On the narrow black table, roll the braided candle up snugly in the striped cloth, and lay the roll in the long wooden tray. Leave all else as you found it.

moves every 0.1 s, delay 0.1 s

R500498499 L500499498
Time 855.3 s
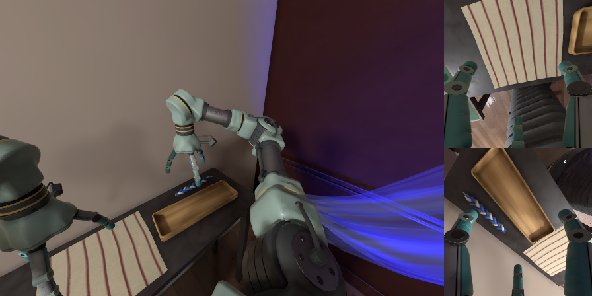C527 R470583364500600500450500414142t500418647i571541647m429541647e536547364 L416589295500600500550500586142t500582647i571459647m429459647e395530228 E440527

E509503
E532512
R501499498 E564525
E597537
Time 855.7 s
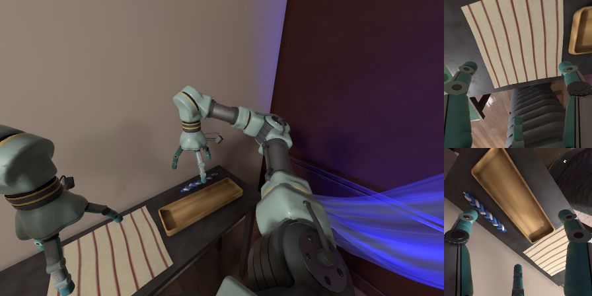C529 R479582366500600500444500417142t500418647i571541647m429541647e545546361 L421589301500600500556500583142t500582647i571459647m429459647e395530235 E444528

E624547
E639553
E641554
E628549
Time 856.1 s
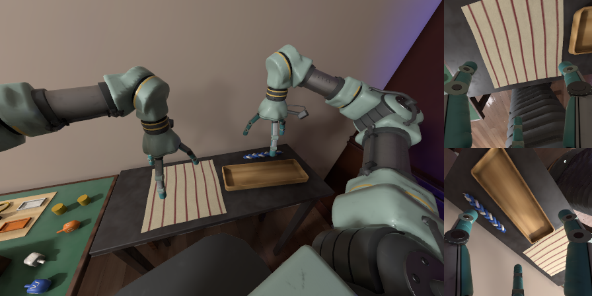C540 R551578358500600500410500456142t500418647i571541647m429541647e606542321 L468584331500600500590500544142t500582647i571459647m429459647e413525287 E474540

E604540
E569527
hold
R499498499
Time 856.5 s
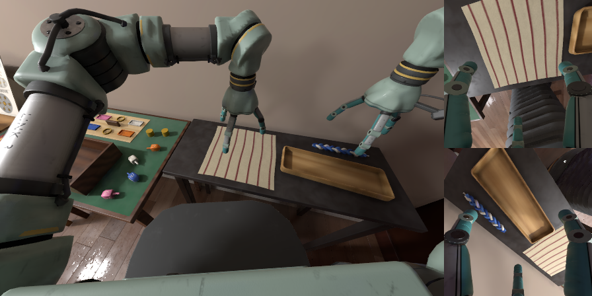C550 R600574326500600500400500498142t500418647i571541647m429541647e635538270 L513581336500600500600500502142t500582647i571459647m429459647e445522319 E498549

hold
hold
hold
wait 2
B499497495
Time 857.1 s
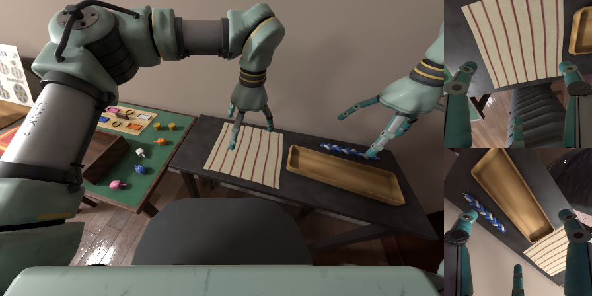C550 R603574324500600500400500501142t500418647i571541647m429541647e636538266 L516580335500600500600500499142t500582647i571459647m429459647e447521320 E500550

B498491482
L501498498 B496483464
B493476449
B491471439
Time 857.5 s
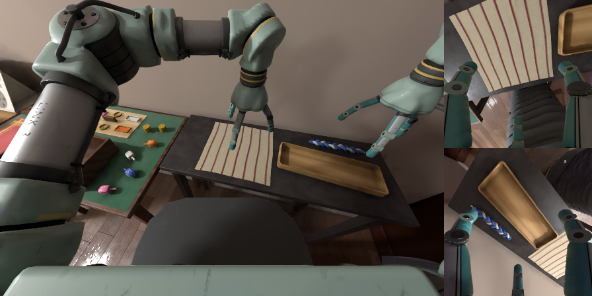C550 R604574323500600500400500501142t500418647i571541647m429541647e636538268 L517580335501600500600499499142t500582647i571459647m429459647e446521319 E500550

B490469435
B491470437
B492474445
L495499500 B494480458
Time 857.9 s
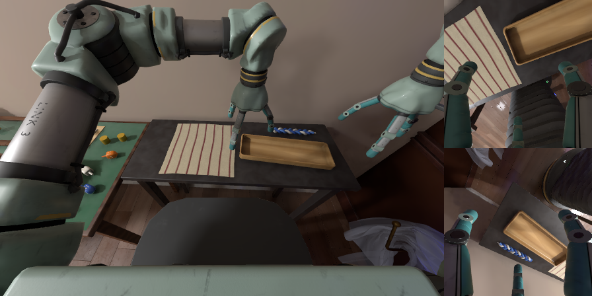C550 R603574323499600500400499501142t500418647i571541647m429541647e633538269 L516580335499600500600501499142t500582647i571459647m429459647e443521320 E500550

B497488474
hold
hold
hold
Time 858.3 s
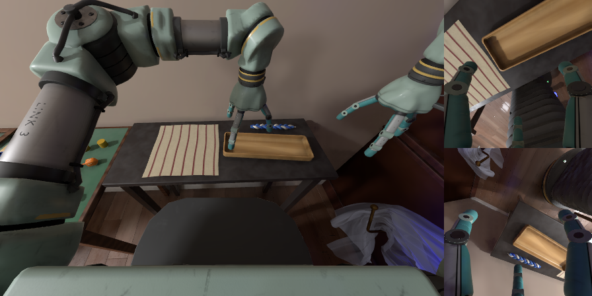C550 R602574324500600500400500500142t500418647i571541647m429541647e635538267 L516580336500600500600500499142t500582647i571459647m429459647e446521321 E500550

hold
hold
hold
hold
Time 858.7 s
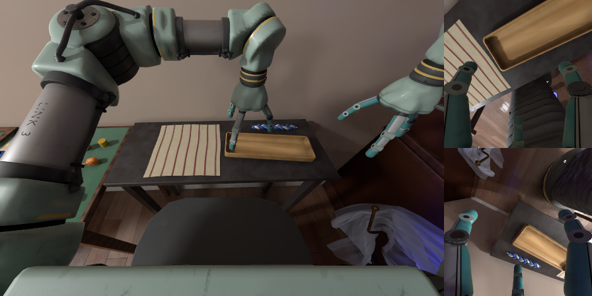C550 R603574324500600500400500501142t500418647i571541647m429541647e636538266 L517580335500600500600500499142t500582647i571459647m429459647e448521320 E500550

hold
R491501506500493500500t500502500i498499500m502499500 L487501498500495500500t500497500i498501500m502501500
R484504513500486500500t500511500i491495500m509495500 L476502496500489500500t500489500i490506500m510506500
R479507518501480499500t500512500i490494500m510494500 L465504495500483500500t500488500i490506500m510506500
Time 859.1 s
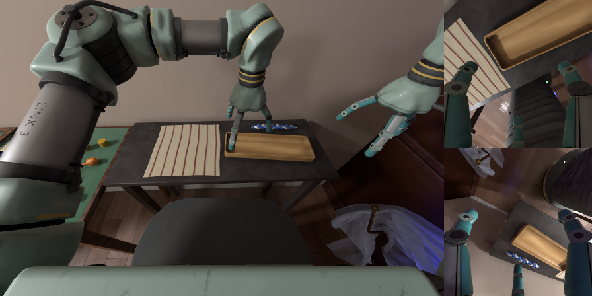C550 R602575325500600500400500496142t500420647i569540647m431540647e636538267 L515581335500600500600500502142t500580647i569460647m431460647e447521320 E500550

R476507520501478499500t500510500i491495500m509495500 L460504494500481500500t500490500i490505500m509505500
R476507521501478499500t500507499i491495499m509495499 L458505494500480500500t500493500i491505500m509505500
R477507521501478500500t500506500i491495500m509495500 L457505493500479500500t500495500i490506500m510506500
R477507520501478500500t500505500i491495500m509494500 L457505494500479500500t500495500i491506500m509505500
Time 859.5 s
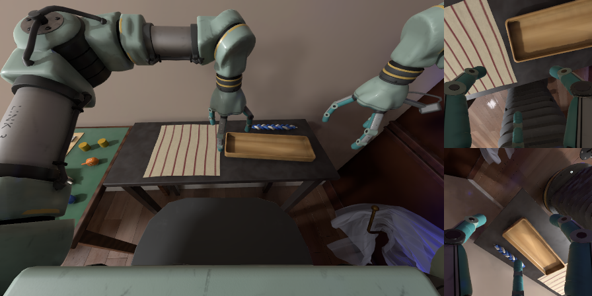C550 R594577332501600500404501470115t500434647i556532647m444532647e632537275 L501583334500600500597500525115t500566647i556467647m444467647e434523320 E500550

R477507520501478500500t500506500i490494500m510494500 L457505494500479500500t500494500i491506500m509505500
R476507521501478499500t500507500i490494500m510494500 L458505494500480500500t500493500i490506500m510506500
R476508521500478499500t500508500i490494500m510494500 L457505494500480500500t500492500i490505500m510506500
R476507521500478500500t500508500i490494500m510494500 L457505494500479500500t500492500i490505500m510506500
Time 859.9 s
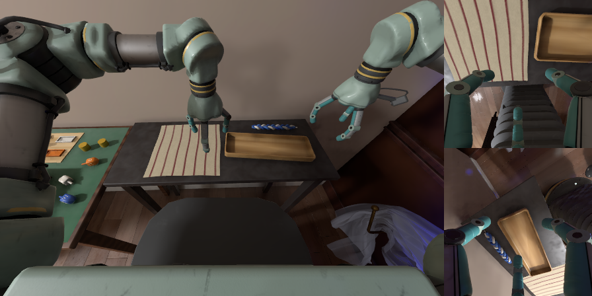C550 R586581340501600501416501446092t500441647i545526647m455526647e628537283 L486585332500600500587500549092t500559647i544475647m455474647e419525318 E500550

R477507520501478500500t500508500i490494500m510494500 L457505493500479500500t500491500i490506500m510506500
R477507520501478500500t500508500i490494500m511494500 L458505493500479500500t500492500i490506500m510506500
R477507520501478499500t500509500i489494500m511494500 L458505494500480500500t500491500i489506500m511506500
R477507521501478499500t500512500i495497500m505497500 L457505494499480501500t500488500i489506500m511506500
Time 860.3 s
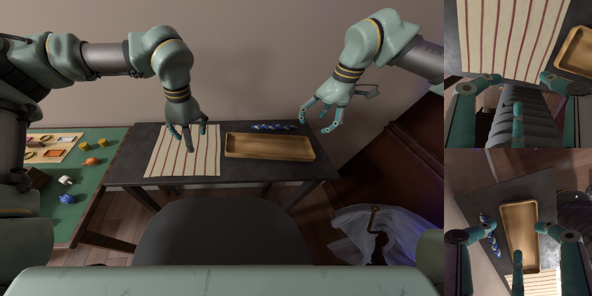C550 R579584348501600501434502425067t500452647i533519647m467519647e622536291 L472587330501600500572499570067t500548647i533481647m467481647e405528313 E500550

R476507521501478500500t500512500i495497500m505498500 L457506494499479501500t500488500i490506500m511506500
R476508521501477500500t500512500m502499500 L457506494500479500500t500487500i495503500m505503500
R477507520501478500500t500503499i493496498m507496498 L457506494500479500500t500487499i496502499m504502499
R478507520501478499500t500511496i483490493m517490493 L457505494500480500500t500497499i495503498m505503498
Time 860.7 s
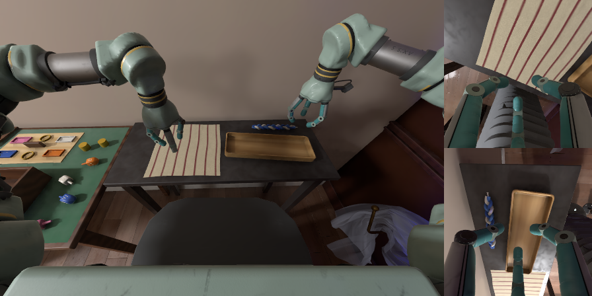C550 R571587356501600502457502410048t500466647i527515647m473516647e615536298 L457589329500600500552500586041t500533647i523487647m477487647e392531306 E500550

R478507520501478500500t500503499i497498499m503498499 L458505493500480500500t500490496i484509493m516509493
R480509519501478500500t500510498i492496497m508495497 L458505494500479500500t500497500i499500500m501500500
R482510518501479500500t500498502i510506503m490505503 L458505494500479500500t500489497i491505496m509505496
R485516519501484500500i508505503m492505503 L459505494500479501500t500502502i508496503m492496503
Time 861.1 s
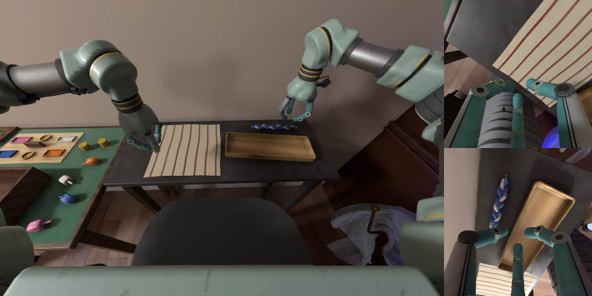C550 R563590363500600503483503402028t500474644i517510643m483510643e607537305 L442592327501600500528500596023t500524645i515491644m485491644e380535297 E500550

R488521521501490500500 L460505494500480501500t500501502
R493525520 L465504495500483501500t500503502
R497525516 L471503495500486500500
R500517510 L483501497500491500500i501499501m499499501
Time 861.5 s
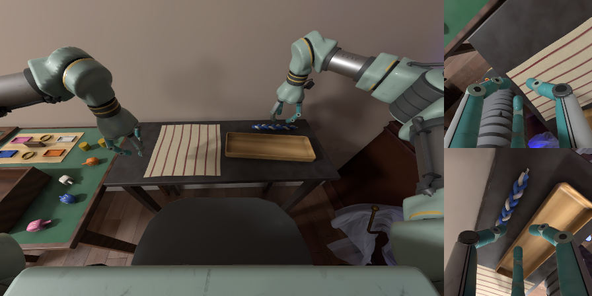C550 R560598371500600503495503400044t500470646i526515647m474515647e601540310 L428594325500600500505500600031t500524647i520488646m480489646e371538287 E500550

hold
L499499499
hold
hold
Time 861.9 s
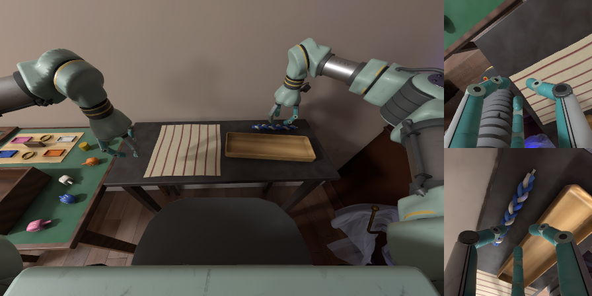C550 R560601373500600504495504400044t500470646i526515647m474515647e599543312 L425594325501600500499500600033t500524646i521488647m479488647e368539283 E500550

hold
L501498499
R501497498 L501497498
R501497497 L502497498
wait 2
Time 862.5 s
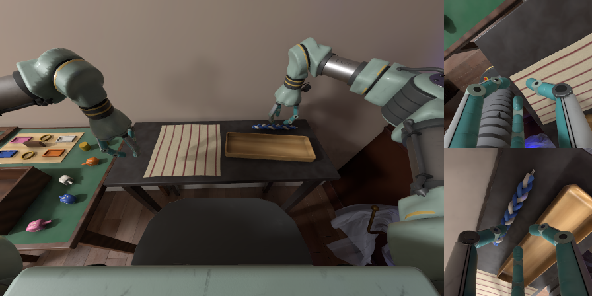C550 R560601372500600504495504400044t500470646i526515647m474515647e599543312 L425594325500600500500500600033t500524646i521488647m479488647e368539283 E500550

R501499499
hold
Rt500491500i494496500m506496500
Rt500476501i493496502m507496502
Rt500476501i493496502m507496502
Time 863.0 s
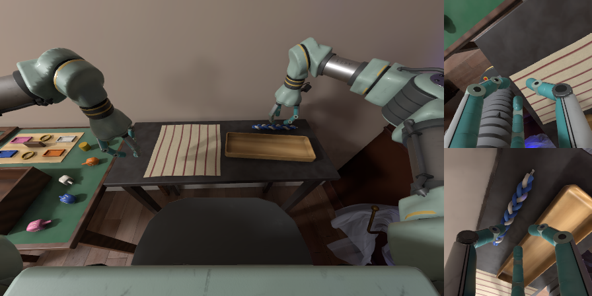C550 R560601372500600504495504400044t500465647i524514647m476514647e600543311 L425594325500600500500500600033t500524646i521488647m479488647e368539283 E500550

Rt500482499i491495500m509495500
Rt500492499i490494498m510494498
hold
hold
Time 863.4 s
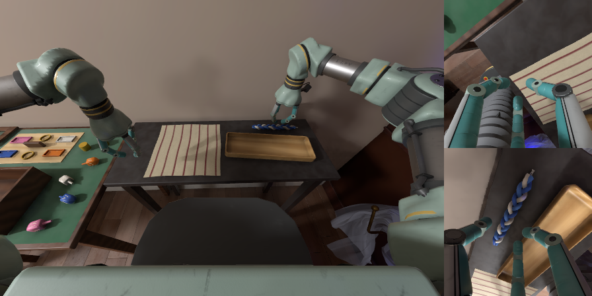C550 R560601372500600504495504400043t500442647i513508647m487508647e600543311 L425594325500600500500500600033t500524646i521488647m479488647e368539283 E500550

hold
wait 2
R500510501500499500500
R499521503
R499528504500498500500
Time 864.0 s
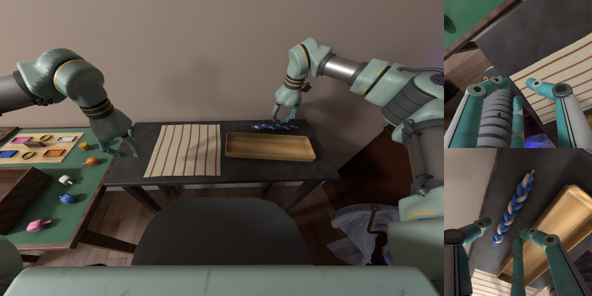C550 R560602372500600504495504400039t500442647i511506647m489506647e600543312 L425594325500600500500500600033t500524646i521488647m479488647e368539283 E500550

R499526503
R500523501
R500520500
R500518500
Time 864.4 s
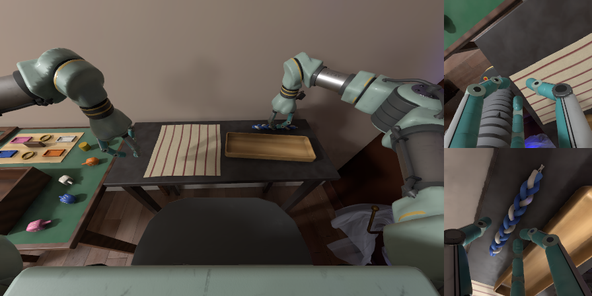C550 R559612374500600503497503400039t500442647i511506647m489506647e598549313 L425594325500600500500500600033t500524646i521488647m479488647e368539283 E500550

R500517499
R500512499
hold
hold
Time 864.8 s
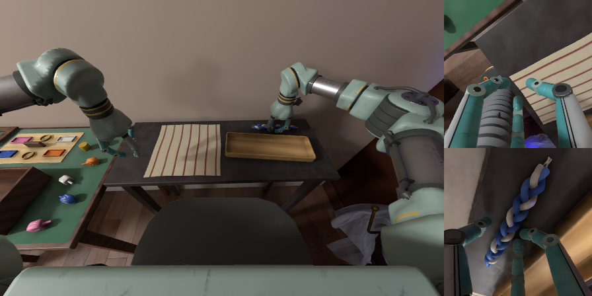C550 R559618374500600503496503400039t500442647i511506647m489506647e598553313 L425594325500600500500500600033t500524646i521488647m479488647e368539283 E500550

Ri499500500
Rm501499500
Rt500506500i497498500m503498500
Rt500507500i496498500m504498500
Ri496498500m504498500
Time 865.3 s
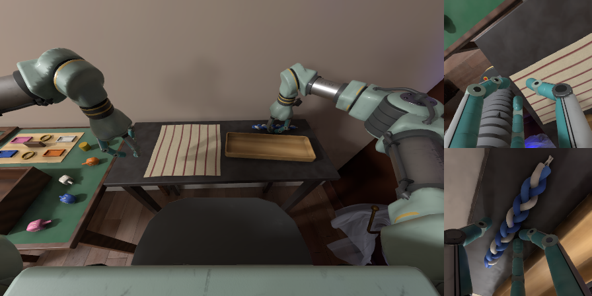C550 R559618374500600504496504400035t500445647i509505646m491505646e598553313 L425594325500600500500500600033t500524646i521488647m479488647e368539283 E500550

Rt500505500i496498500m504498500
Rt500505500i496498500m504498500
Rt500505500
Rt500505500
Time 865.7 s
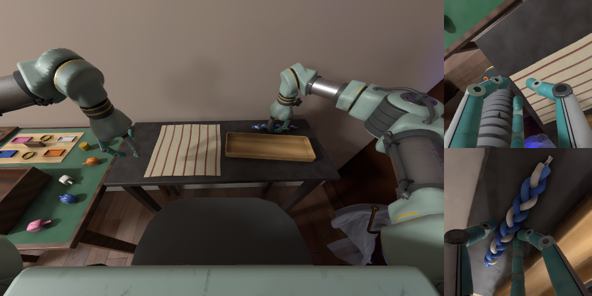C550 R559618374500600504496504400026t500452647i507504647m493504647e598553313 L425594325500600500500500600033t500524646i521488647m479488647e368539284 E500550

Rt500505500
Rt500505500
Rt500505500
Rt500505500
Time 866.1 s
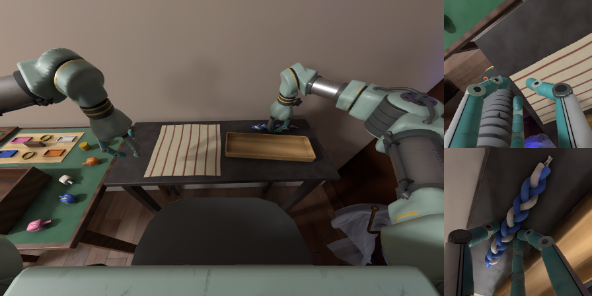C550 R559618374500600504496504400022t500457647i506503648m494503648e598553313 L425594325500600500500500600033t500524646i521488647m479488647e368539284 E500550

Rt500505500
Rt500501500i496498498m504498498
Rt500505498i490495494m510495494
Rt500510498i485492491m515492491
Rt500511497i484491489m516491489
Rm516491490
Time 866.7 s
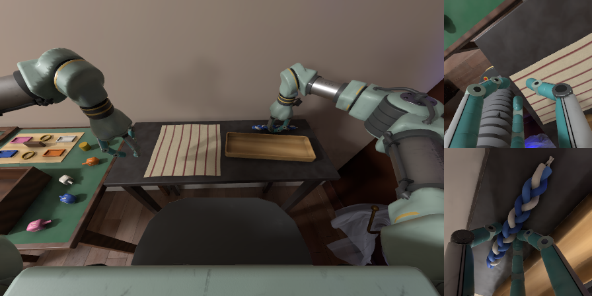C550 R559618374500600504497504400018t500462646i506502647m495503647e598553313 L425594325500600500500500600033t500524646i521488647m479488647e368539283 E500550

Ri484492490
Rt500511498
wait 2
R501487499
R500474498
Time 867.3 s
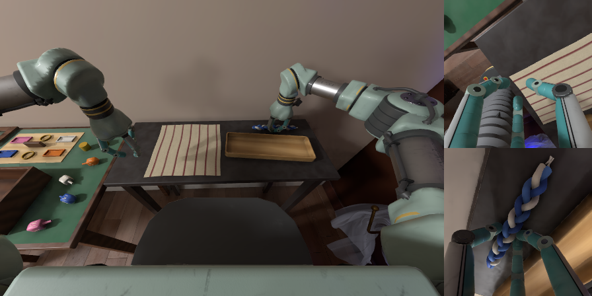C550 R559618374500600504497504400017t500462647i506502647m495502647e598553313 L425594325500600500500500600033t500524646i521488647m479488647e368539283 E500550

R497461497
R490458495 L500498498
R476465490t500511497i483492490m517492490
R461475484 L500499498
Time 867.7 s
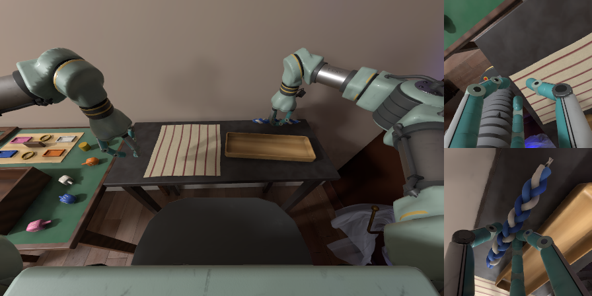C550 R557606373500600504496504400017t500462647i505502647m495502647e598546313 L425594325500600500500500600033t500524646i521488647m479488647e368539283 E500550

R450487479499499500500
R444493478 L500499498
R442497477500499500500 L500499498
R441499476
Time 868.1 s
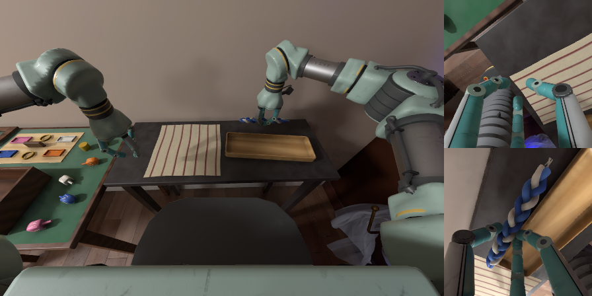C550 R540601367500600503497503400017t500462647i505502647m495502648e592543315 L425594324500600500500500600033t500524646i521488647m479488647e368539283 E500550

R442499476500499500500
R442499476
R442499477500499500500
R442499476
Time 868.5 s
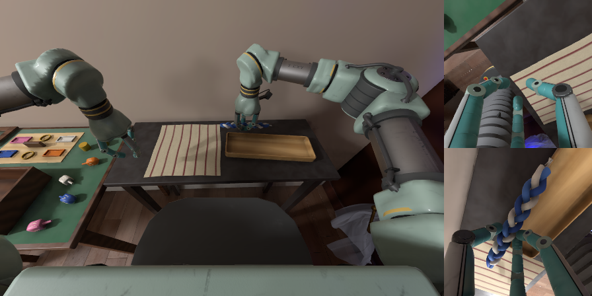C550 R519601359500600503498503400017t500462647i505502647m495502648e581543320 L425594324500600500500500600033t500524646i521488647m479488647e368539283 E500550

R442499476500499501500 L501498498
R442499476500499501500
R443499476e452506506 L501498498
R443499476e449506504
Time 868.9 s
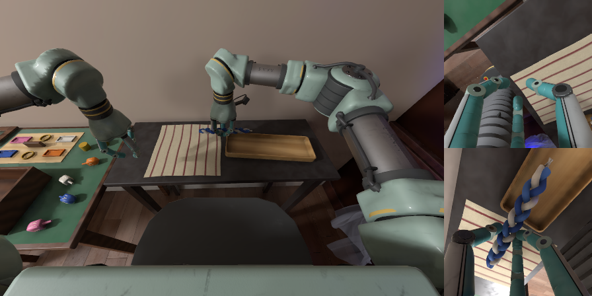C550 R498602351500600503499503400017t500462647i505502647m495502648e566543324 L425594324500600500500500600033t500524646i521488647m479488647e368539283 E500550

R443499477500499500500e448505501
R443500479
R447504483 L501499498
R453508487
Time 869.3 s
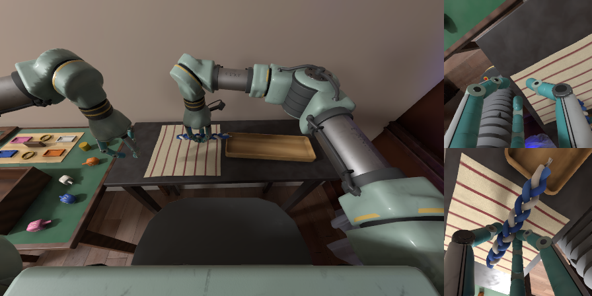C550 R477602344501600503500503400017t500462647i505502647m495502648e548545324 L425594324500600500500500600033t500524646i521488647m479488647e368539283 E500550

R462511492
R470511496
R482507498
hold
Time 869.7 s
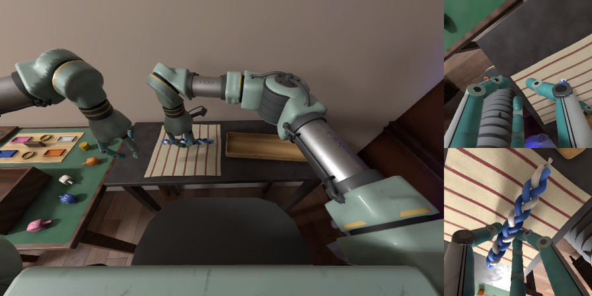C550 R464606342501600503500503400017t500462647i505502647m495502648e533547323 L425594324500600500500500600033t500524646i521488647m479488647e369539283 E500550

hold
hold
hold
hold
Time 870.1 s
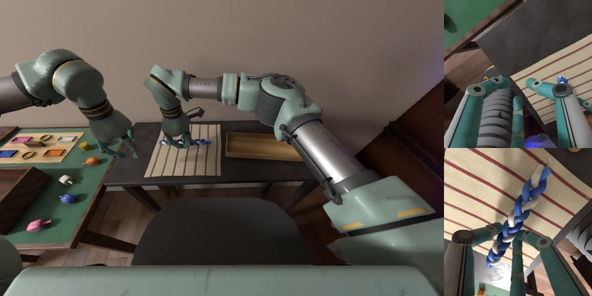C550 R463607342500600503500503400017t500462647i505502647m495502648e531548322 L425594324500600500500500600033t500524646i521488647m479488647e369539283 E500550

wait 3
R502507500
R502516500
R502521500
R501520500
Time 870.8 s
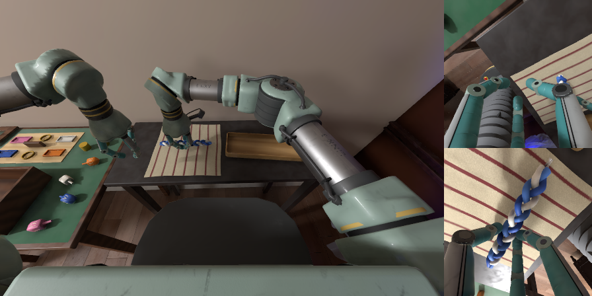C550 R463609342500600503500503400017t500462647i505502647m495502648e531549322 L425594324500600500500500600033t500524646i521488647m479488647e369539283 E500550

R501517500
R501515498
R501510498
hold
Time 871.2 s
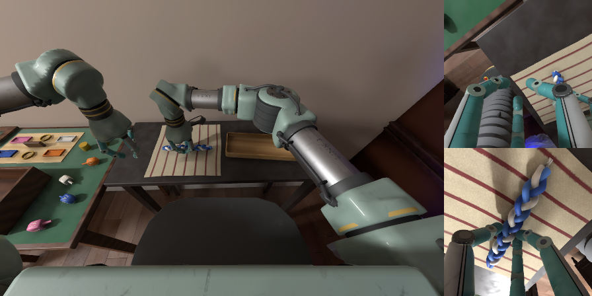C550 R463616342500600503500503400017t500462647i505502647m495502648e531554322 L425594324500600500500500600033t500524646i521488647m479488647e369539283 E500550

R501500499
hold
hold
Rt500496500i502503500m498503500
Rt500495500
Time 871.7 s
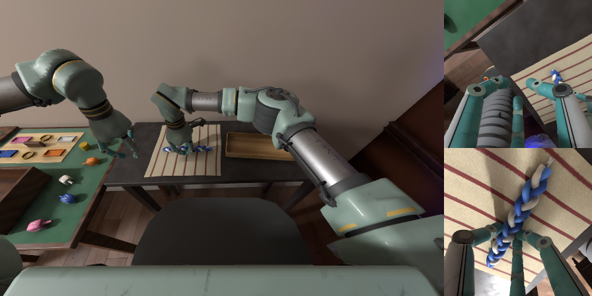C550 R463617342500600503500503400017t500462646i505502647m495502648e531555322 L425594324500600500500500600033t500524646i521488647m479488647e369539283 E500550

Rt500494500i502503500m497503500
Rt500498500i503502500m497502500
Rt500502500i503502500m497502500
Ri503502500m497502500
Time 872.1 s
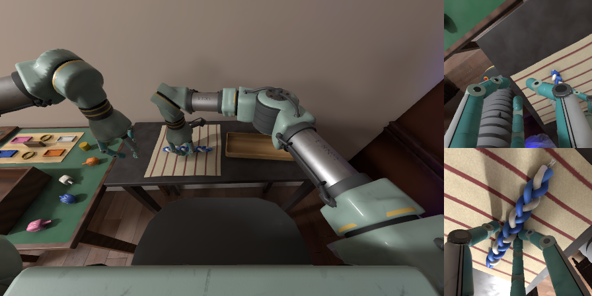C550 R463618342500600503500503400026t500457646i509505648m491505648e531555322 L425594324500600500500500600033t500524646i521488647m479488647e369539283 E500550

Rt500503500i503502500m497502500
hold
Ri501501499m499500499
Ri500500499m500500499
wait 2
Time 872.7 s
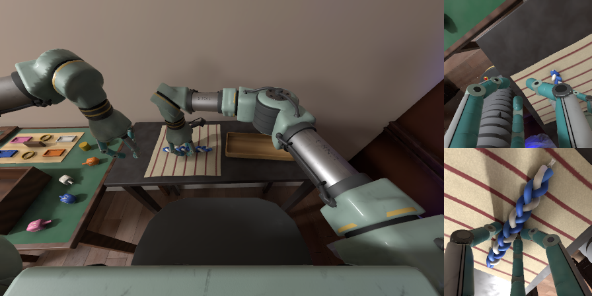C550 R463618342500600503500503400028t500460646i511507647m488507647e531555322 L425594324500600500500500600033t500524646i521488647m479488647e369539283 E500550

Lt500513500i492505500m508505500
Lt500515500
Li491505500m509505500
Li494503499
hold
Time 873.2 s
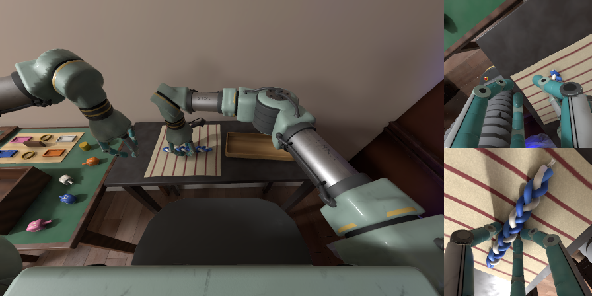C550 R463618342500600503500503400028t500460646i511507646m488507647e531555322 L425594324500600500500500600030t500538647i514492647m486492647e369539283 E500550

hold
hold
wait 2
R501487499 L506502498
R502476498 L511506496
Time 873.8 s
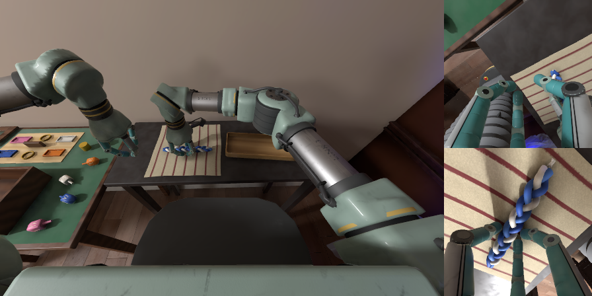C550 R463618342500600503500503400028t500460646i511507646m488507647e531555322 L425594324500600500500500600027t500539646i510494646m489494647e369539283 E500550

R507468493 L518511495
R514470485 L522514494
R525479473499500500500e528492505 L526517493
R534489464498500500500e535501507 L528518493
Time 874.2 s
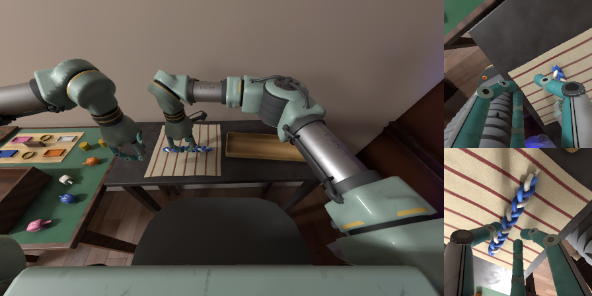C550 R466608339500600504500504400028t500460646i511507646m488507647e534549323 L431599322500600500500500600027t500539646i510494646m489494647e371541286 E500550

R539496459e539508506 L527517493
R538497460498500500500e536505504 L524514494
R532501465e529506502 L519513494
R524500473498500500500e520505501 L514509495
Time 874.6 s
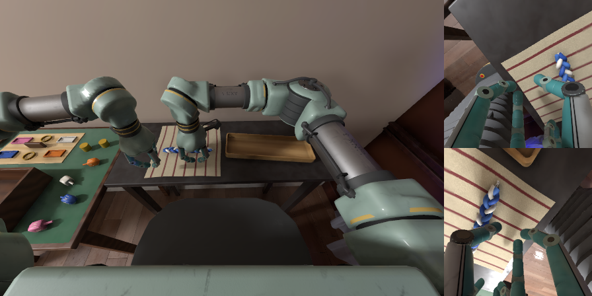C550 R478607325500600502500502400028t500460646i511507646m488507647e547550325 L440605320500600500500500600027t500539646i510494646m489494647e375544293 E500550

R514498484e512505501
Re505503500 L504500499
hold
hold
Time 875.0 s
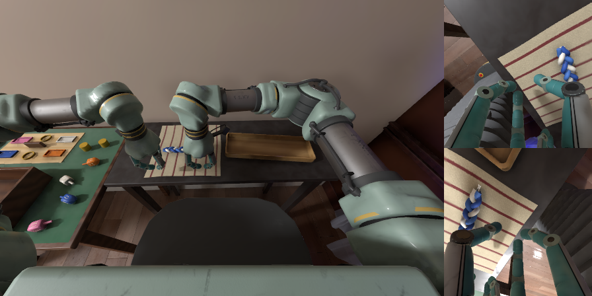C550 R483607320500600501500501400028t500460646i511507646m488507647e552552325 L443607320500600500500500600027t500539646i510494646m489494647e377546295 E500550

R501499499
R501500499 L501500499
R501509499499500500500 L501509499
R501519499 L501519499
R501524499 L501523499499500500500
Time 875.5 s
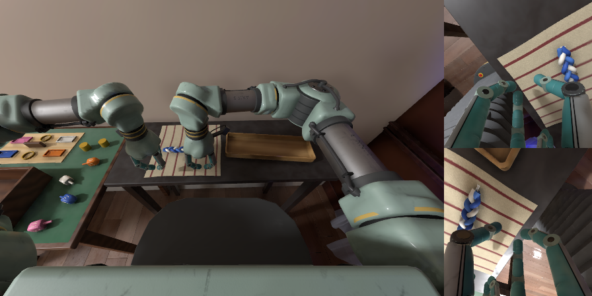C550 R483608320500600500500500400028t500460646i511507646m488507647e553552325 L443608320500600500500500600027t500539646i510494646m489494647e377546295 E500550

R501523499 L501522500
R501520499500500500500 L501519499
R501517499 L501517499
R501511499 L501511498
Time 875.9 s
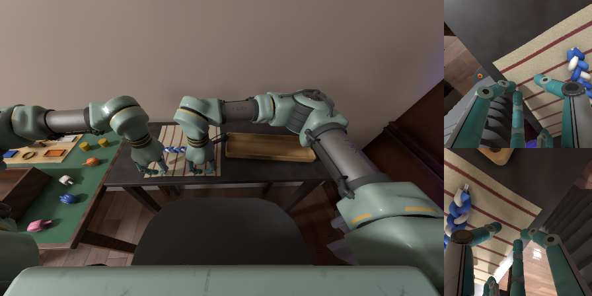C550 R483616320500600499500499400028t500460646i511507646m488507647e553558325 L443617320500600499500501600027t500539646i510494646m489494647e377551296 E500550

hold
L500503499
hold
hold
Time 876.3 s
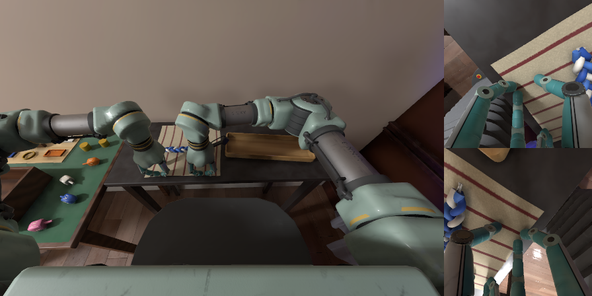C550 R482619321500600500500500400028t500460646i511506646m489507646e552560325 L443619320501600500500500600026t500539646i510494646m490494646e377553297 E500550

Rt500508500i498499500m502499500 Lt500492500i499501500m501501500
Rt500511500 Lt500489500
Rt500512500 Lt500489500
Rt500512500 Lt500489501i500500501
Rt500511500 Lt500489501
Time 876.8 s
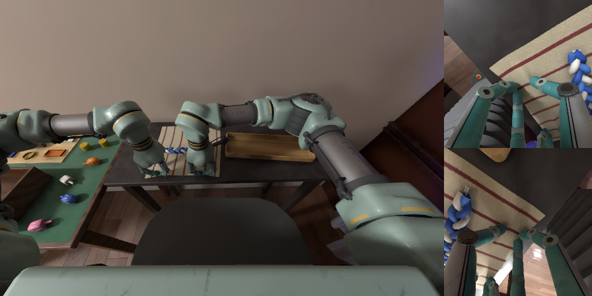C550 R482619321500600500500500400020t500470646i509506646m490506646e552560325 L443619320501600500500500600018t500530646i509495646m491494646e377553296 E500550

Rt500511500 Lt500488500
Rt500511500 Lt500487499
Rt500502500i499499500m501499500 Lt500498499i496503499m504502499
Rt500501498i493496497m507496497 Lt500497498i491505496m510505496
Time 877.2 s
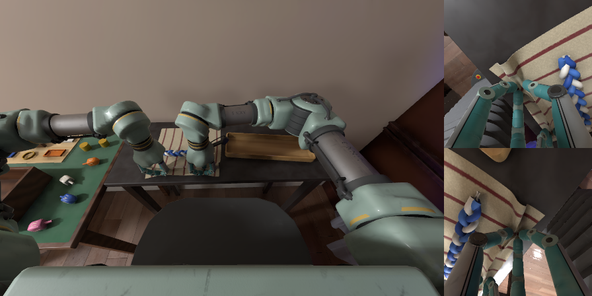C550 R482619321500600500500500400010t500484646i509505646m490506646e552560325 L443619321501600500499500600008t500516646i508495646m490495646e377553296 E500550

Rt500504497i489493495m512493495 Lt500495497i487507494m514507494
Rt500506497i489493494m513493494
hold
Ri493497496
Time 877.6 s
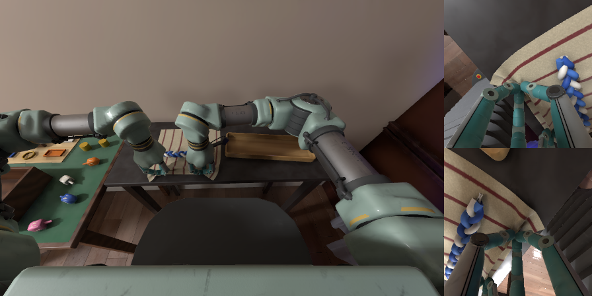C550 R482619320500600499500499400001t500486644i504501644m493502645e552560325 L443619320501600499500501600000t500514645i503499645m493498646e377553296 E500550

Li491504495m512504494
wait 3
R502491505 L499492505
R502481512 L499482512
R501473523501500500500 L500474522501500501500
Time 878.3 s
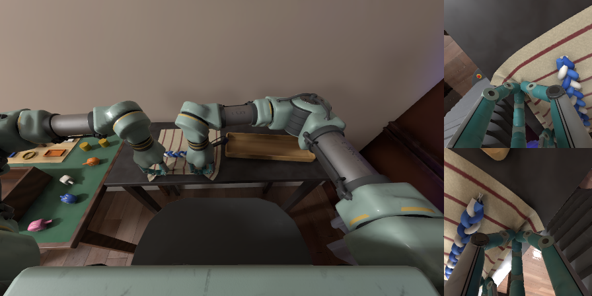C550 R482619321500600499500499400000t500486644i504501644m493501645e552560325 L443618320501600499500501600001t500514645i504499645m493499646e377552296 E500550

R501472530 L501472530t500495497
R501477539 L501477539
R501485545502500500500 L500484545502500500500
R500496545504500500500 L500496545504500500500t500495498
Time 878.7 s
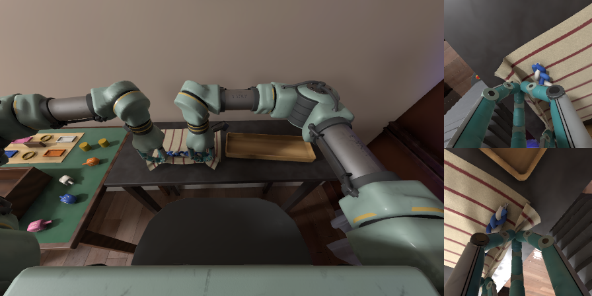C550 R483610331500600500500500400001t500487644i504501644m493501646e553552325 L443610330500600500500500600000t500513645i504499645m493499646e380547299 E500550

R500507539506500500500 L500507540506500500500
R500514529507500500500 L500515529507500500500
R501517519506500500500 L501517519507500500500
R501512510 L501511509
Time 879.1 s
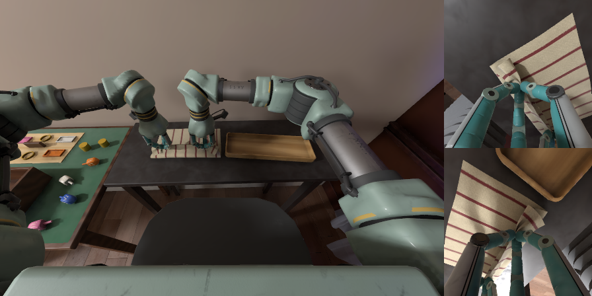C550 R482611345500600505500505400001t500487644i504501644m493501646e551551325 L442611345500600505500495600000t500513645i504499645m493499646e384547302 E500550

L501505503
R501500500502500500500
hold
hold
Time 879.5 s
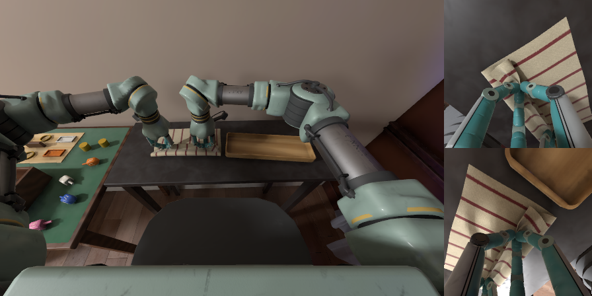C550 R482614348500600508500508400001t500487644i504501644m493501646e550553325 L443615348501600509500491600000t500513645i504499645m493499646e385550303 E500550

R501499499
hold
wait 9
Lt500504499i502498500m499497500
hold
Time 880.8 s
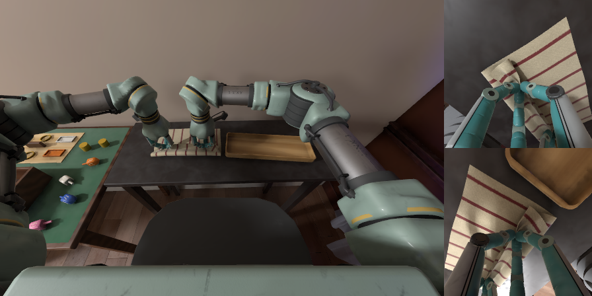C550 R482614348501600509500509400001t500487644i504501644m493501646e550552325 L442615348501600509500491600001t500513645i504499645m493499646e384550303 E500550

Lt500504500i502497500m499497500
Lt500506501i503497500m498497500
Lt500507501i503497501
Lt500507501i503498501
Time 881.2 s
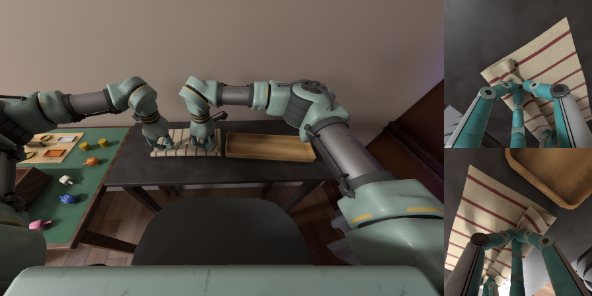C550 R482614348501600509500509400001t500487644i504501644m493501646e550552325 L442615348501600509500491600010t500519645i507496646m491495646e384550303 E500550

Lt500507501
Lt500507501
Lt500507501
Lt500507501
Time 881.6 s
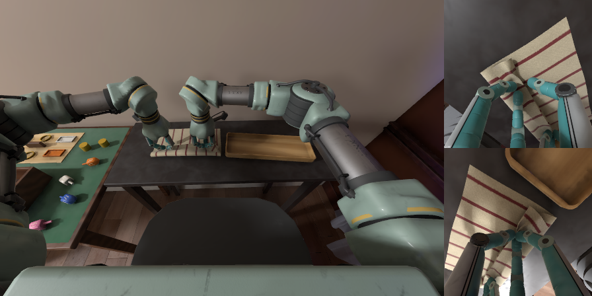C550 R482614348501600509500509400001t500487644i504501644m493501646e550552325 L442615348501600509500491600018t500528646i510494646m490494646e384550303 E500550

Lt500507500
Lt500507500
Lt500506500
Rt500494501i503503501m498504501
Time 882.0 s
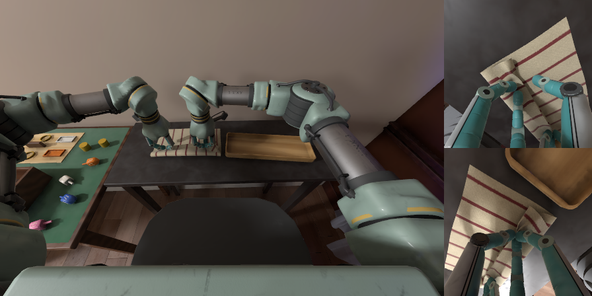C550 R482614348501600509500509400001t500487644i504501644m493501646e550552325 L442615348501600509500491600024t500537646i510494646m490494646e384550303 E500550

Rt500495500
Rt500495501m498504501
Rt500494501i504503502m498502501
Rt500494501m499501500
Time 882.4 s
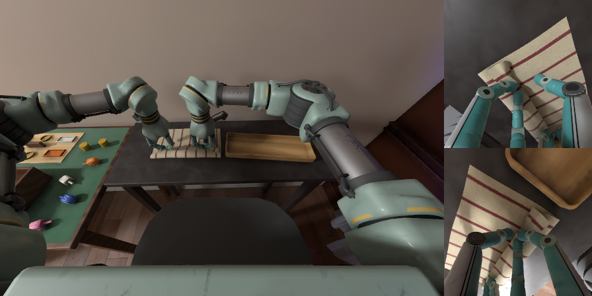C550 R483614348501600509500509400009t500481645i507504645m491505647e550552325 L442615348501600509500491600026t500540646i510494646m490494646e384550303 E500550

Rt500494501
Rt500494501i501501500
Rt500494501
Rt500494500
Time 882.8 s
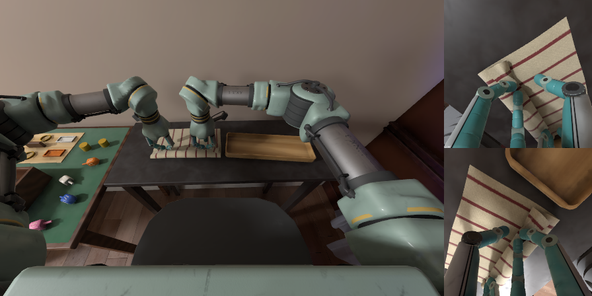C550 R483614348501600509500509400017t500473646i510505647m490506647e550552325 L442615348501600509500491600026t500540646i510494646m490494646e384550303 E500550

Rt500494500
Rt500494500
Rt500493500
Rt500494500
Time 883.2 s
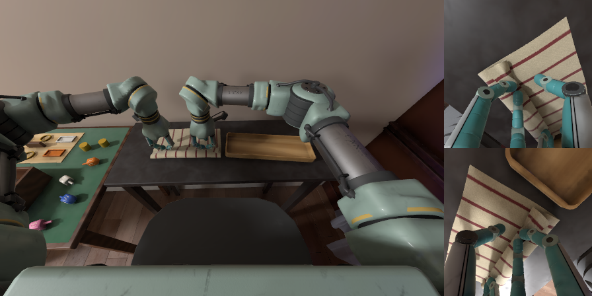C550 R482614348501600509500509400022t500466646i510506646m490506647e550552325 L442615348501600509500491600026t500540646i510494646m490494646e384550303 E500550

hold
R501497499 L501497499
R501488499 L501488500
R501479502499500501500 L501479503
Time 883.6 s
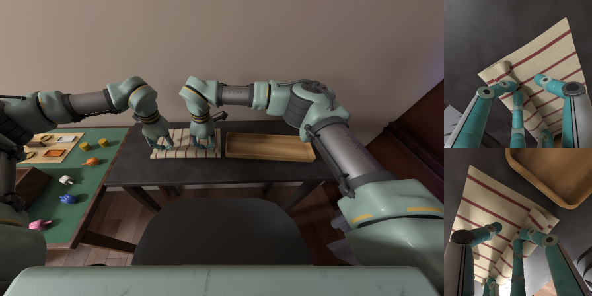C550 R483614348501600509500509400025t500461646i510506646m490506647e550552325 L442615348501600509500491600026t500540646i510494646m490494646e384550303 E500550

R501477514498500501500 L501477514498500500500
R501481527496500500500 L500481527496500500500
R500489539495500500500 L500489539495500500500
R500495544494500500500 L500495544495500500500
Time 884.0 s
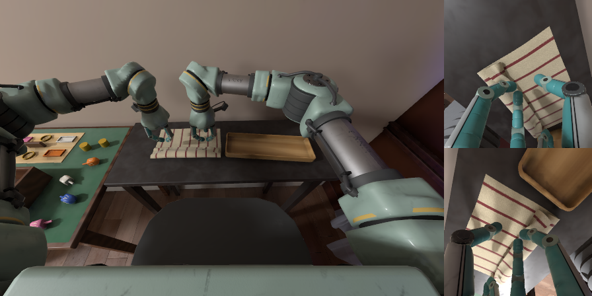C550 R483607355500600506500506400025t500461646i510506646m490506647e549548325 L442608354501600506500494600026t500540646i510494646m490494646e387546305 E500550

R500498539496500500500 L501498539495500500500
R501498529497500500500 L501498530
R501498515 L501497516499500501500
R502498506
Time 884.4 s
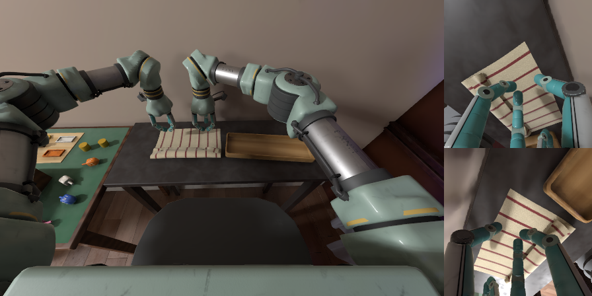C550 R482607367500600500500500400026t500461646i510506646m490506647e539546323 L442607367501600500500500600026t500540646i510494646m490494646e397544311 E500550

L501498500
hold
hold
R501509498 L500509499499500500500
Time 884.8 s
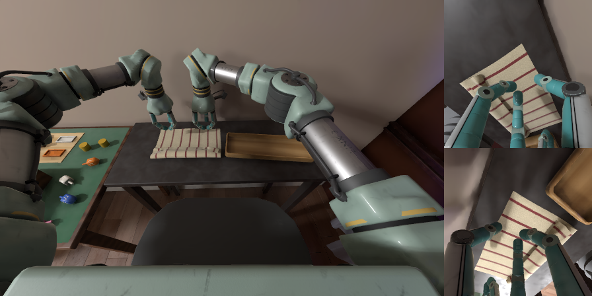C550 R482607368500600500500500400026t500461646i510506646m490506647e537546323 L442607368500600500500500600026t500540646i510494646m490494646e398544312 E500550

R501519498499500500500 L500519498
R501525498 L501524498
R500523499 L501523499
R501520498 L501519499
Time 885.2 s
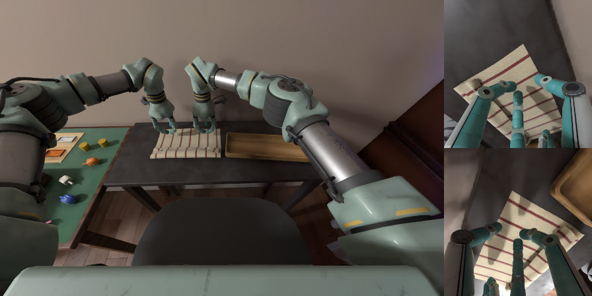C550 R482613368500600499501499400026t500461646i510506646m490506647e536550323 L442614368500600499500501600026t500540646i510494646m490494646e399547313 E500550

R501516498 L501517498
R502510498 L501510498
hold
hold
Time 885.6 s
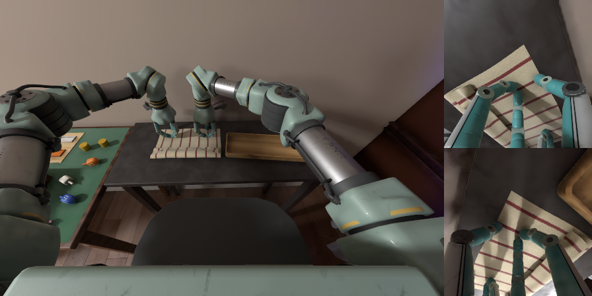C550 R482619368500600499500499400025t500461646i510506646m490506646e536554323 L442619368500600500500500600025t500540646i509495646m490494646e399551313 E500550

R501502499
hold
Rt500503500i499500500m501500500 Lt500496500i499500500m501500500
Rt500511500 Lt500489500
Lt500489500
Rt500511500 Lt500489501i500500501
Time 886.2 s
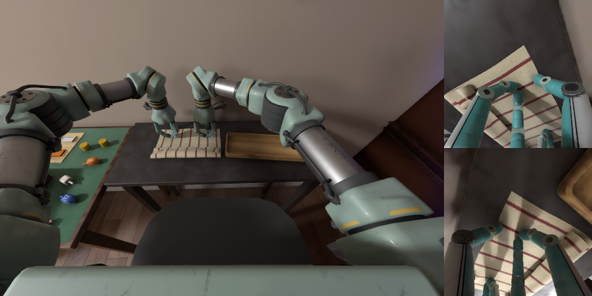C550 R482619369500600500500500400022t500464646i509505646m491506646e536554324 L442619368500600500500500600022t500536646i509495646m490494646e399551313 E500550

Rt500511501 Lt500489501
Rt500511501 Lt500489500
Rt500511501 Lt500487500
Rt500507500 Lt500492500i499501500
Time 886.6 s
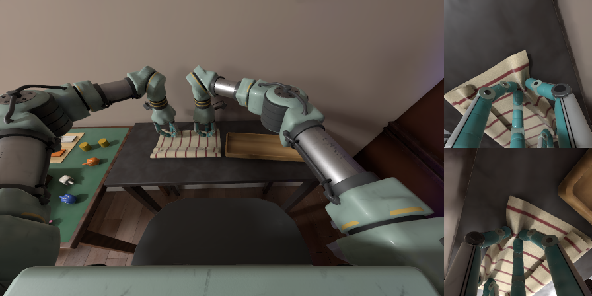C550 R482619369500600500500500400012t500479647i509506646m491506646e536554324 L442619368500600500500500600012t500522647i508495647m491494646e398551313 E500550

Rt500502499i494496498m506496498 Lt500498499i494504498m505503498
Rt500503497i489493495m511493495 Lt500497497i489507495m511507495
Rt500505497i488492494m512492494 Lt500495497i487507494m513508494
hold
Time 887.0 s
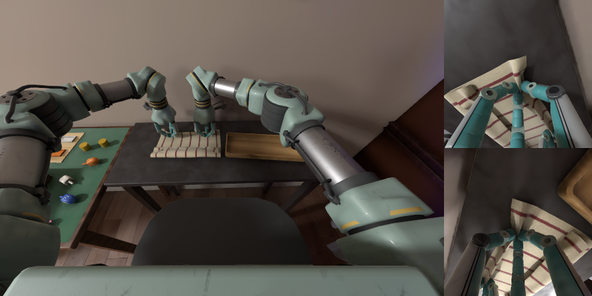C550 R482619369500600500500500400001t500487645i506503645m494503645e536554323 L442619368500600500500500600001t500514645i505498645m493497645e399551313 E500550

Rt500504498i490496495
Rt500505498
Li489505494
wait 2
R502490494m510496494 L501491495
R502479489 L501480489
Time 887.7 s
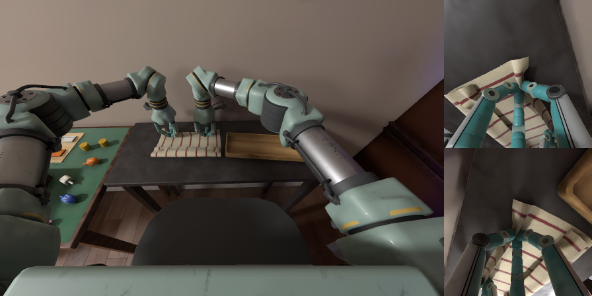C550 R482619369500600499500499400000t500487645i505501645m495501645e536554323 L442619368500600500500500600001t500514645i504499646m494499646e399551313 E500550

R502468481501500500500e514484503 L501470481
R501466473e518486502 L501466473501500500500t500493497
R502469462e522488502 L501469463
R501474454e523488501 L501473455
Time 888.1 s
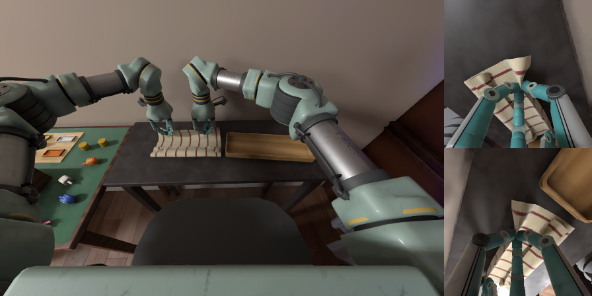C550 R482609361500600500501500400000t500487645i505501645m495501645e541549324 L442609361500600500500500600001t500514646i504499646m494499646e395546310 E500550

R502481448 L501482448
R502487446500500500500 L501487446500499500500
R502498447502500500500 L502497446502500500500
R502507449503500500500 L502506449503500500500
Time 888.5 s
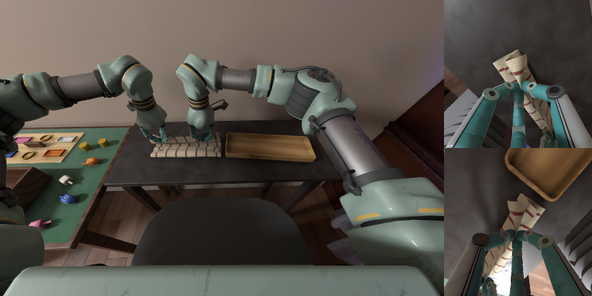C550 R482603344500600501501501400000t500487645i505501645m495501645e549545325 L442603344500600501499499600001t500514646i504499646m494499646e386543303 E500550

R502513457504500500500 L502513457504500500500
R501516464504500500500 L501516465504500500500
R501517473503500500500 L501517473503500500500
R501517479503500500500 L501516479503500500500
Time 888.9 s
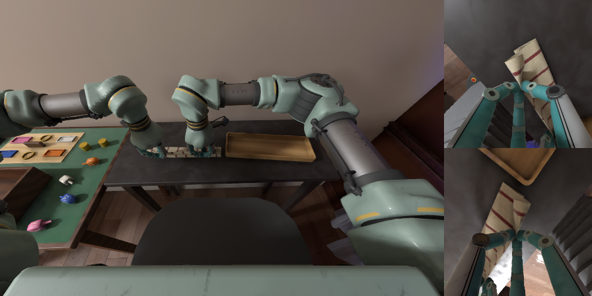C550 R483608330500600507500507400000t500487645i505501645m495501645e553549325 L442608329500600507499493600001t500514646i504499646m494499646e379546298 E500550

R501511487 L501511486
R501505493 L501505493
hold
hold
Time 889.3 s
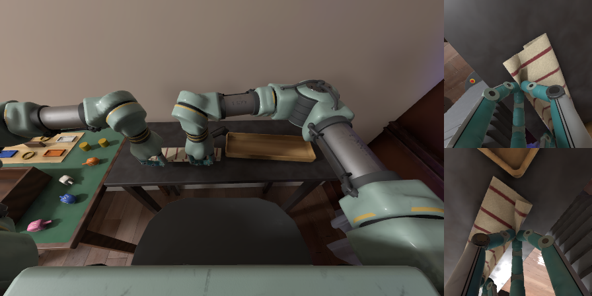C550 R483612326500600509500509400000t500487645i505501645m495501645e552552325 L443612325500600509499491600001t500514646i504499646m494499646e377549296 E500550

hold
Lt500504500i502497501m499497501
Li502497500
Lt500507502
Lt500508502
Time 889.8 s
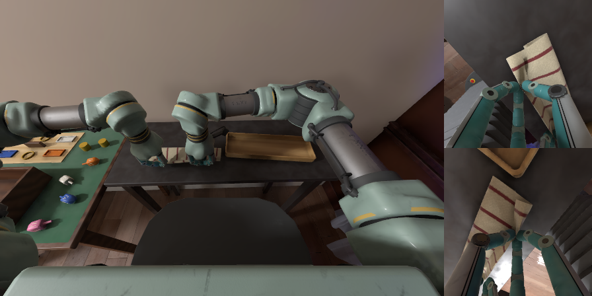C550 R483612326500600509500509400000t500487645i505501645m495501645e552552325 L442612325500600509499491600006t500518646i507497647m492496647e377549296 E500550

Lt500508502i500499500
Lt500507501
Lt500507501
Lt500507501
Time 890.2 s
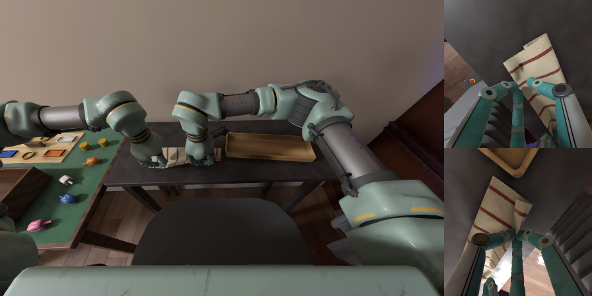C550 R483612326500600509500509400000t500487645i505501645m495501645e552552325 L442612325500600509499491600013t500527648i507496647m492496647e377549296 E500550

Lt500507501
Lt500506500
Lt500506500
Lt500506500
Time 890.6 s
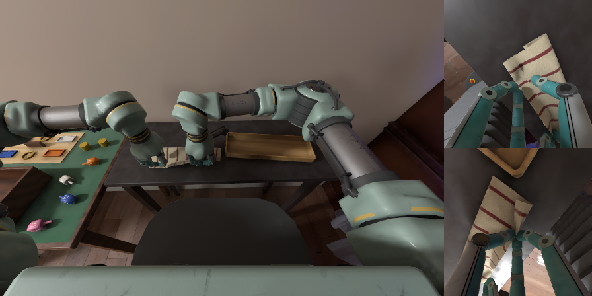C550 R483612326500600509500509400000t500487645i505501645m495501645e552552325 L442612325500600509499491600019t500535649i507496647m492496647e377549296 E500550

Lt500506500
Rt500496500i502503501m498503501 Lt500506500
Rt500495500 Lt500506500
Rt500492502 Lt500506500
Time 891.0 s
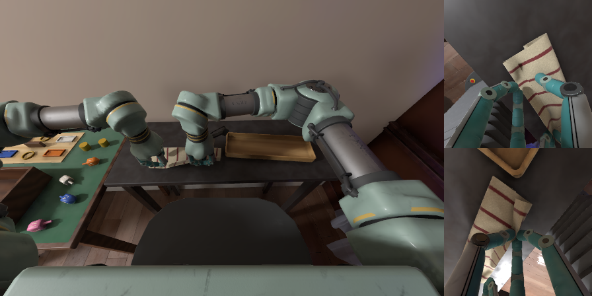C550 R483612326500600509500509400003t500485645i507502646m493502646e552552325 L442612325500600509499491600024t500543649i507496647m492496647e377549296 E500550

Rt500491503 Lt500506499
Rt500491503m501500500 Lt500505499
Rt500492502 Lt500505499
Rt500493501 Lt500506499
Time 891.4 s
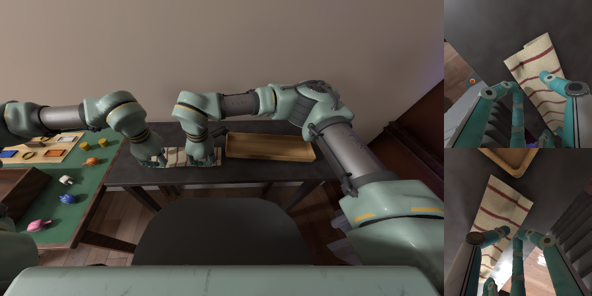C550 R483612326500600509500509400013t500474648i508504647m492504646e552552325 L442612325500600509499491600029t500550648i507496647m492496647e377549296 E500550

Rt500494500 Lt500506499
Rt500494500i499500500 Lt500506499
Rt500494500
Rt500493500
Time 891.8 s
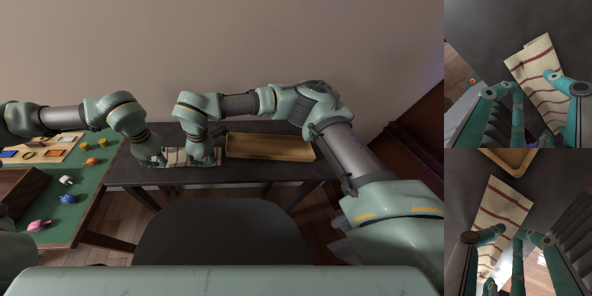C550 R483612326500600509500509400018t500467648i508504647m493504647e552552325 L442612325500600509499491600033t500557647i507496647m492496647e377549296 E500550

Rt500493500
Rt500493500
Rt500493500
R501497499t500493500 L501497499
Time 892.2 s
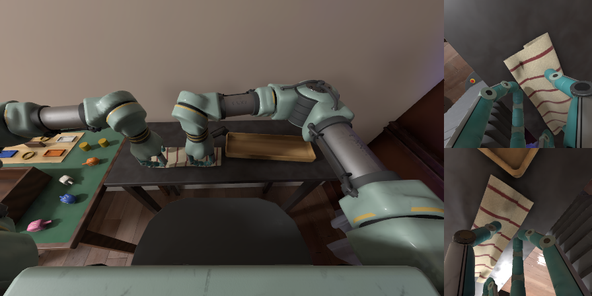C550 R483612326500600509500509400023t500458649i507504647m493504647e552552325 L442612325500600509499491600034t500558647i507496647m492496647e377549296 E500550

R501489500t500494500 L502489500
R501480503t500494499 L502480503
R499477514497500500500t500494499 L505477514497500500500
R498480524494500500500t500494499 L507479524494500500500
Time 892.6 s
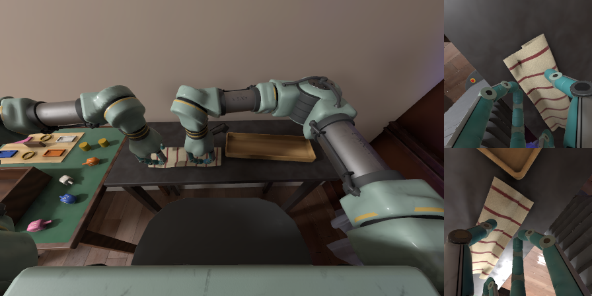C550 R483608326500600509500509400029t500450648i507504647m493504647e552550325 L443608326500600508499492600034t500558647i507496647m492496647e377547296 E500550

R498486528493500500500t500494499 L508485529493500500500
R498490525494500501500t500495499 L507490525494500500500
R499494515 L505495515
hold
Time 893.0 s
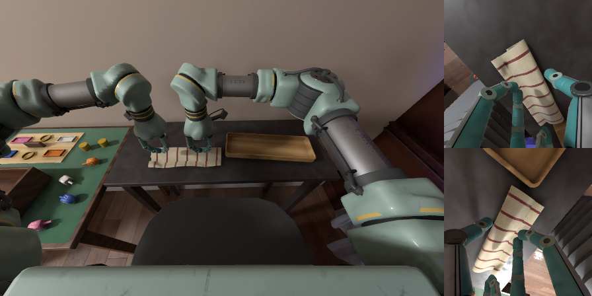C550 R481603335500600500500500400033t500443647i507504647m493504647e551546324 L445604335501600500499500600034t500558647i507496647m492496647e383544301 E500550

R501498500500500500500 L501498500
hold
hold
R502509499 L502509499
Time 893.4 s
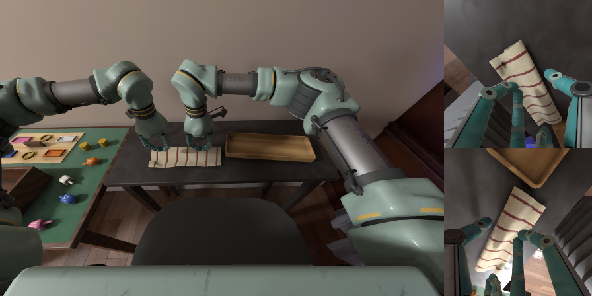C550 R481603336500600500501500400034t500442647i507504647m493504647e551546325 L445603336501600500499500600034t500558647i507496647m492496647e384543302 E500550

R503519498501500500500 L503519498
R503525497 L503525498
R502524498 L503523499501500500500
R502521498 L502521498
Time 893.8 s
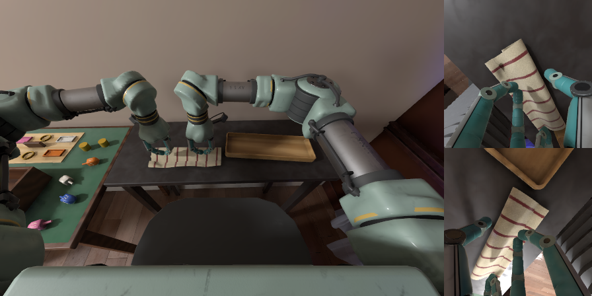C550 R482609336500600501500501400034t500442647i507504647m493504647e551549325 L446610336500600500499500600034t500558647i507496647m492496647e384546302 E500550

R502519499e499517500 L501518498
R501517499e499516500 L501517498
R501515499e499516499 L501515499e502508502
R501510498 L501510499
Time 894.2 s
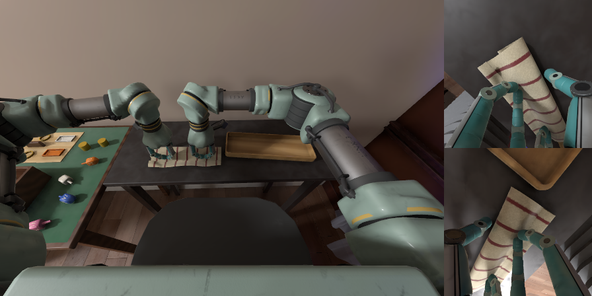C550 R482615336500600501501501400034t500442647i507504647m493504647e552553325 L446616336501600501499499600034t500558647i507496647m492496647e384550303 E500550

hold
hold
hold
hold
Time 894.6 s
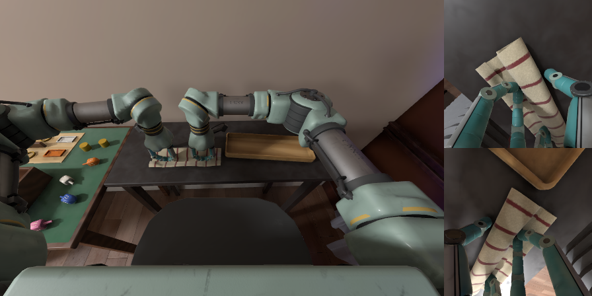C550 R482619336500600501500501400033t500442647i507503646m493503646e551557325 L446619336501600501499499600033t500558647i507496646m493496646e384552303 E500550

Rt500506500i497499500m503499500 Lt500494500i497501500m503502500
Rt500507500i496498500m504498500 Lt500493500i496502500m504502500
Lm504502500
Rt500505500i495498500m505498500 Lt500495500i496502500m505502500
Rt500505500i494498499m506498499 Lt500495500i495502500m505502500
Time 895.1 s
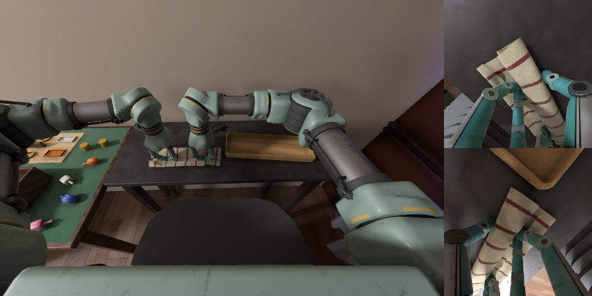C550 R482618336500600501501501400027t500449647i506502647m494502647e551557325 L446618336501600501499499600027t500552647i506498647m495498647e384552303 E500550

Rt500505500m502500499 Lt500495500i494502499
Rt500505500 L500503500t500495500
Rt500505500 Lt500495500
Rt500505500 Lt500495500
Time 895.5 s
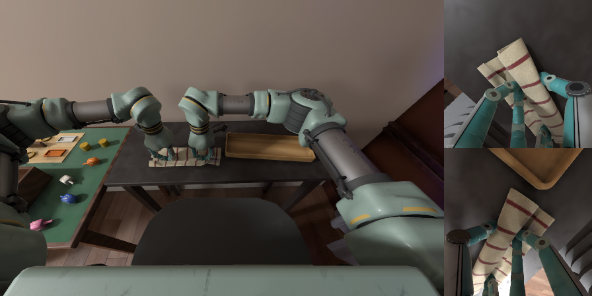C550 R482618336500600501500501400022t500454647i504501648m493502648e551557325 L446618336501600501499499600022t500546647i506498649m495498649e384552303 E500550

R500502500t500505500i497499499 Lt500495500
Rt500505500 Lt500495500
Rt500505500 Lt500495500
Rt500504499i493496496m507498496 Lt500495500
Rt500505499i491495495m509497496 Lt500499499i495502497m505502497
Lt500495499i490505495m510505495
hold
Lm510505495
hold
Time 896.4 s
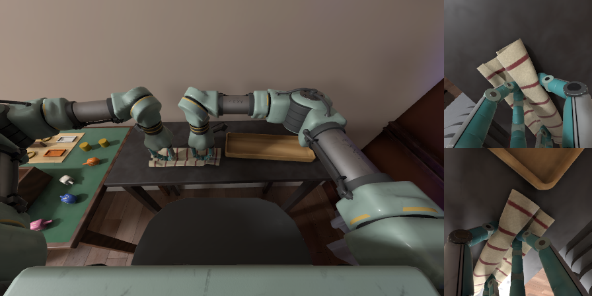C550 R482618336500600501500501400021t500456647i504502648m493502648e551557325 L446618336501600501499499600020t500543647i506498649m495498649e384552303 E500550

Li490504495
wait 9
R500490500 L500491499
R501477500 L500478500
R503463500 L503464501
R508455500 L508455501
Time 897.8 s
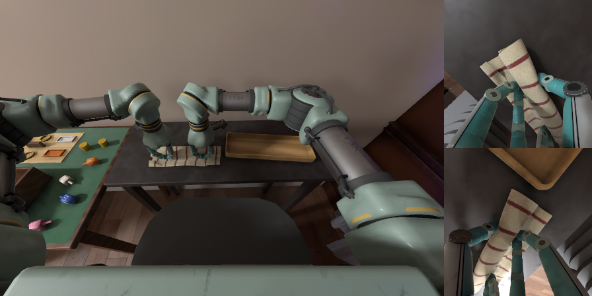C550 R482614336500600501500501400021t500457647i504502648m493502648e551555324 L446614336501600501499499600021t500543647i506498649m495498649e384550302 E500550

R517453503502500500500t500504499i490496495m509497495 L517452503502500500500
R526455508503500500500m510498495 L527454508503500501500
R537460513504500500500t500502500m510498496 L537459514504500501500
R544466517505500500500t500503501i496501499m507500499 L545465518505500500500
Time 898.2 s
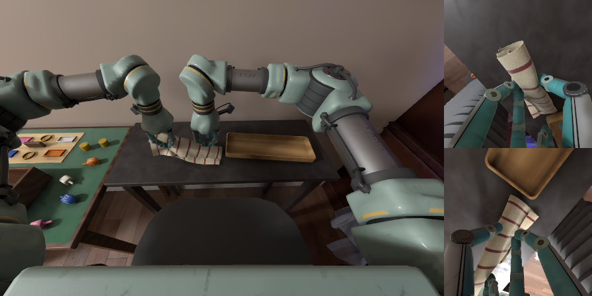C550 R488599338500600503501503400017t500462646i504499648m493500647e556544325 L452599338500600503499497600020t500542647i506498649m495499649e388541305 E500550

R550474520505501500500t500503501i499503499m504502499 L551474522506501500500
R553483522506502500500t500504500 L554483524506502500500
R551491522505502500500t500505500 L551492524505502500500
R535496514t500505500i497501498 L534496516
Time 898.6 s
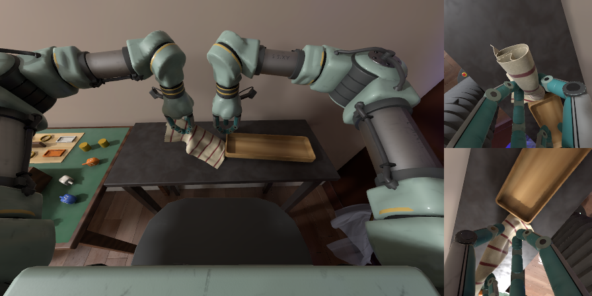C550 R505590346500600510499510400016t500466647i507501648m494502648e571536322 L470590346500600510501490600020t500542647i506499649m495499649e402535313 E500550

R517498506t500505500 L516499507502501500500t500496499i489503494
Rt500505500 Li489503495m511502495
Rt500505500 Lt500499500i494499498m506499498
Rt500505500 L499499499500500500500t500497501
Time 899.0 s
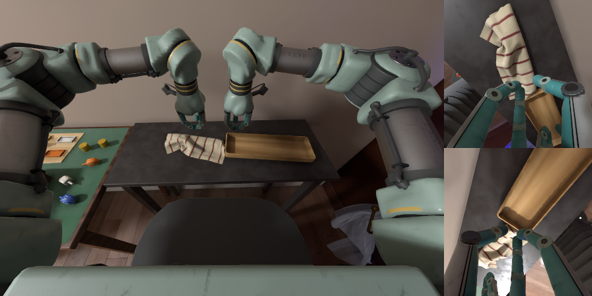C550 R512590348500599511499511401012t500473646i507502648m494502648e578536320 L476590349500599512502488599016t500537646i506501648m495501648e410534317 E500550

Rt500505500 Lt500497501i497497498m502497498
Rt500505500 L501499499t500496501
Rt500505500 Lt500495500
Rt500505500 Lt500494500
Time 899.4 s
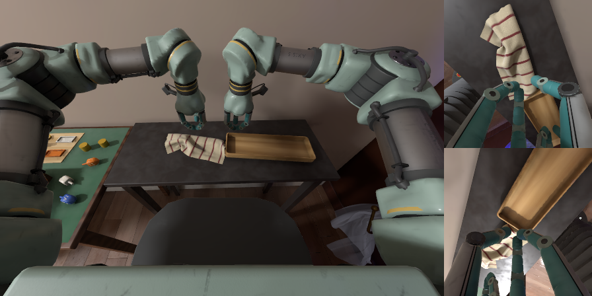C550 R512590349500599511498511401007t500479647i507502648m494502648e578536320 L476590349500599511502489599015t500533647i506498648m493498648e410534317 E500550

Rt500505500 Lt500494500
Rt500505500 Lt500494500
Rt500505500 Lt500494500
Rt500505500 Lt500494500
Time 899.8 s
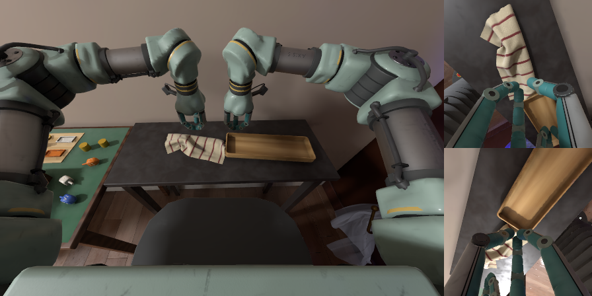C550 R512590349500599511498511401003t500485647i507502648m494502648e578536320 L476590349500599511502489599010t500525647i506498648m493498648e410534317 E500550

Rt500505500 Lt500494500
Rt500505500 Lt500494500
Rt500505500 Lt500494500
Rt500506500 Lt500494500
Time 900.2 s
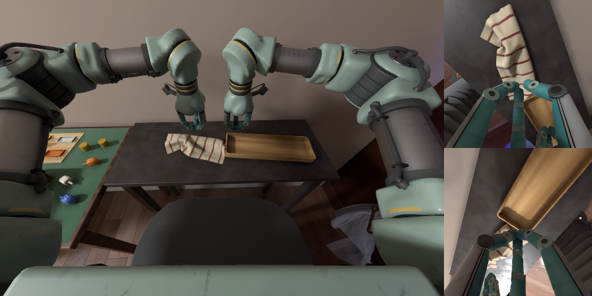C550 R512590349500599511498511401000t500490647i507503648m494503648e578536320 L476590349500599511502489599005t500518647i506498648m493498648e410534317 E500550

R496502499499501500500t500494499i506505498m493504498 L495501500499501500500t500502500i510493499m490493499
R487507500498503500500t500485499i513508499m486508499 L487507503498503500500t500513500i518488499m483488499
R476514500497505500500t500484499i517510499m483510499 L476513507497505500500
R466519501496507501500t500487500 L467519510496507500500m489493500
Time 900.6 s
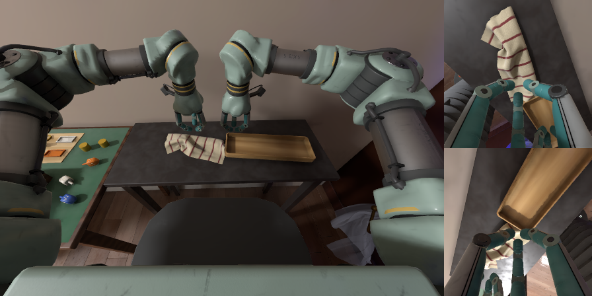C550 R509591349500600510496510401018t500482647i514508647m486508647e576536320 L473592350500600510504490599025t500523647i517491647m483491647e409534317 E500550

R461522501495509501500t500493500 L462522512495509500500
R459523502494509501500 L460523512494509501500
R463521501495508500500 L465521511495508501500
R471517500496507500500 L472516508496507501500
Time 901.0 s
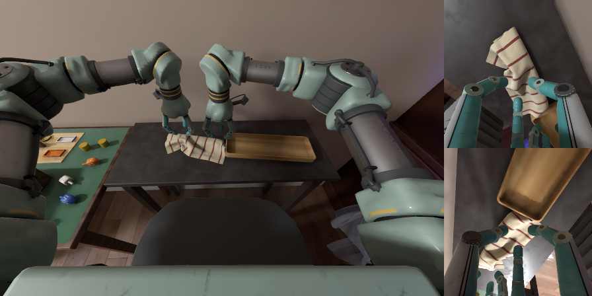C550 R496600349500600503486503401040t500472647i524514647m476514647e564542323 L460600355500600503514497599040t500528647i524486647m476486647e402539314 E500550

R481511499498505500500 L482511505
L491504502
L498500500500501500500
R501499499500500501500
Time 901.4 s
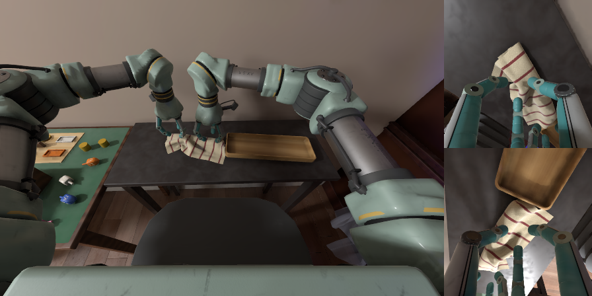C550 R489604350501600500481500402040t500472647i525514647m476514647e555546324 L454604357500600500519500598040t500528647i524486647m476486647e399541312 E500550

hold
L500499499
hold
hold
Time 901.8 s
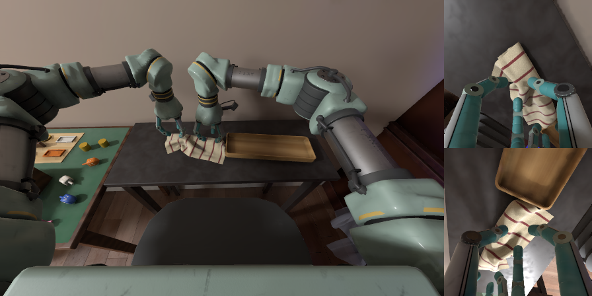C550 R489604350500600500481500402040t500472647i525514647m476514647e555546325 L454604357500600500520500598040t500528647i524486647m476486647e399541312 E500550

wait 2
Lt500508501i497502501m503502501
Lt500510502
Lt500510502
Lt500509501i497502501m503502501
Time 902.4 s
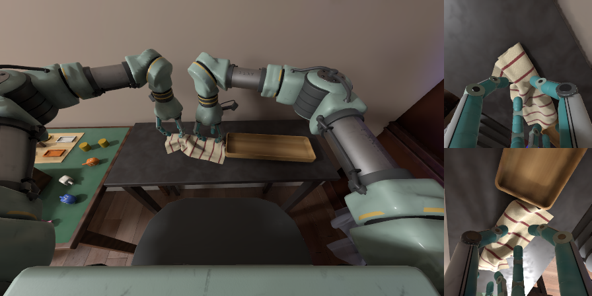C550 R489604350500600500481500402040t500472647i525514647m476514647e555546325 L454604357500600500519500598042t500534648i523487648m477487648e398541312 E500550

Lt500508500i497502501m503502501
Lt500507499
Lt500507499i497502500m503502500
Lt500507499i497502500m503502500
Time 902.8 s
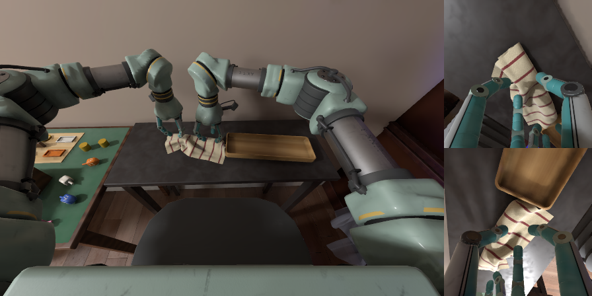C550 R489604350500600500481500402040t500472647i525514647m476514647e555546325 L454604357500600500519499598044t500544649i519489649m481489649e399541312 E500550

Lt500508499i497502500m503502500
L500499498t500508499i497502500m503502500
Lt500507499i496502500m504502500
Li496502499m504502499
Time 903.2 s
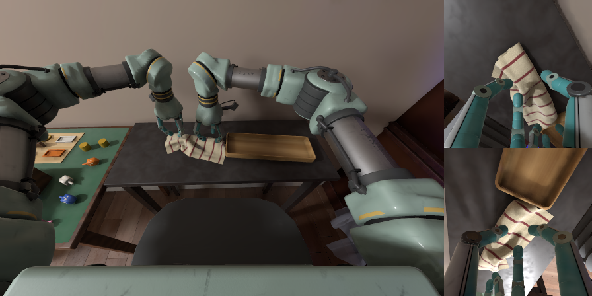C550 R489604350500600500481500402040t500472647i525514647m476514647e555546325 L454604357500600500520499598045t500554647i516491649m484491649e398541312 E500550

Li495503499m505503499
Li495503499m505503499
Li495503499m505503499
L502498499i496502499m504502499
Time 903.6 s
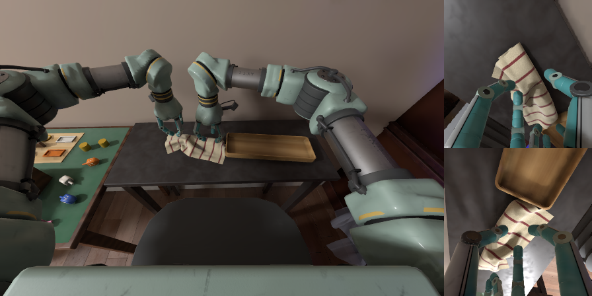C550 R489604350500600500481500402040t500472647i525514647m476514647e555546325 L453604356500600500519499598040t500558647i511494648m489494648e398541312 E500550

hold
hold
hold
Rt500494500i497498501m503498501 L501498499i499500499
Rt500489502
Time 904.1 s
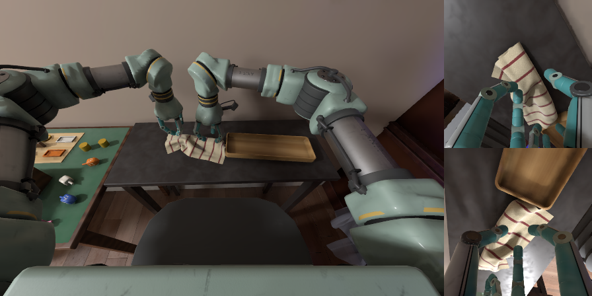C550 R489604350500600500481500402040t500472647i525514647m476514647e555546325 L454604356500600500519500598034t500558647i508496647m492496647e398541312 E500550

Rt500489502
Rt500489502i497498501m503498501
Rt500491500i497498501m503498501
Rt500493500i497498501
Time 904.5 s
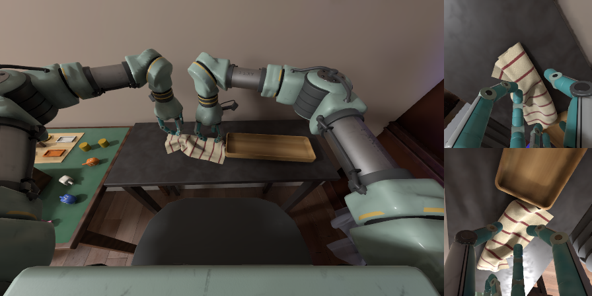C550 R489604350500600500481500402044t500460649i522512648m479512648e555546325 L454604357500600500519500598034t500558647i507496647m492496647e398541312 E500550

Rt500493499i497498500m503498500
Rt500493499i497498500m503498500
Rt500493499i497498501
Rt500493498i497499500m503498500
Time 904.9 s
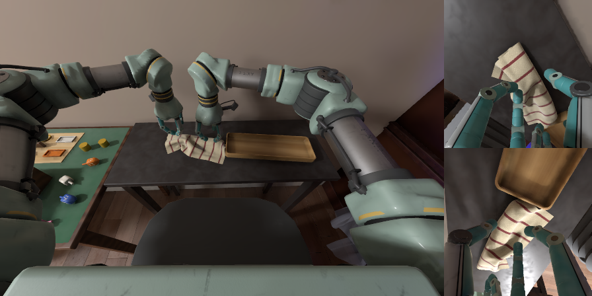C550 R489604350500600500481500402045t500450648i518510649m482510649e555546325 L454604357500600500519499598034t500558647i507496647m492496647e398541312 E500550

Rt500494499i496498500m503498500
Ri495497499m504498500
Ri495497499m504498499
Ri495497498m505497499 L501499498501499500500
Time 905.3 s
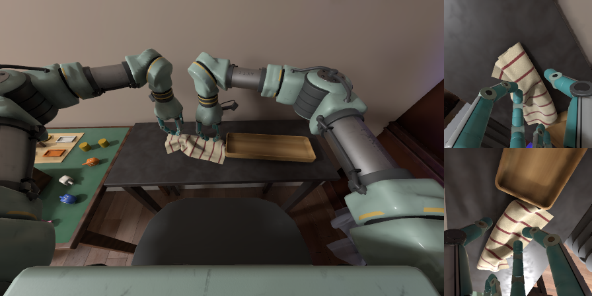C550 R489604350500600500481500402044t500443647i514508649m486508649e555546325 L454604357500600500519499598034t500558647i507496647m492496647e398541312 E500550

Ri495497498m505497498 L499501494506496500500
Rm505497499 L497503489511492500500
Rm503498499 L495504484516489500500
L495504483518488500500
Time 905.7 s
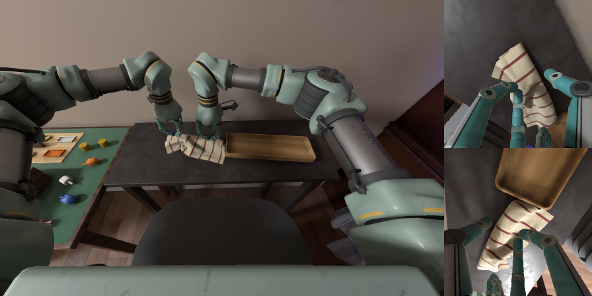C550 R489604350500600500481500402036t500442647i508505647m491505647e555546324 L453604355500600506515494599034t500558647i507496647m492496647e396542310 E500550

L495504483519488499500
Ri499500500 L495505484518488499500
L496506485518488499500
L497508486518489500500
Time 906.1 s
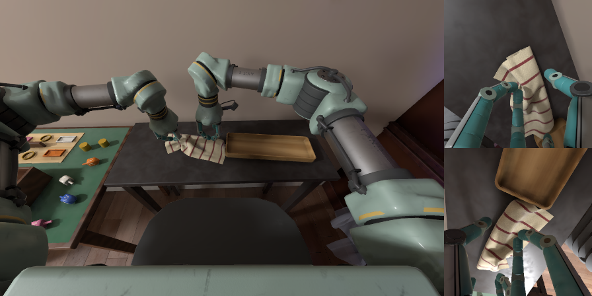C550 R489604350500600500481500402034t500442647i508504647m492504647e555546325 L451606350498596528501472596034t500558647i507496647m492496647e388545305 E500550

L498511489514492500500
L498513493509495500500
L499516498
L500519501502499500500
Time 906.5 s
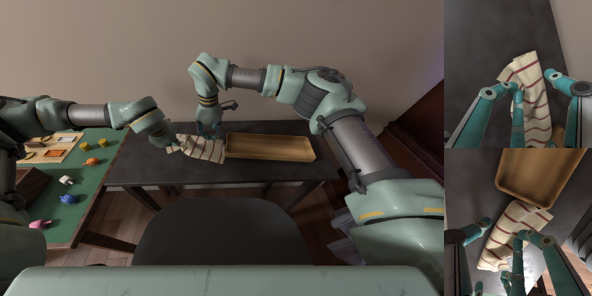C550 R489604350500600500481500402034t500442647i508504647m492504647e555546325 L449610347495589545490455589034t500558647i507496647m492496647e385549304 E500550

L501520502
L501518502501500500500
L499511500501503500500
L497505498501506500500
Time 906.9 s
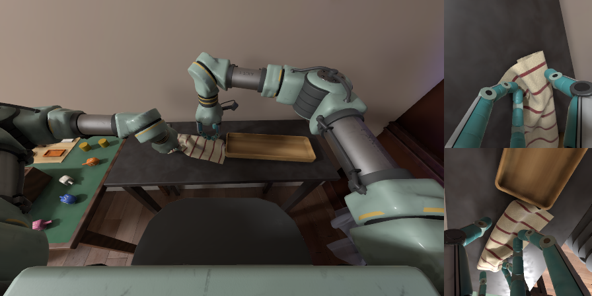C550 R489604350500600500481500402034t500442647i507504647m492504647e555546325 L449617348495589546489454588034t500558647i507496647m492496647e385554304 E500550

L494501496500508500500
L493500495500509500500m501498499
L493500494500509500500i500499501m502496499
L494500494500509500500m503495499
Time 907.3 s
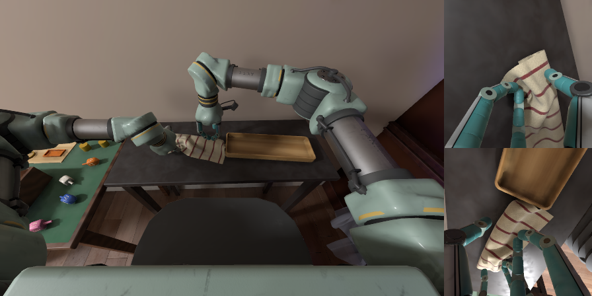C550 R489604350500600500481500402034t500442647i507504647m492504647e555546325 L448618348499588547497453588033t500558647i507497646m492498647e382555301 E500550

L494500494500509500500m501498500
L494500495500509501500i501498502
L494500495500509501500i501497501m500500501
L493500495499509500500i502496502
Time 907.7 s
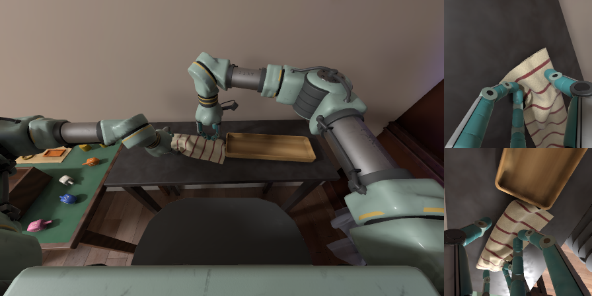C550 R489604350500600500481500402034t500442647i507504647m492504647e555546325 L446618346504588548506452588033t500558647i506497646m493496646e378555297 E500550

L493500494499509500500i503495501
L493500494499509500500i503494501m502498500
L494500494500509500500i502494501m503497500
L494498495500508500500m503496500
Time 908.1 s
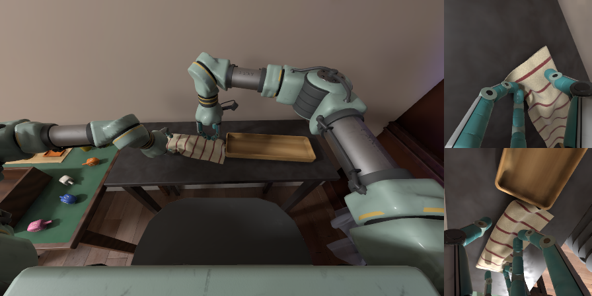C550 R489604350500600500481500402034t500442647i507504647m492504647e555546325 L443618345509588547516453587033t500558647i507496646m492497646e374555292 E500550

L496489496497505501500i502495502
L499479499495502502500i500497502m500499500
L506471504491500502500i499501501
L512471508488499503500i498504499m499502500e521474524
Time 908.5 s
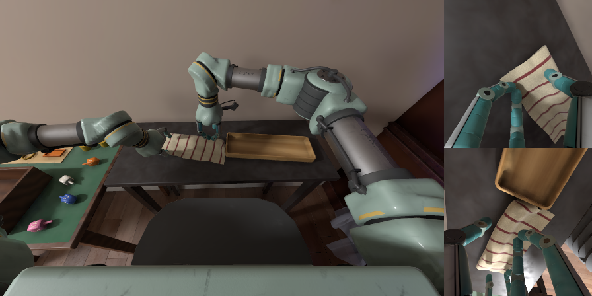C550 R489604350500600500481500402034t500442647i507504647m492504647e555546325 L442616344511589544522455586037t500558647i509492648m494494647e372553290 E500550

L519476514484498504500
L524482518482497505500
L527486520480497505500
L528488521480497504500i499501499
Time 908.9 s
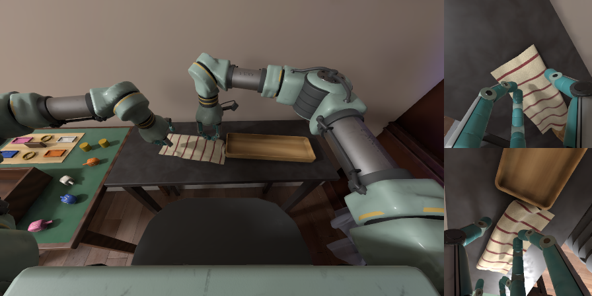C550 R489604350500600500481500402034t500442647i507504647m492504647e555546325 L447608348507596528522472593035t500558647i508495647m493496647e381545300 E500550

L527489520481498504500
L524490517484498503500
L516493510490499502500
L508495504
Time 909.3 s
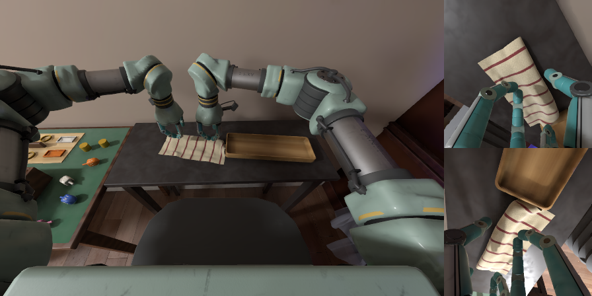C550 R489604350500600500481500402034t500442647i507504647m492504647e555546324 L456605354501600504520496598034t500558647i507496647m493496647e398540311 E500550

L502498500499500501500
hold
hold
R500509499 L501509498501499500500
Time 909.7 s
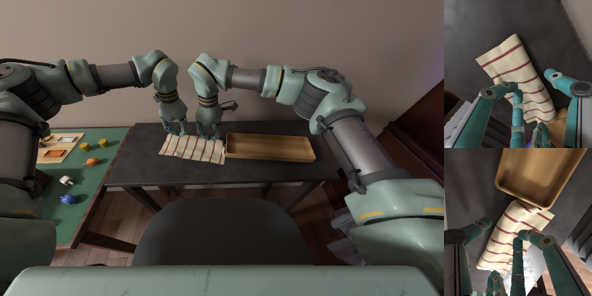C550 R489604350500600500481500402034t500442647i507504647m492504647e555546325 L458604356500600500520500598034t500558647i507496647m493496647e401539314 E500550

R500519499501499500500 L501518497
R500525498 L501524497
R500523499 L500524498501499500500
R500521498 L501521498
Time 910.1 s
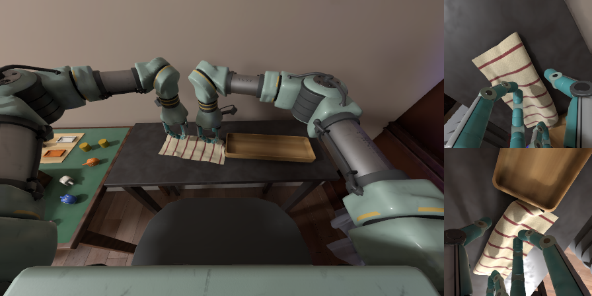C550 R489609350500600501482501402034t500442647i507504647m492504647e555550325 L458609355500600501519499598034t500558647i507496647m493496647e401542314 E500550

R501518499 L500519497
R501517499 L501516498500500500500
R501515499 L501515498
R501510499 L501510499
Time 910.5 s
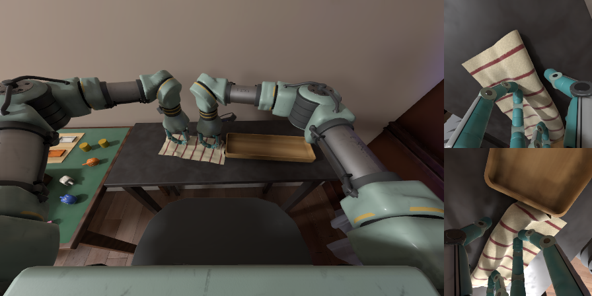C550 R489617350500600501482501402034t500442647i507504647m492504647e554554325 L457617355500600501518499598034t500558647i507496647m493496647e401547314 E500550

hold
hold
hold
Rt500506500i497498500m504498500 Lt500494500i497501500m503502500
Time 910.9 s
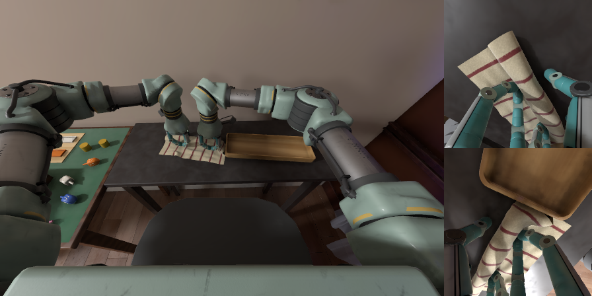C550 R488619350500600501482501402033t500442647i507504646m493504646e554556325 L458619355500600501518499598033t500558647i507496646m493496646e401548315 E500550

R501501499499500500500t500507500i496498500 L501501500499500500500t500493500i496502500m504502500
Ri496498500m504498500 Lm504502500
R501502500498500500500t500505500i495498500m505498500 L500502500498500500500t500495500i495502500m505502500
Rt500505500 L500502500498500501500t500495500i494502500m505503500
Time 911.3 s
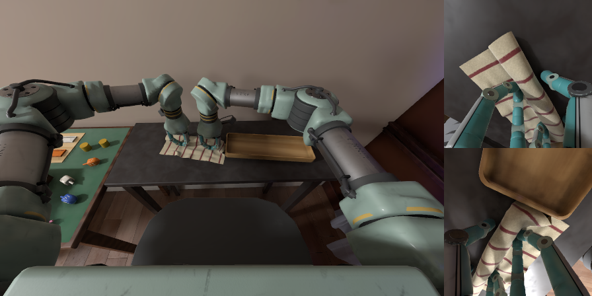C550 R488619350500600500482500402026t500449647i506502647m494502647e554556325 L458619355500600500518500598027t500551647i506497647m495497647e401548315 E500550

R502503500498500500500t500505500i494498499m506498499 L500503500498500501500t500495500i494502499m505502499
Rt500505500 L500503500498500501500t500495500m505502498
R502504501498500500500t500505500 L500504500t500495500i494502498
R502504501498500500500t500505500 L501504500498500500500t500495500
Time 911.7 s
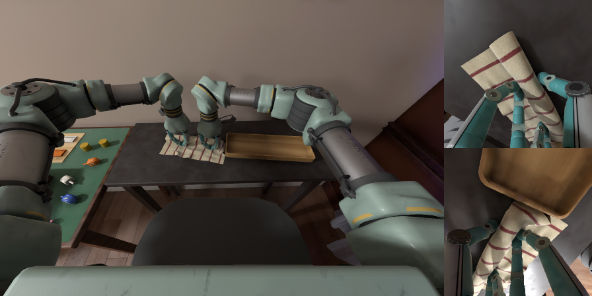C550 R488618350500600498482498402022t500454647i506501649m494501649e554556326 L457618356500600498518502598022t500545647i506499649m494499649e402548316 E500550

R501504500498500500500t500505500 L501504500498500500500t500495500
R501504500498500500500t500505500 L501504500498500501500t500495500
Rt500506499 L501504500498500501500t500495500
Rt500504499i491496495m509497495 Lt500499499
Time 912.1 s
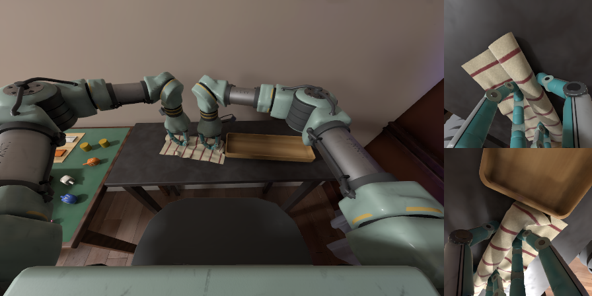C550 R488618350499600496482496402021t500456647i506502649m494502649e553556326 L458618356499600496518504598021t500543647i505498649m494498649e403548316 E500550

R502504499499500500500t500505499i489495494m511495494 Lt500495499i490505495m510505495
Li489505494m511505494
R502504500
hold
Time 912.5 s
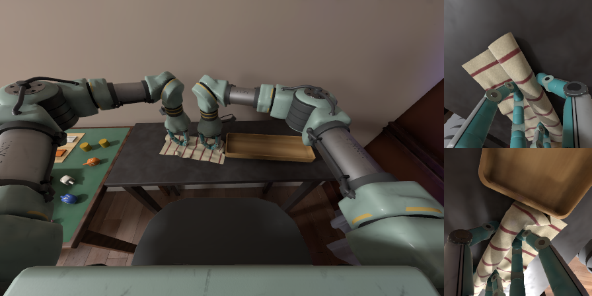C550 R488618350499600495482495402021t500456647i505501649m495501649e553556325 L458618356499600495518505598020t500543647i505498649m494498649e403547316 E500550

L500504499
hold
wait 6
R502498500 L500498500
R502493500 L500493500
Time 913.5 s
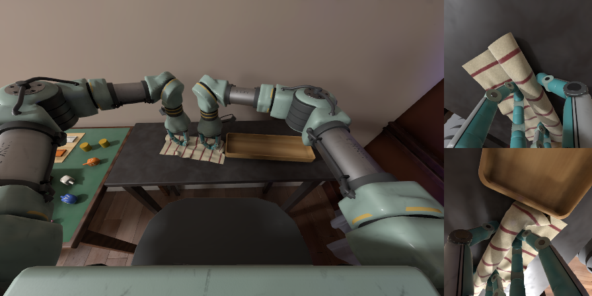C550 R488618350499600495482495402021t500456647i505501649m495501649e553556325 L458618356499600495518505598020t500543647i505499649m494498649e403548316 E500550

R501487500 L501487500
R501481498501500500500 L501481498501500500500
R501476496502500500500 L500476496502500500500
R501474495504500500500 L500474495503500499500
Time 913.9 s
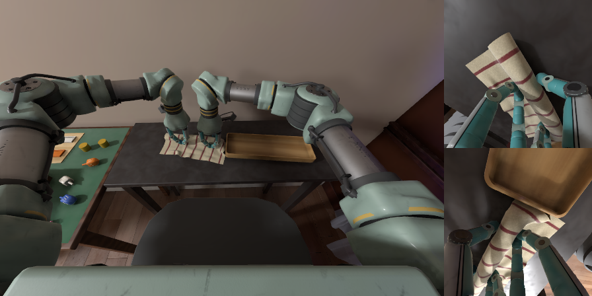C551 R489615349499600495482495402021t500456647i506501649m494501649e554554324 L458615355499600495518505598021t500543647i505499649m494499649e403545315 E500550

R500473496504500499500 L500473496504500499500
R501476497504500499500 L500476496
R501483497 L500483497502500500500
R501492498e499500500
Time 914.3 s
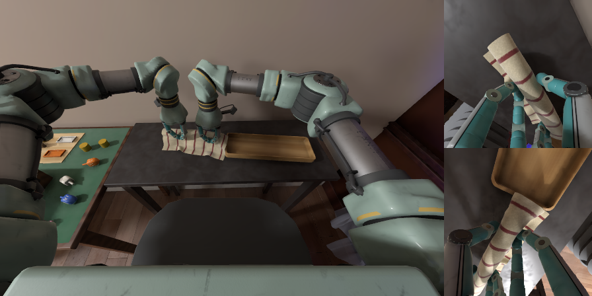C550 R488607349500600499482499402021t500456647i506501649m494501649e554547325 L457607354500600499518501598021t500543647i505499649m494499649e401540313 E500550

L501497499
hold
hold
hold
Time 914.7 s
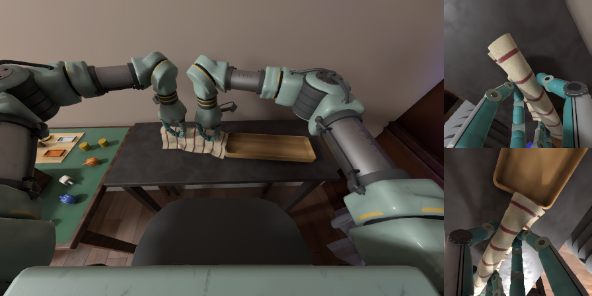C550 R488605349500600500482500402021t500456647i506501649m494501649e554547325 L457605354500600500518500598021t500543647i505499649m494499649e400539313 E500550

hold
hold
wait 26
R501486500501500500500 L501486501501500500500
R502473502502500500500 L502474503502500500500
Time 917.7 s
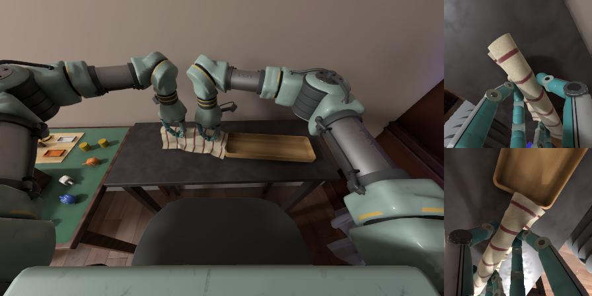C550 R488605349500600500482500402021t500456647i506501649m494501649e554547325 L457605354500600500518500598021t500543647i505499649m494499649e400539313 E500550

R505463505503500500500 L505463505503500500500
R511462506503500500500 L511462505503499500500
R524469509504499499500 L524468507504499499500
R538478512505498499500 L537478509505498499500
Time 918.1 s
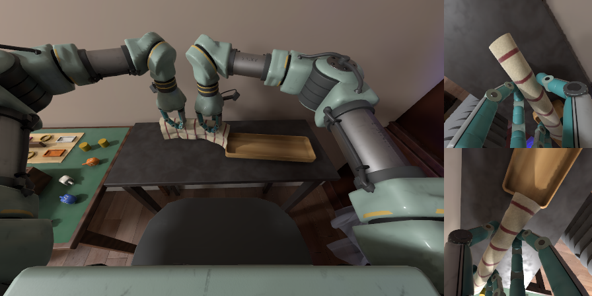C550 R491593351501600503482503402021t500456647i506501649m494501649e555539324 L460593356501600503518497598021t500543647i505499649m494499649e402533313 E500550

R549489514505497499500 L548488511505498500500
R554495514505497500500 L554494511506497500500
R555498513505498499500 L555498511506497500500
R555499512505498499500 L555499510506497499500
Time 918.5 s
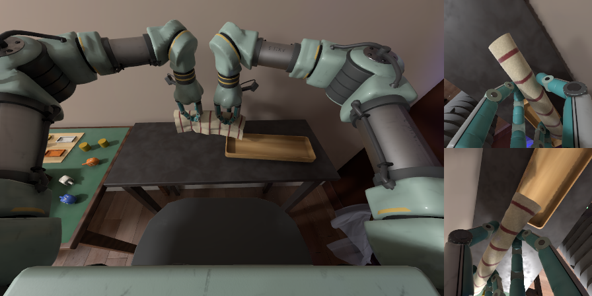C550 R507589356501600509485510402021t500456647i506501649m494501649e568535322 L476589360501600509515491598021t500543647i505499649m494499649e413530317 E500550

R554499513505497499500 L554499510506497499500
R554499513505497499500 L554499510506497499500
R554499513506497499500 L554500510505497499500
R554499513506497499500 L554500510505497499500
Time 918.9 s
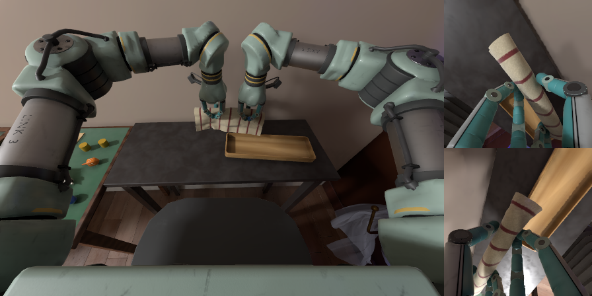C550 R526589361502599516489516402021t500456647i506501649m494501649e584535317 L495589365501599516511484598021t500543647i505499649m494499649e430530322 E500550

R553501511505497499500 L553501508506498499500
R551503509505498499500 L551503506506498499500
R546506505504499499500 L547506503505499499500
R542509502504499499500 L542510501504499499500
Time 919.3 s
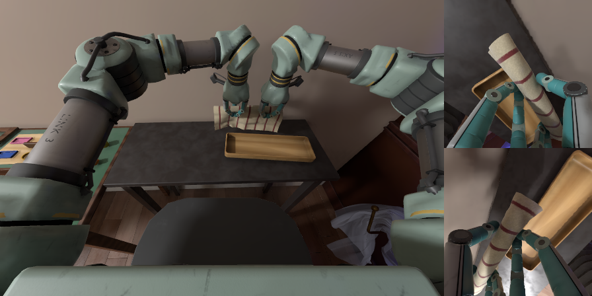C550 R545590365502598522492522403021t500456647i506501649m494501649e598536311 L513590368501598522508478597021t500543647i505499649m494499649e447532323 E500550

R540512499 L539512499504500499500
R538513498503500500500 L537514497
R534513497503500500500 L534513497503500499500
R529511497503500500500 L529511497503500499500
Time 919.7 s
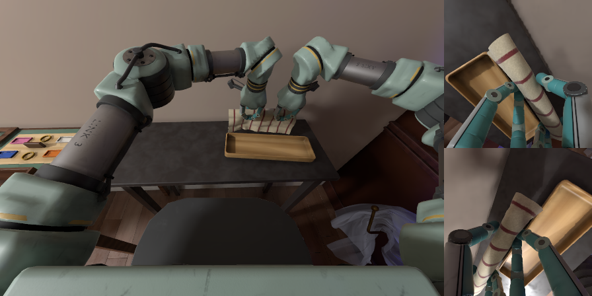C550 R559595366502597525492526404021t500456647i506501649m494501649e609539304 L528595368502597525508474596021t500543647i505499649m494499649e461535322 E500550

R518506497 L518506497
R508502498
hold
hold
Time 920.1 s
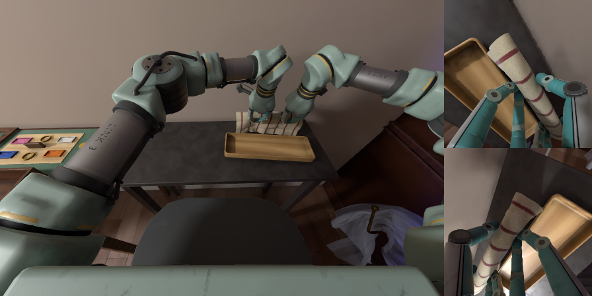C550 R565598365502596528493528404021t500456647i506501649m494501649e614542300 L534598368502596528508472596020t500543647i505499649m494499649e468538321 E500550

hold
hold
R498498499 L498499499
hold
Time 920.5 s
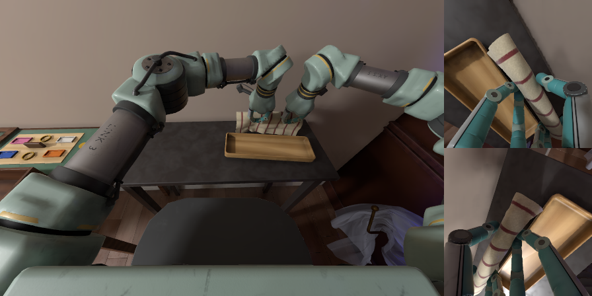C550 R565598365502596527493528404021t500456647i506501649m494501649e614542300 L534598368503596528508472596020t500543647i505499649m494499649e469538321 E500550

R497498499
hold
hold
hold
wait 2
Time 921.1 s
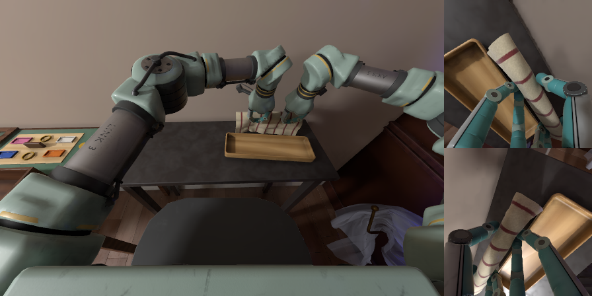C550 R565598365502596527492528404021t500456647i506501649m494501649e614542300 L534598368502596528508472596020t500543647i505499649m494499649e468538321 E500550

hold
hold
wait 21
R499499497 L498499497
R499505490 L498505490
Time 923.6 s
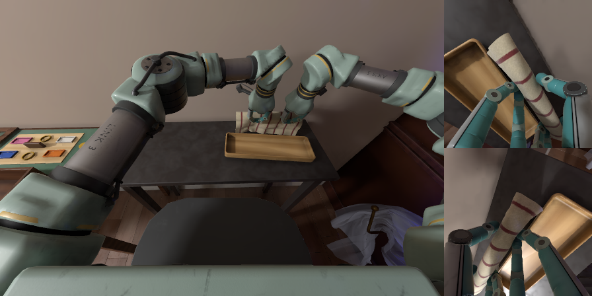C550 R565598365502596527492528404021t500456647i506501649m494501649e614542300 L534598368502596528508472596020t500543647i505499649m494499649e468538321 E500550

R498511481 L498511481
R498515473 L497515474
R498514470500501500500 L497515470
R497511469 L497511469499500500500
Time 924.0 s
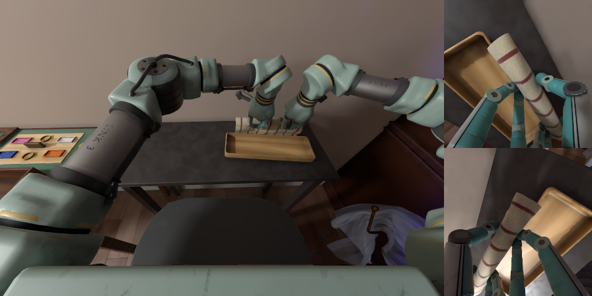C550 R565602359502596528493528404021t500456647i506501649m494501649e616544298 L533602362503596528508472596020t500543647i505499649m494499649e466539322 E500550

R497508470499500500500 L497508469
R497505470499500500500 L496505470
R497504470 L497504470499500500500
R497503472499500500500 L497503472
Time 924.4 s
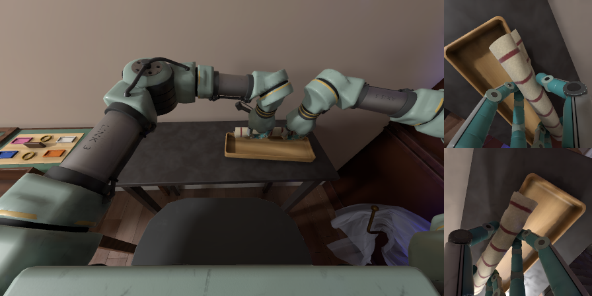C550 R564605349502596527492527404021t500456647i506501649m494501649e620546294 L532605351503596527508473596020t500543647i505499649m494499649e462540323 E500550

R497502475 L497502475
R498501483 L497501483499500500500
R498500491499500500500
hold
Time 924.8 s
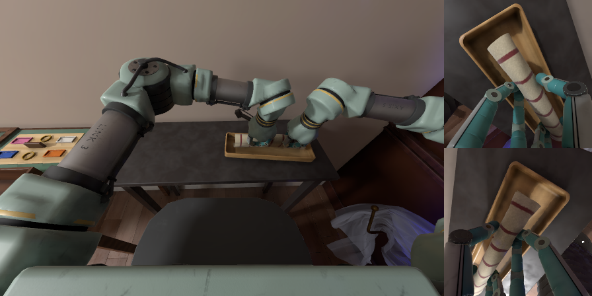C550 R563606341502596526492526404021t500456647i506501649m494501649e623547292 L532607344503596526508473596020t500543647i505499649m494499649e461540323 E500550

hold
hold
hold
hold
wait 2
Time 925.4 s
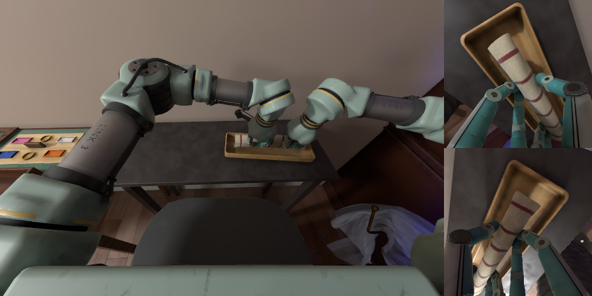C550 R563607341502597526492526404021t500456647i506501649m494501649e623547291 L532607343502597526508474596020t500543647i505499649m494499649e460540323 E500550

hold
R500506499498500500500 L499507499497500500500
R500514499495500500500 L499514499495500501500
R499519499493500500500 L499519500493500501500
R499517501494500500500 L499518500494500501500
R499515501494500501500 L499515501494500500500
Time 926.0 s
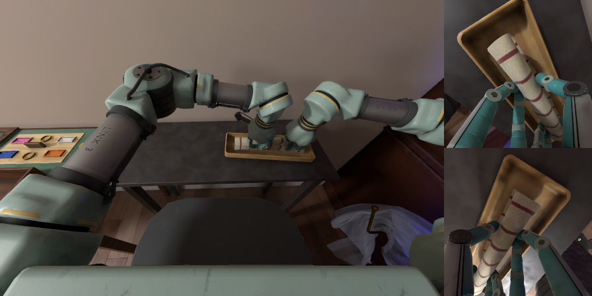C550 R563611341502598521492521403021t500456647i506501649m494501649e622549293 L532611343502598521508479597020t500543647i505499649m494499649e461543324 E500550

R499512501495500501500 L499512501495500500500
R499508500 L499507500
L499503500498500500500
hold
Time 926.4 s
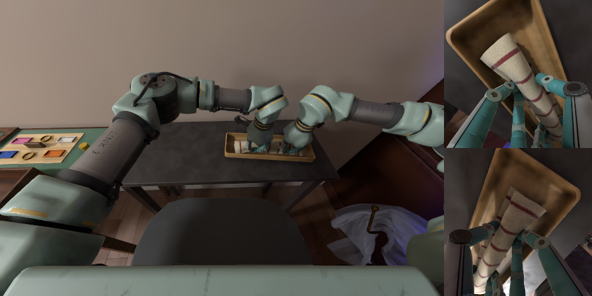C550 R563616341501599515492515401021t500456647i506501649m494501649e621551294 L532616344501599515508485599020t500543647i505499649m494499649e462547324 E500550

hold
hold
hold
hold
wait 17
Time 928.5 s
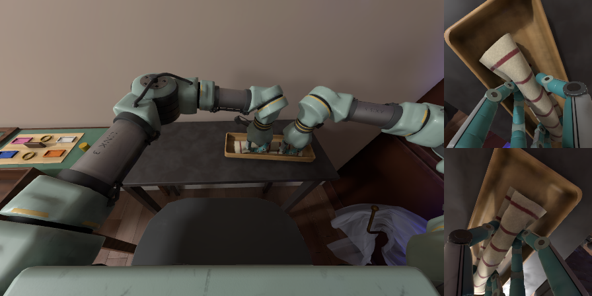C550 R563616341501599514492514401021t500456647i505500649m495500649e621552294 L532616344501599514508486599020t500543647i505499649m494499649e462548324 E500550

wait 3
Ri492498496m508498496 Li492503495m508503495
R500498500t500504499i506506499m494506499 Lt500496499i506495499m494495499
Rt500503499i521515499m479515499 Lt500498500i521486499m478485499
Rt500502500i526517499m475517499 Li525484499m475484499
R499498499i525515499m475515499 Li526485499m475485499
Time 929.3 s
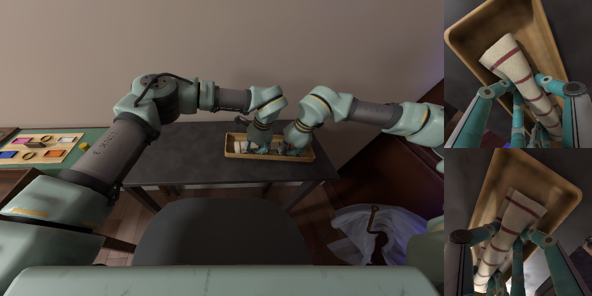C550 R563616341501599514492514401035t500459646i515509648m484509648e621552294 L532616344501599514508486599035t500541647i515491648m484491648e462548324 E500550

Li517490499
Ri509505499m491505499 Li512493499m490493499
Ri506503499 Li508495499m493495499
Rm499501500
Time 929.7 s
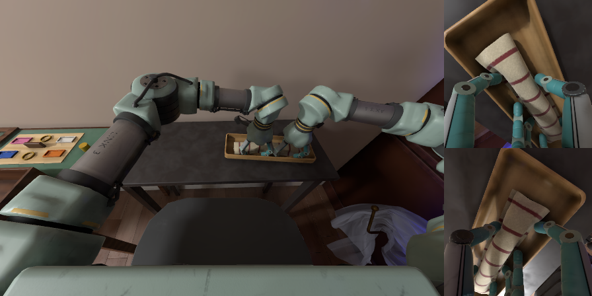C550 R563616341501599514492514401066t500459647i535520647m465520647e621551294 L532616344501599514508486599066t500541647i536479646m464480646e462548324 E500550

Ri500501500
R499498499i499500501 L500498499
R499497499m500499500 L500497499i500499500m499499500
R499496499i499499500 L500496499i499500500m500499500
R499496500 L499496499i497502501
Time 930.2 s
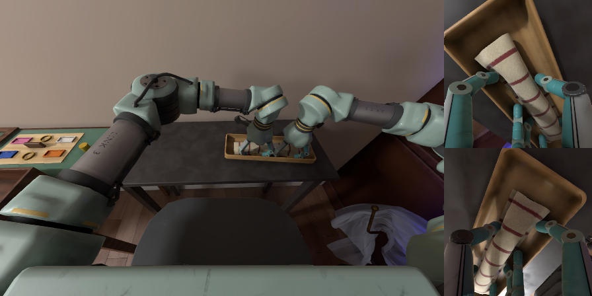C550 R563616341501599514492514401067t500459647i537521647m465521647e621551294 L532616344501599514508486599071t500541647i540477646m462478646e462548324 E500550

R499492499 L499492498501500500500i496502501m501500501
R499485497501500499500 L499485496502500500500m501501501
R498477494502500499500 L499477494503500500500i498501500
R498472492503500499500 L498472492503500500500m502502500
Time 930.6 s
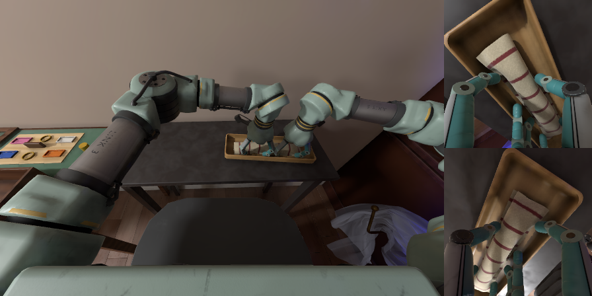C550 R563614341501599515492515401066t500459647i536520647m465520647e621550294 L532614344501599515508485599068t500541647i536479647m463478647e462546323 E500550

R498470491503500500500 L498470491503500500500
R498468490 L498468491e498483498
R498464490 L498464490
R498458488 L498458488
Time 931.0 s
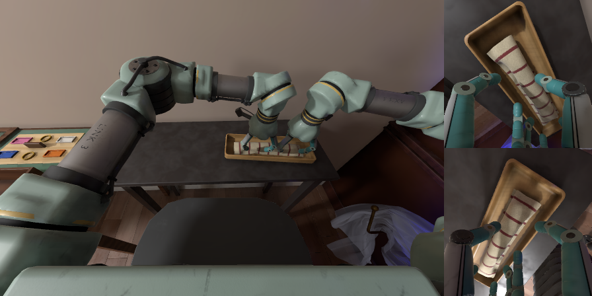C550 R563604339501598518492518402066t500459647i536520647m465520647e622545292 L532604341501598518508482598066t500541647i536479647m464479647e461539323 E500550

R498457488 L498457488
R498462489 L498462489
R499473492 L499473491499500500500
R499485495499500500500 L499485495
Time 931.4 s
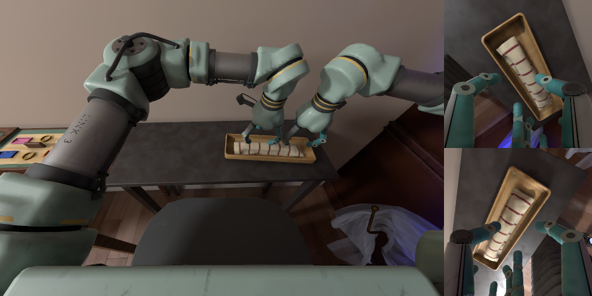C550 R563590335501598518492518402066t500459647i536520647m465520647e622538290 L531590338501598518509482598066t500541647i536479647m464479647e460530321 E500550

hold
hold
hold
hold
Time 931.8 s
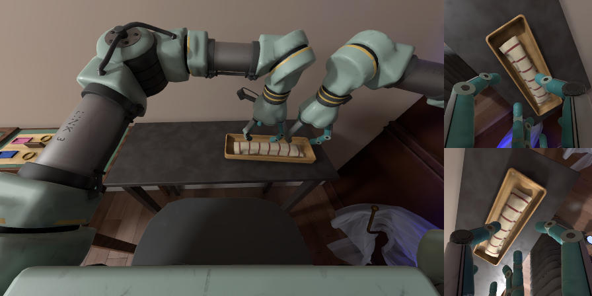C550 R563587334501598517492517402066t500459647i536520647m465520647e622536290 L531587337501598517509483598066t500541647i536479647m464479647e460527321 E500550

hold
hold
hold
hold
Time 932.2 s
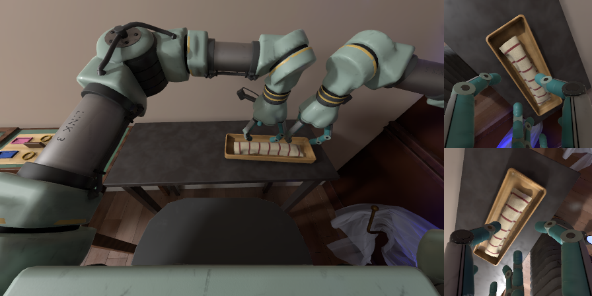C550 R563587334501598517492517402066t500459647i536520647m465520647e622536290 L531587337501598517509483598066t500541647i536479647m464479647e460527321 E500550

hold
hold
hold
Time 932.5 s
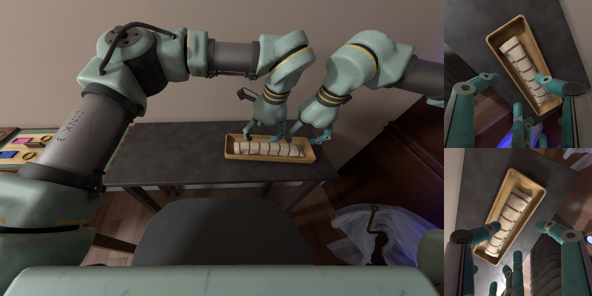C550 R563587334501598517492517402066t500459647i536520647m465520647e622536290 L531587337501598517509483598066t500541647i536479647m464479647e460527321 E500550

hold
R499498499
done
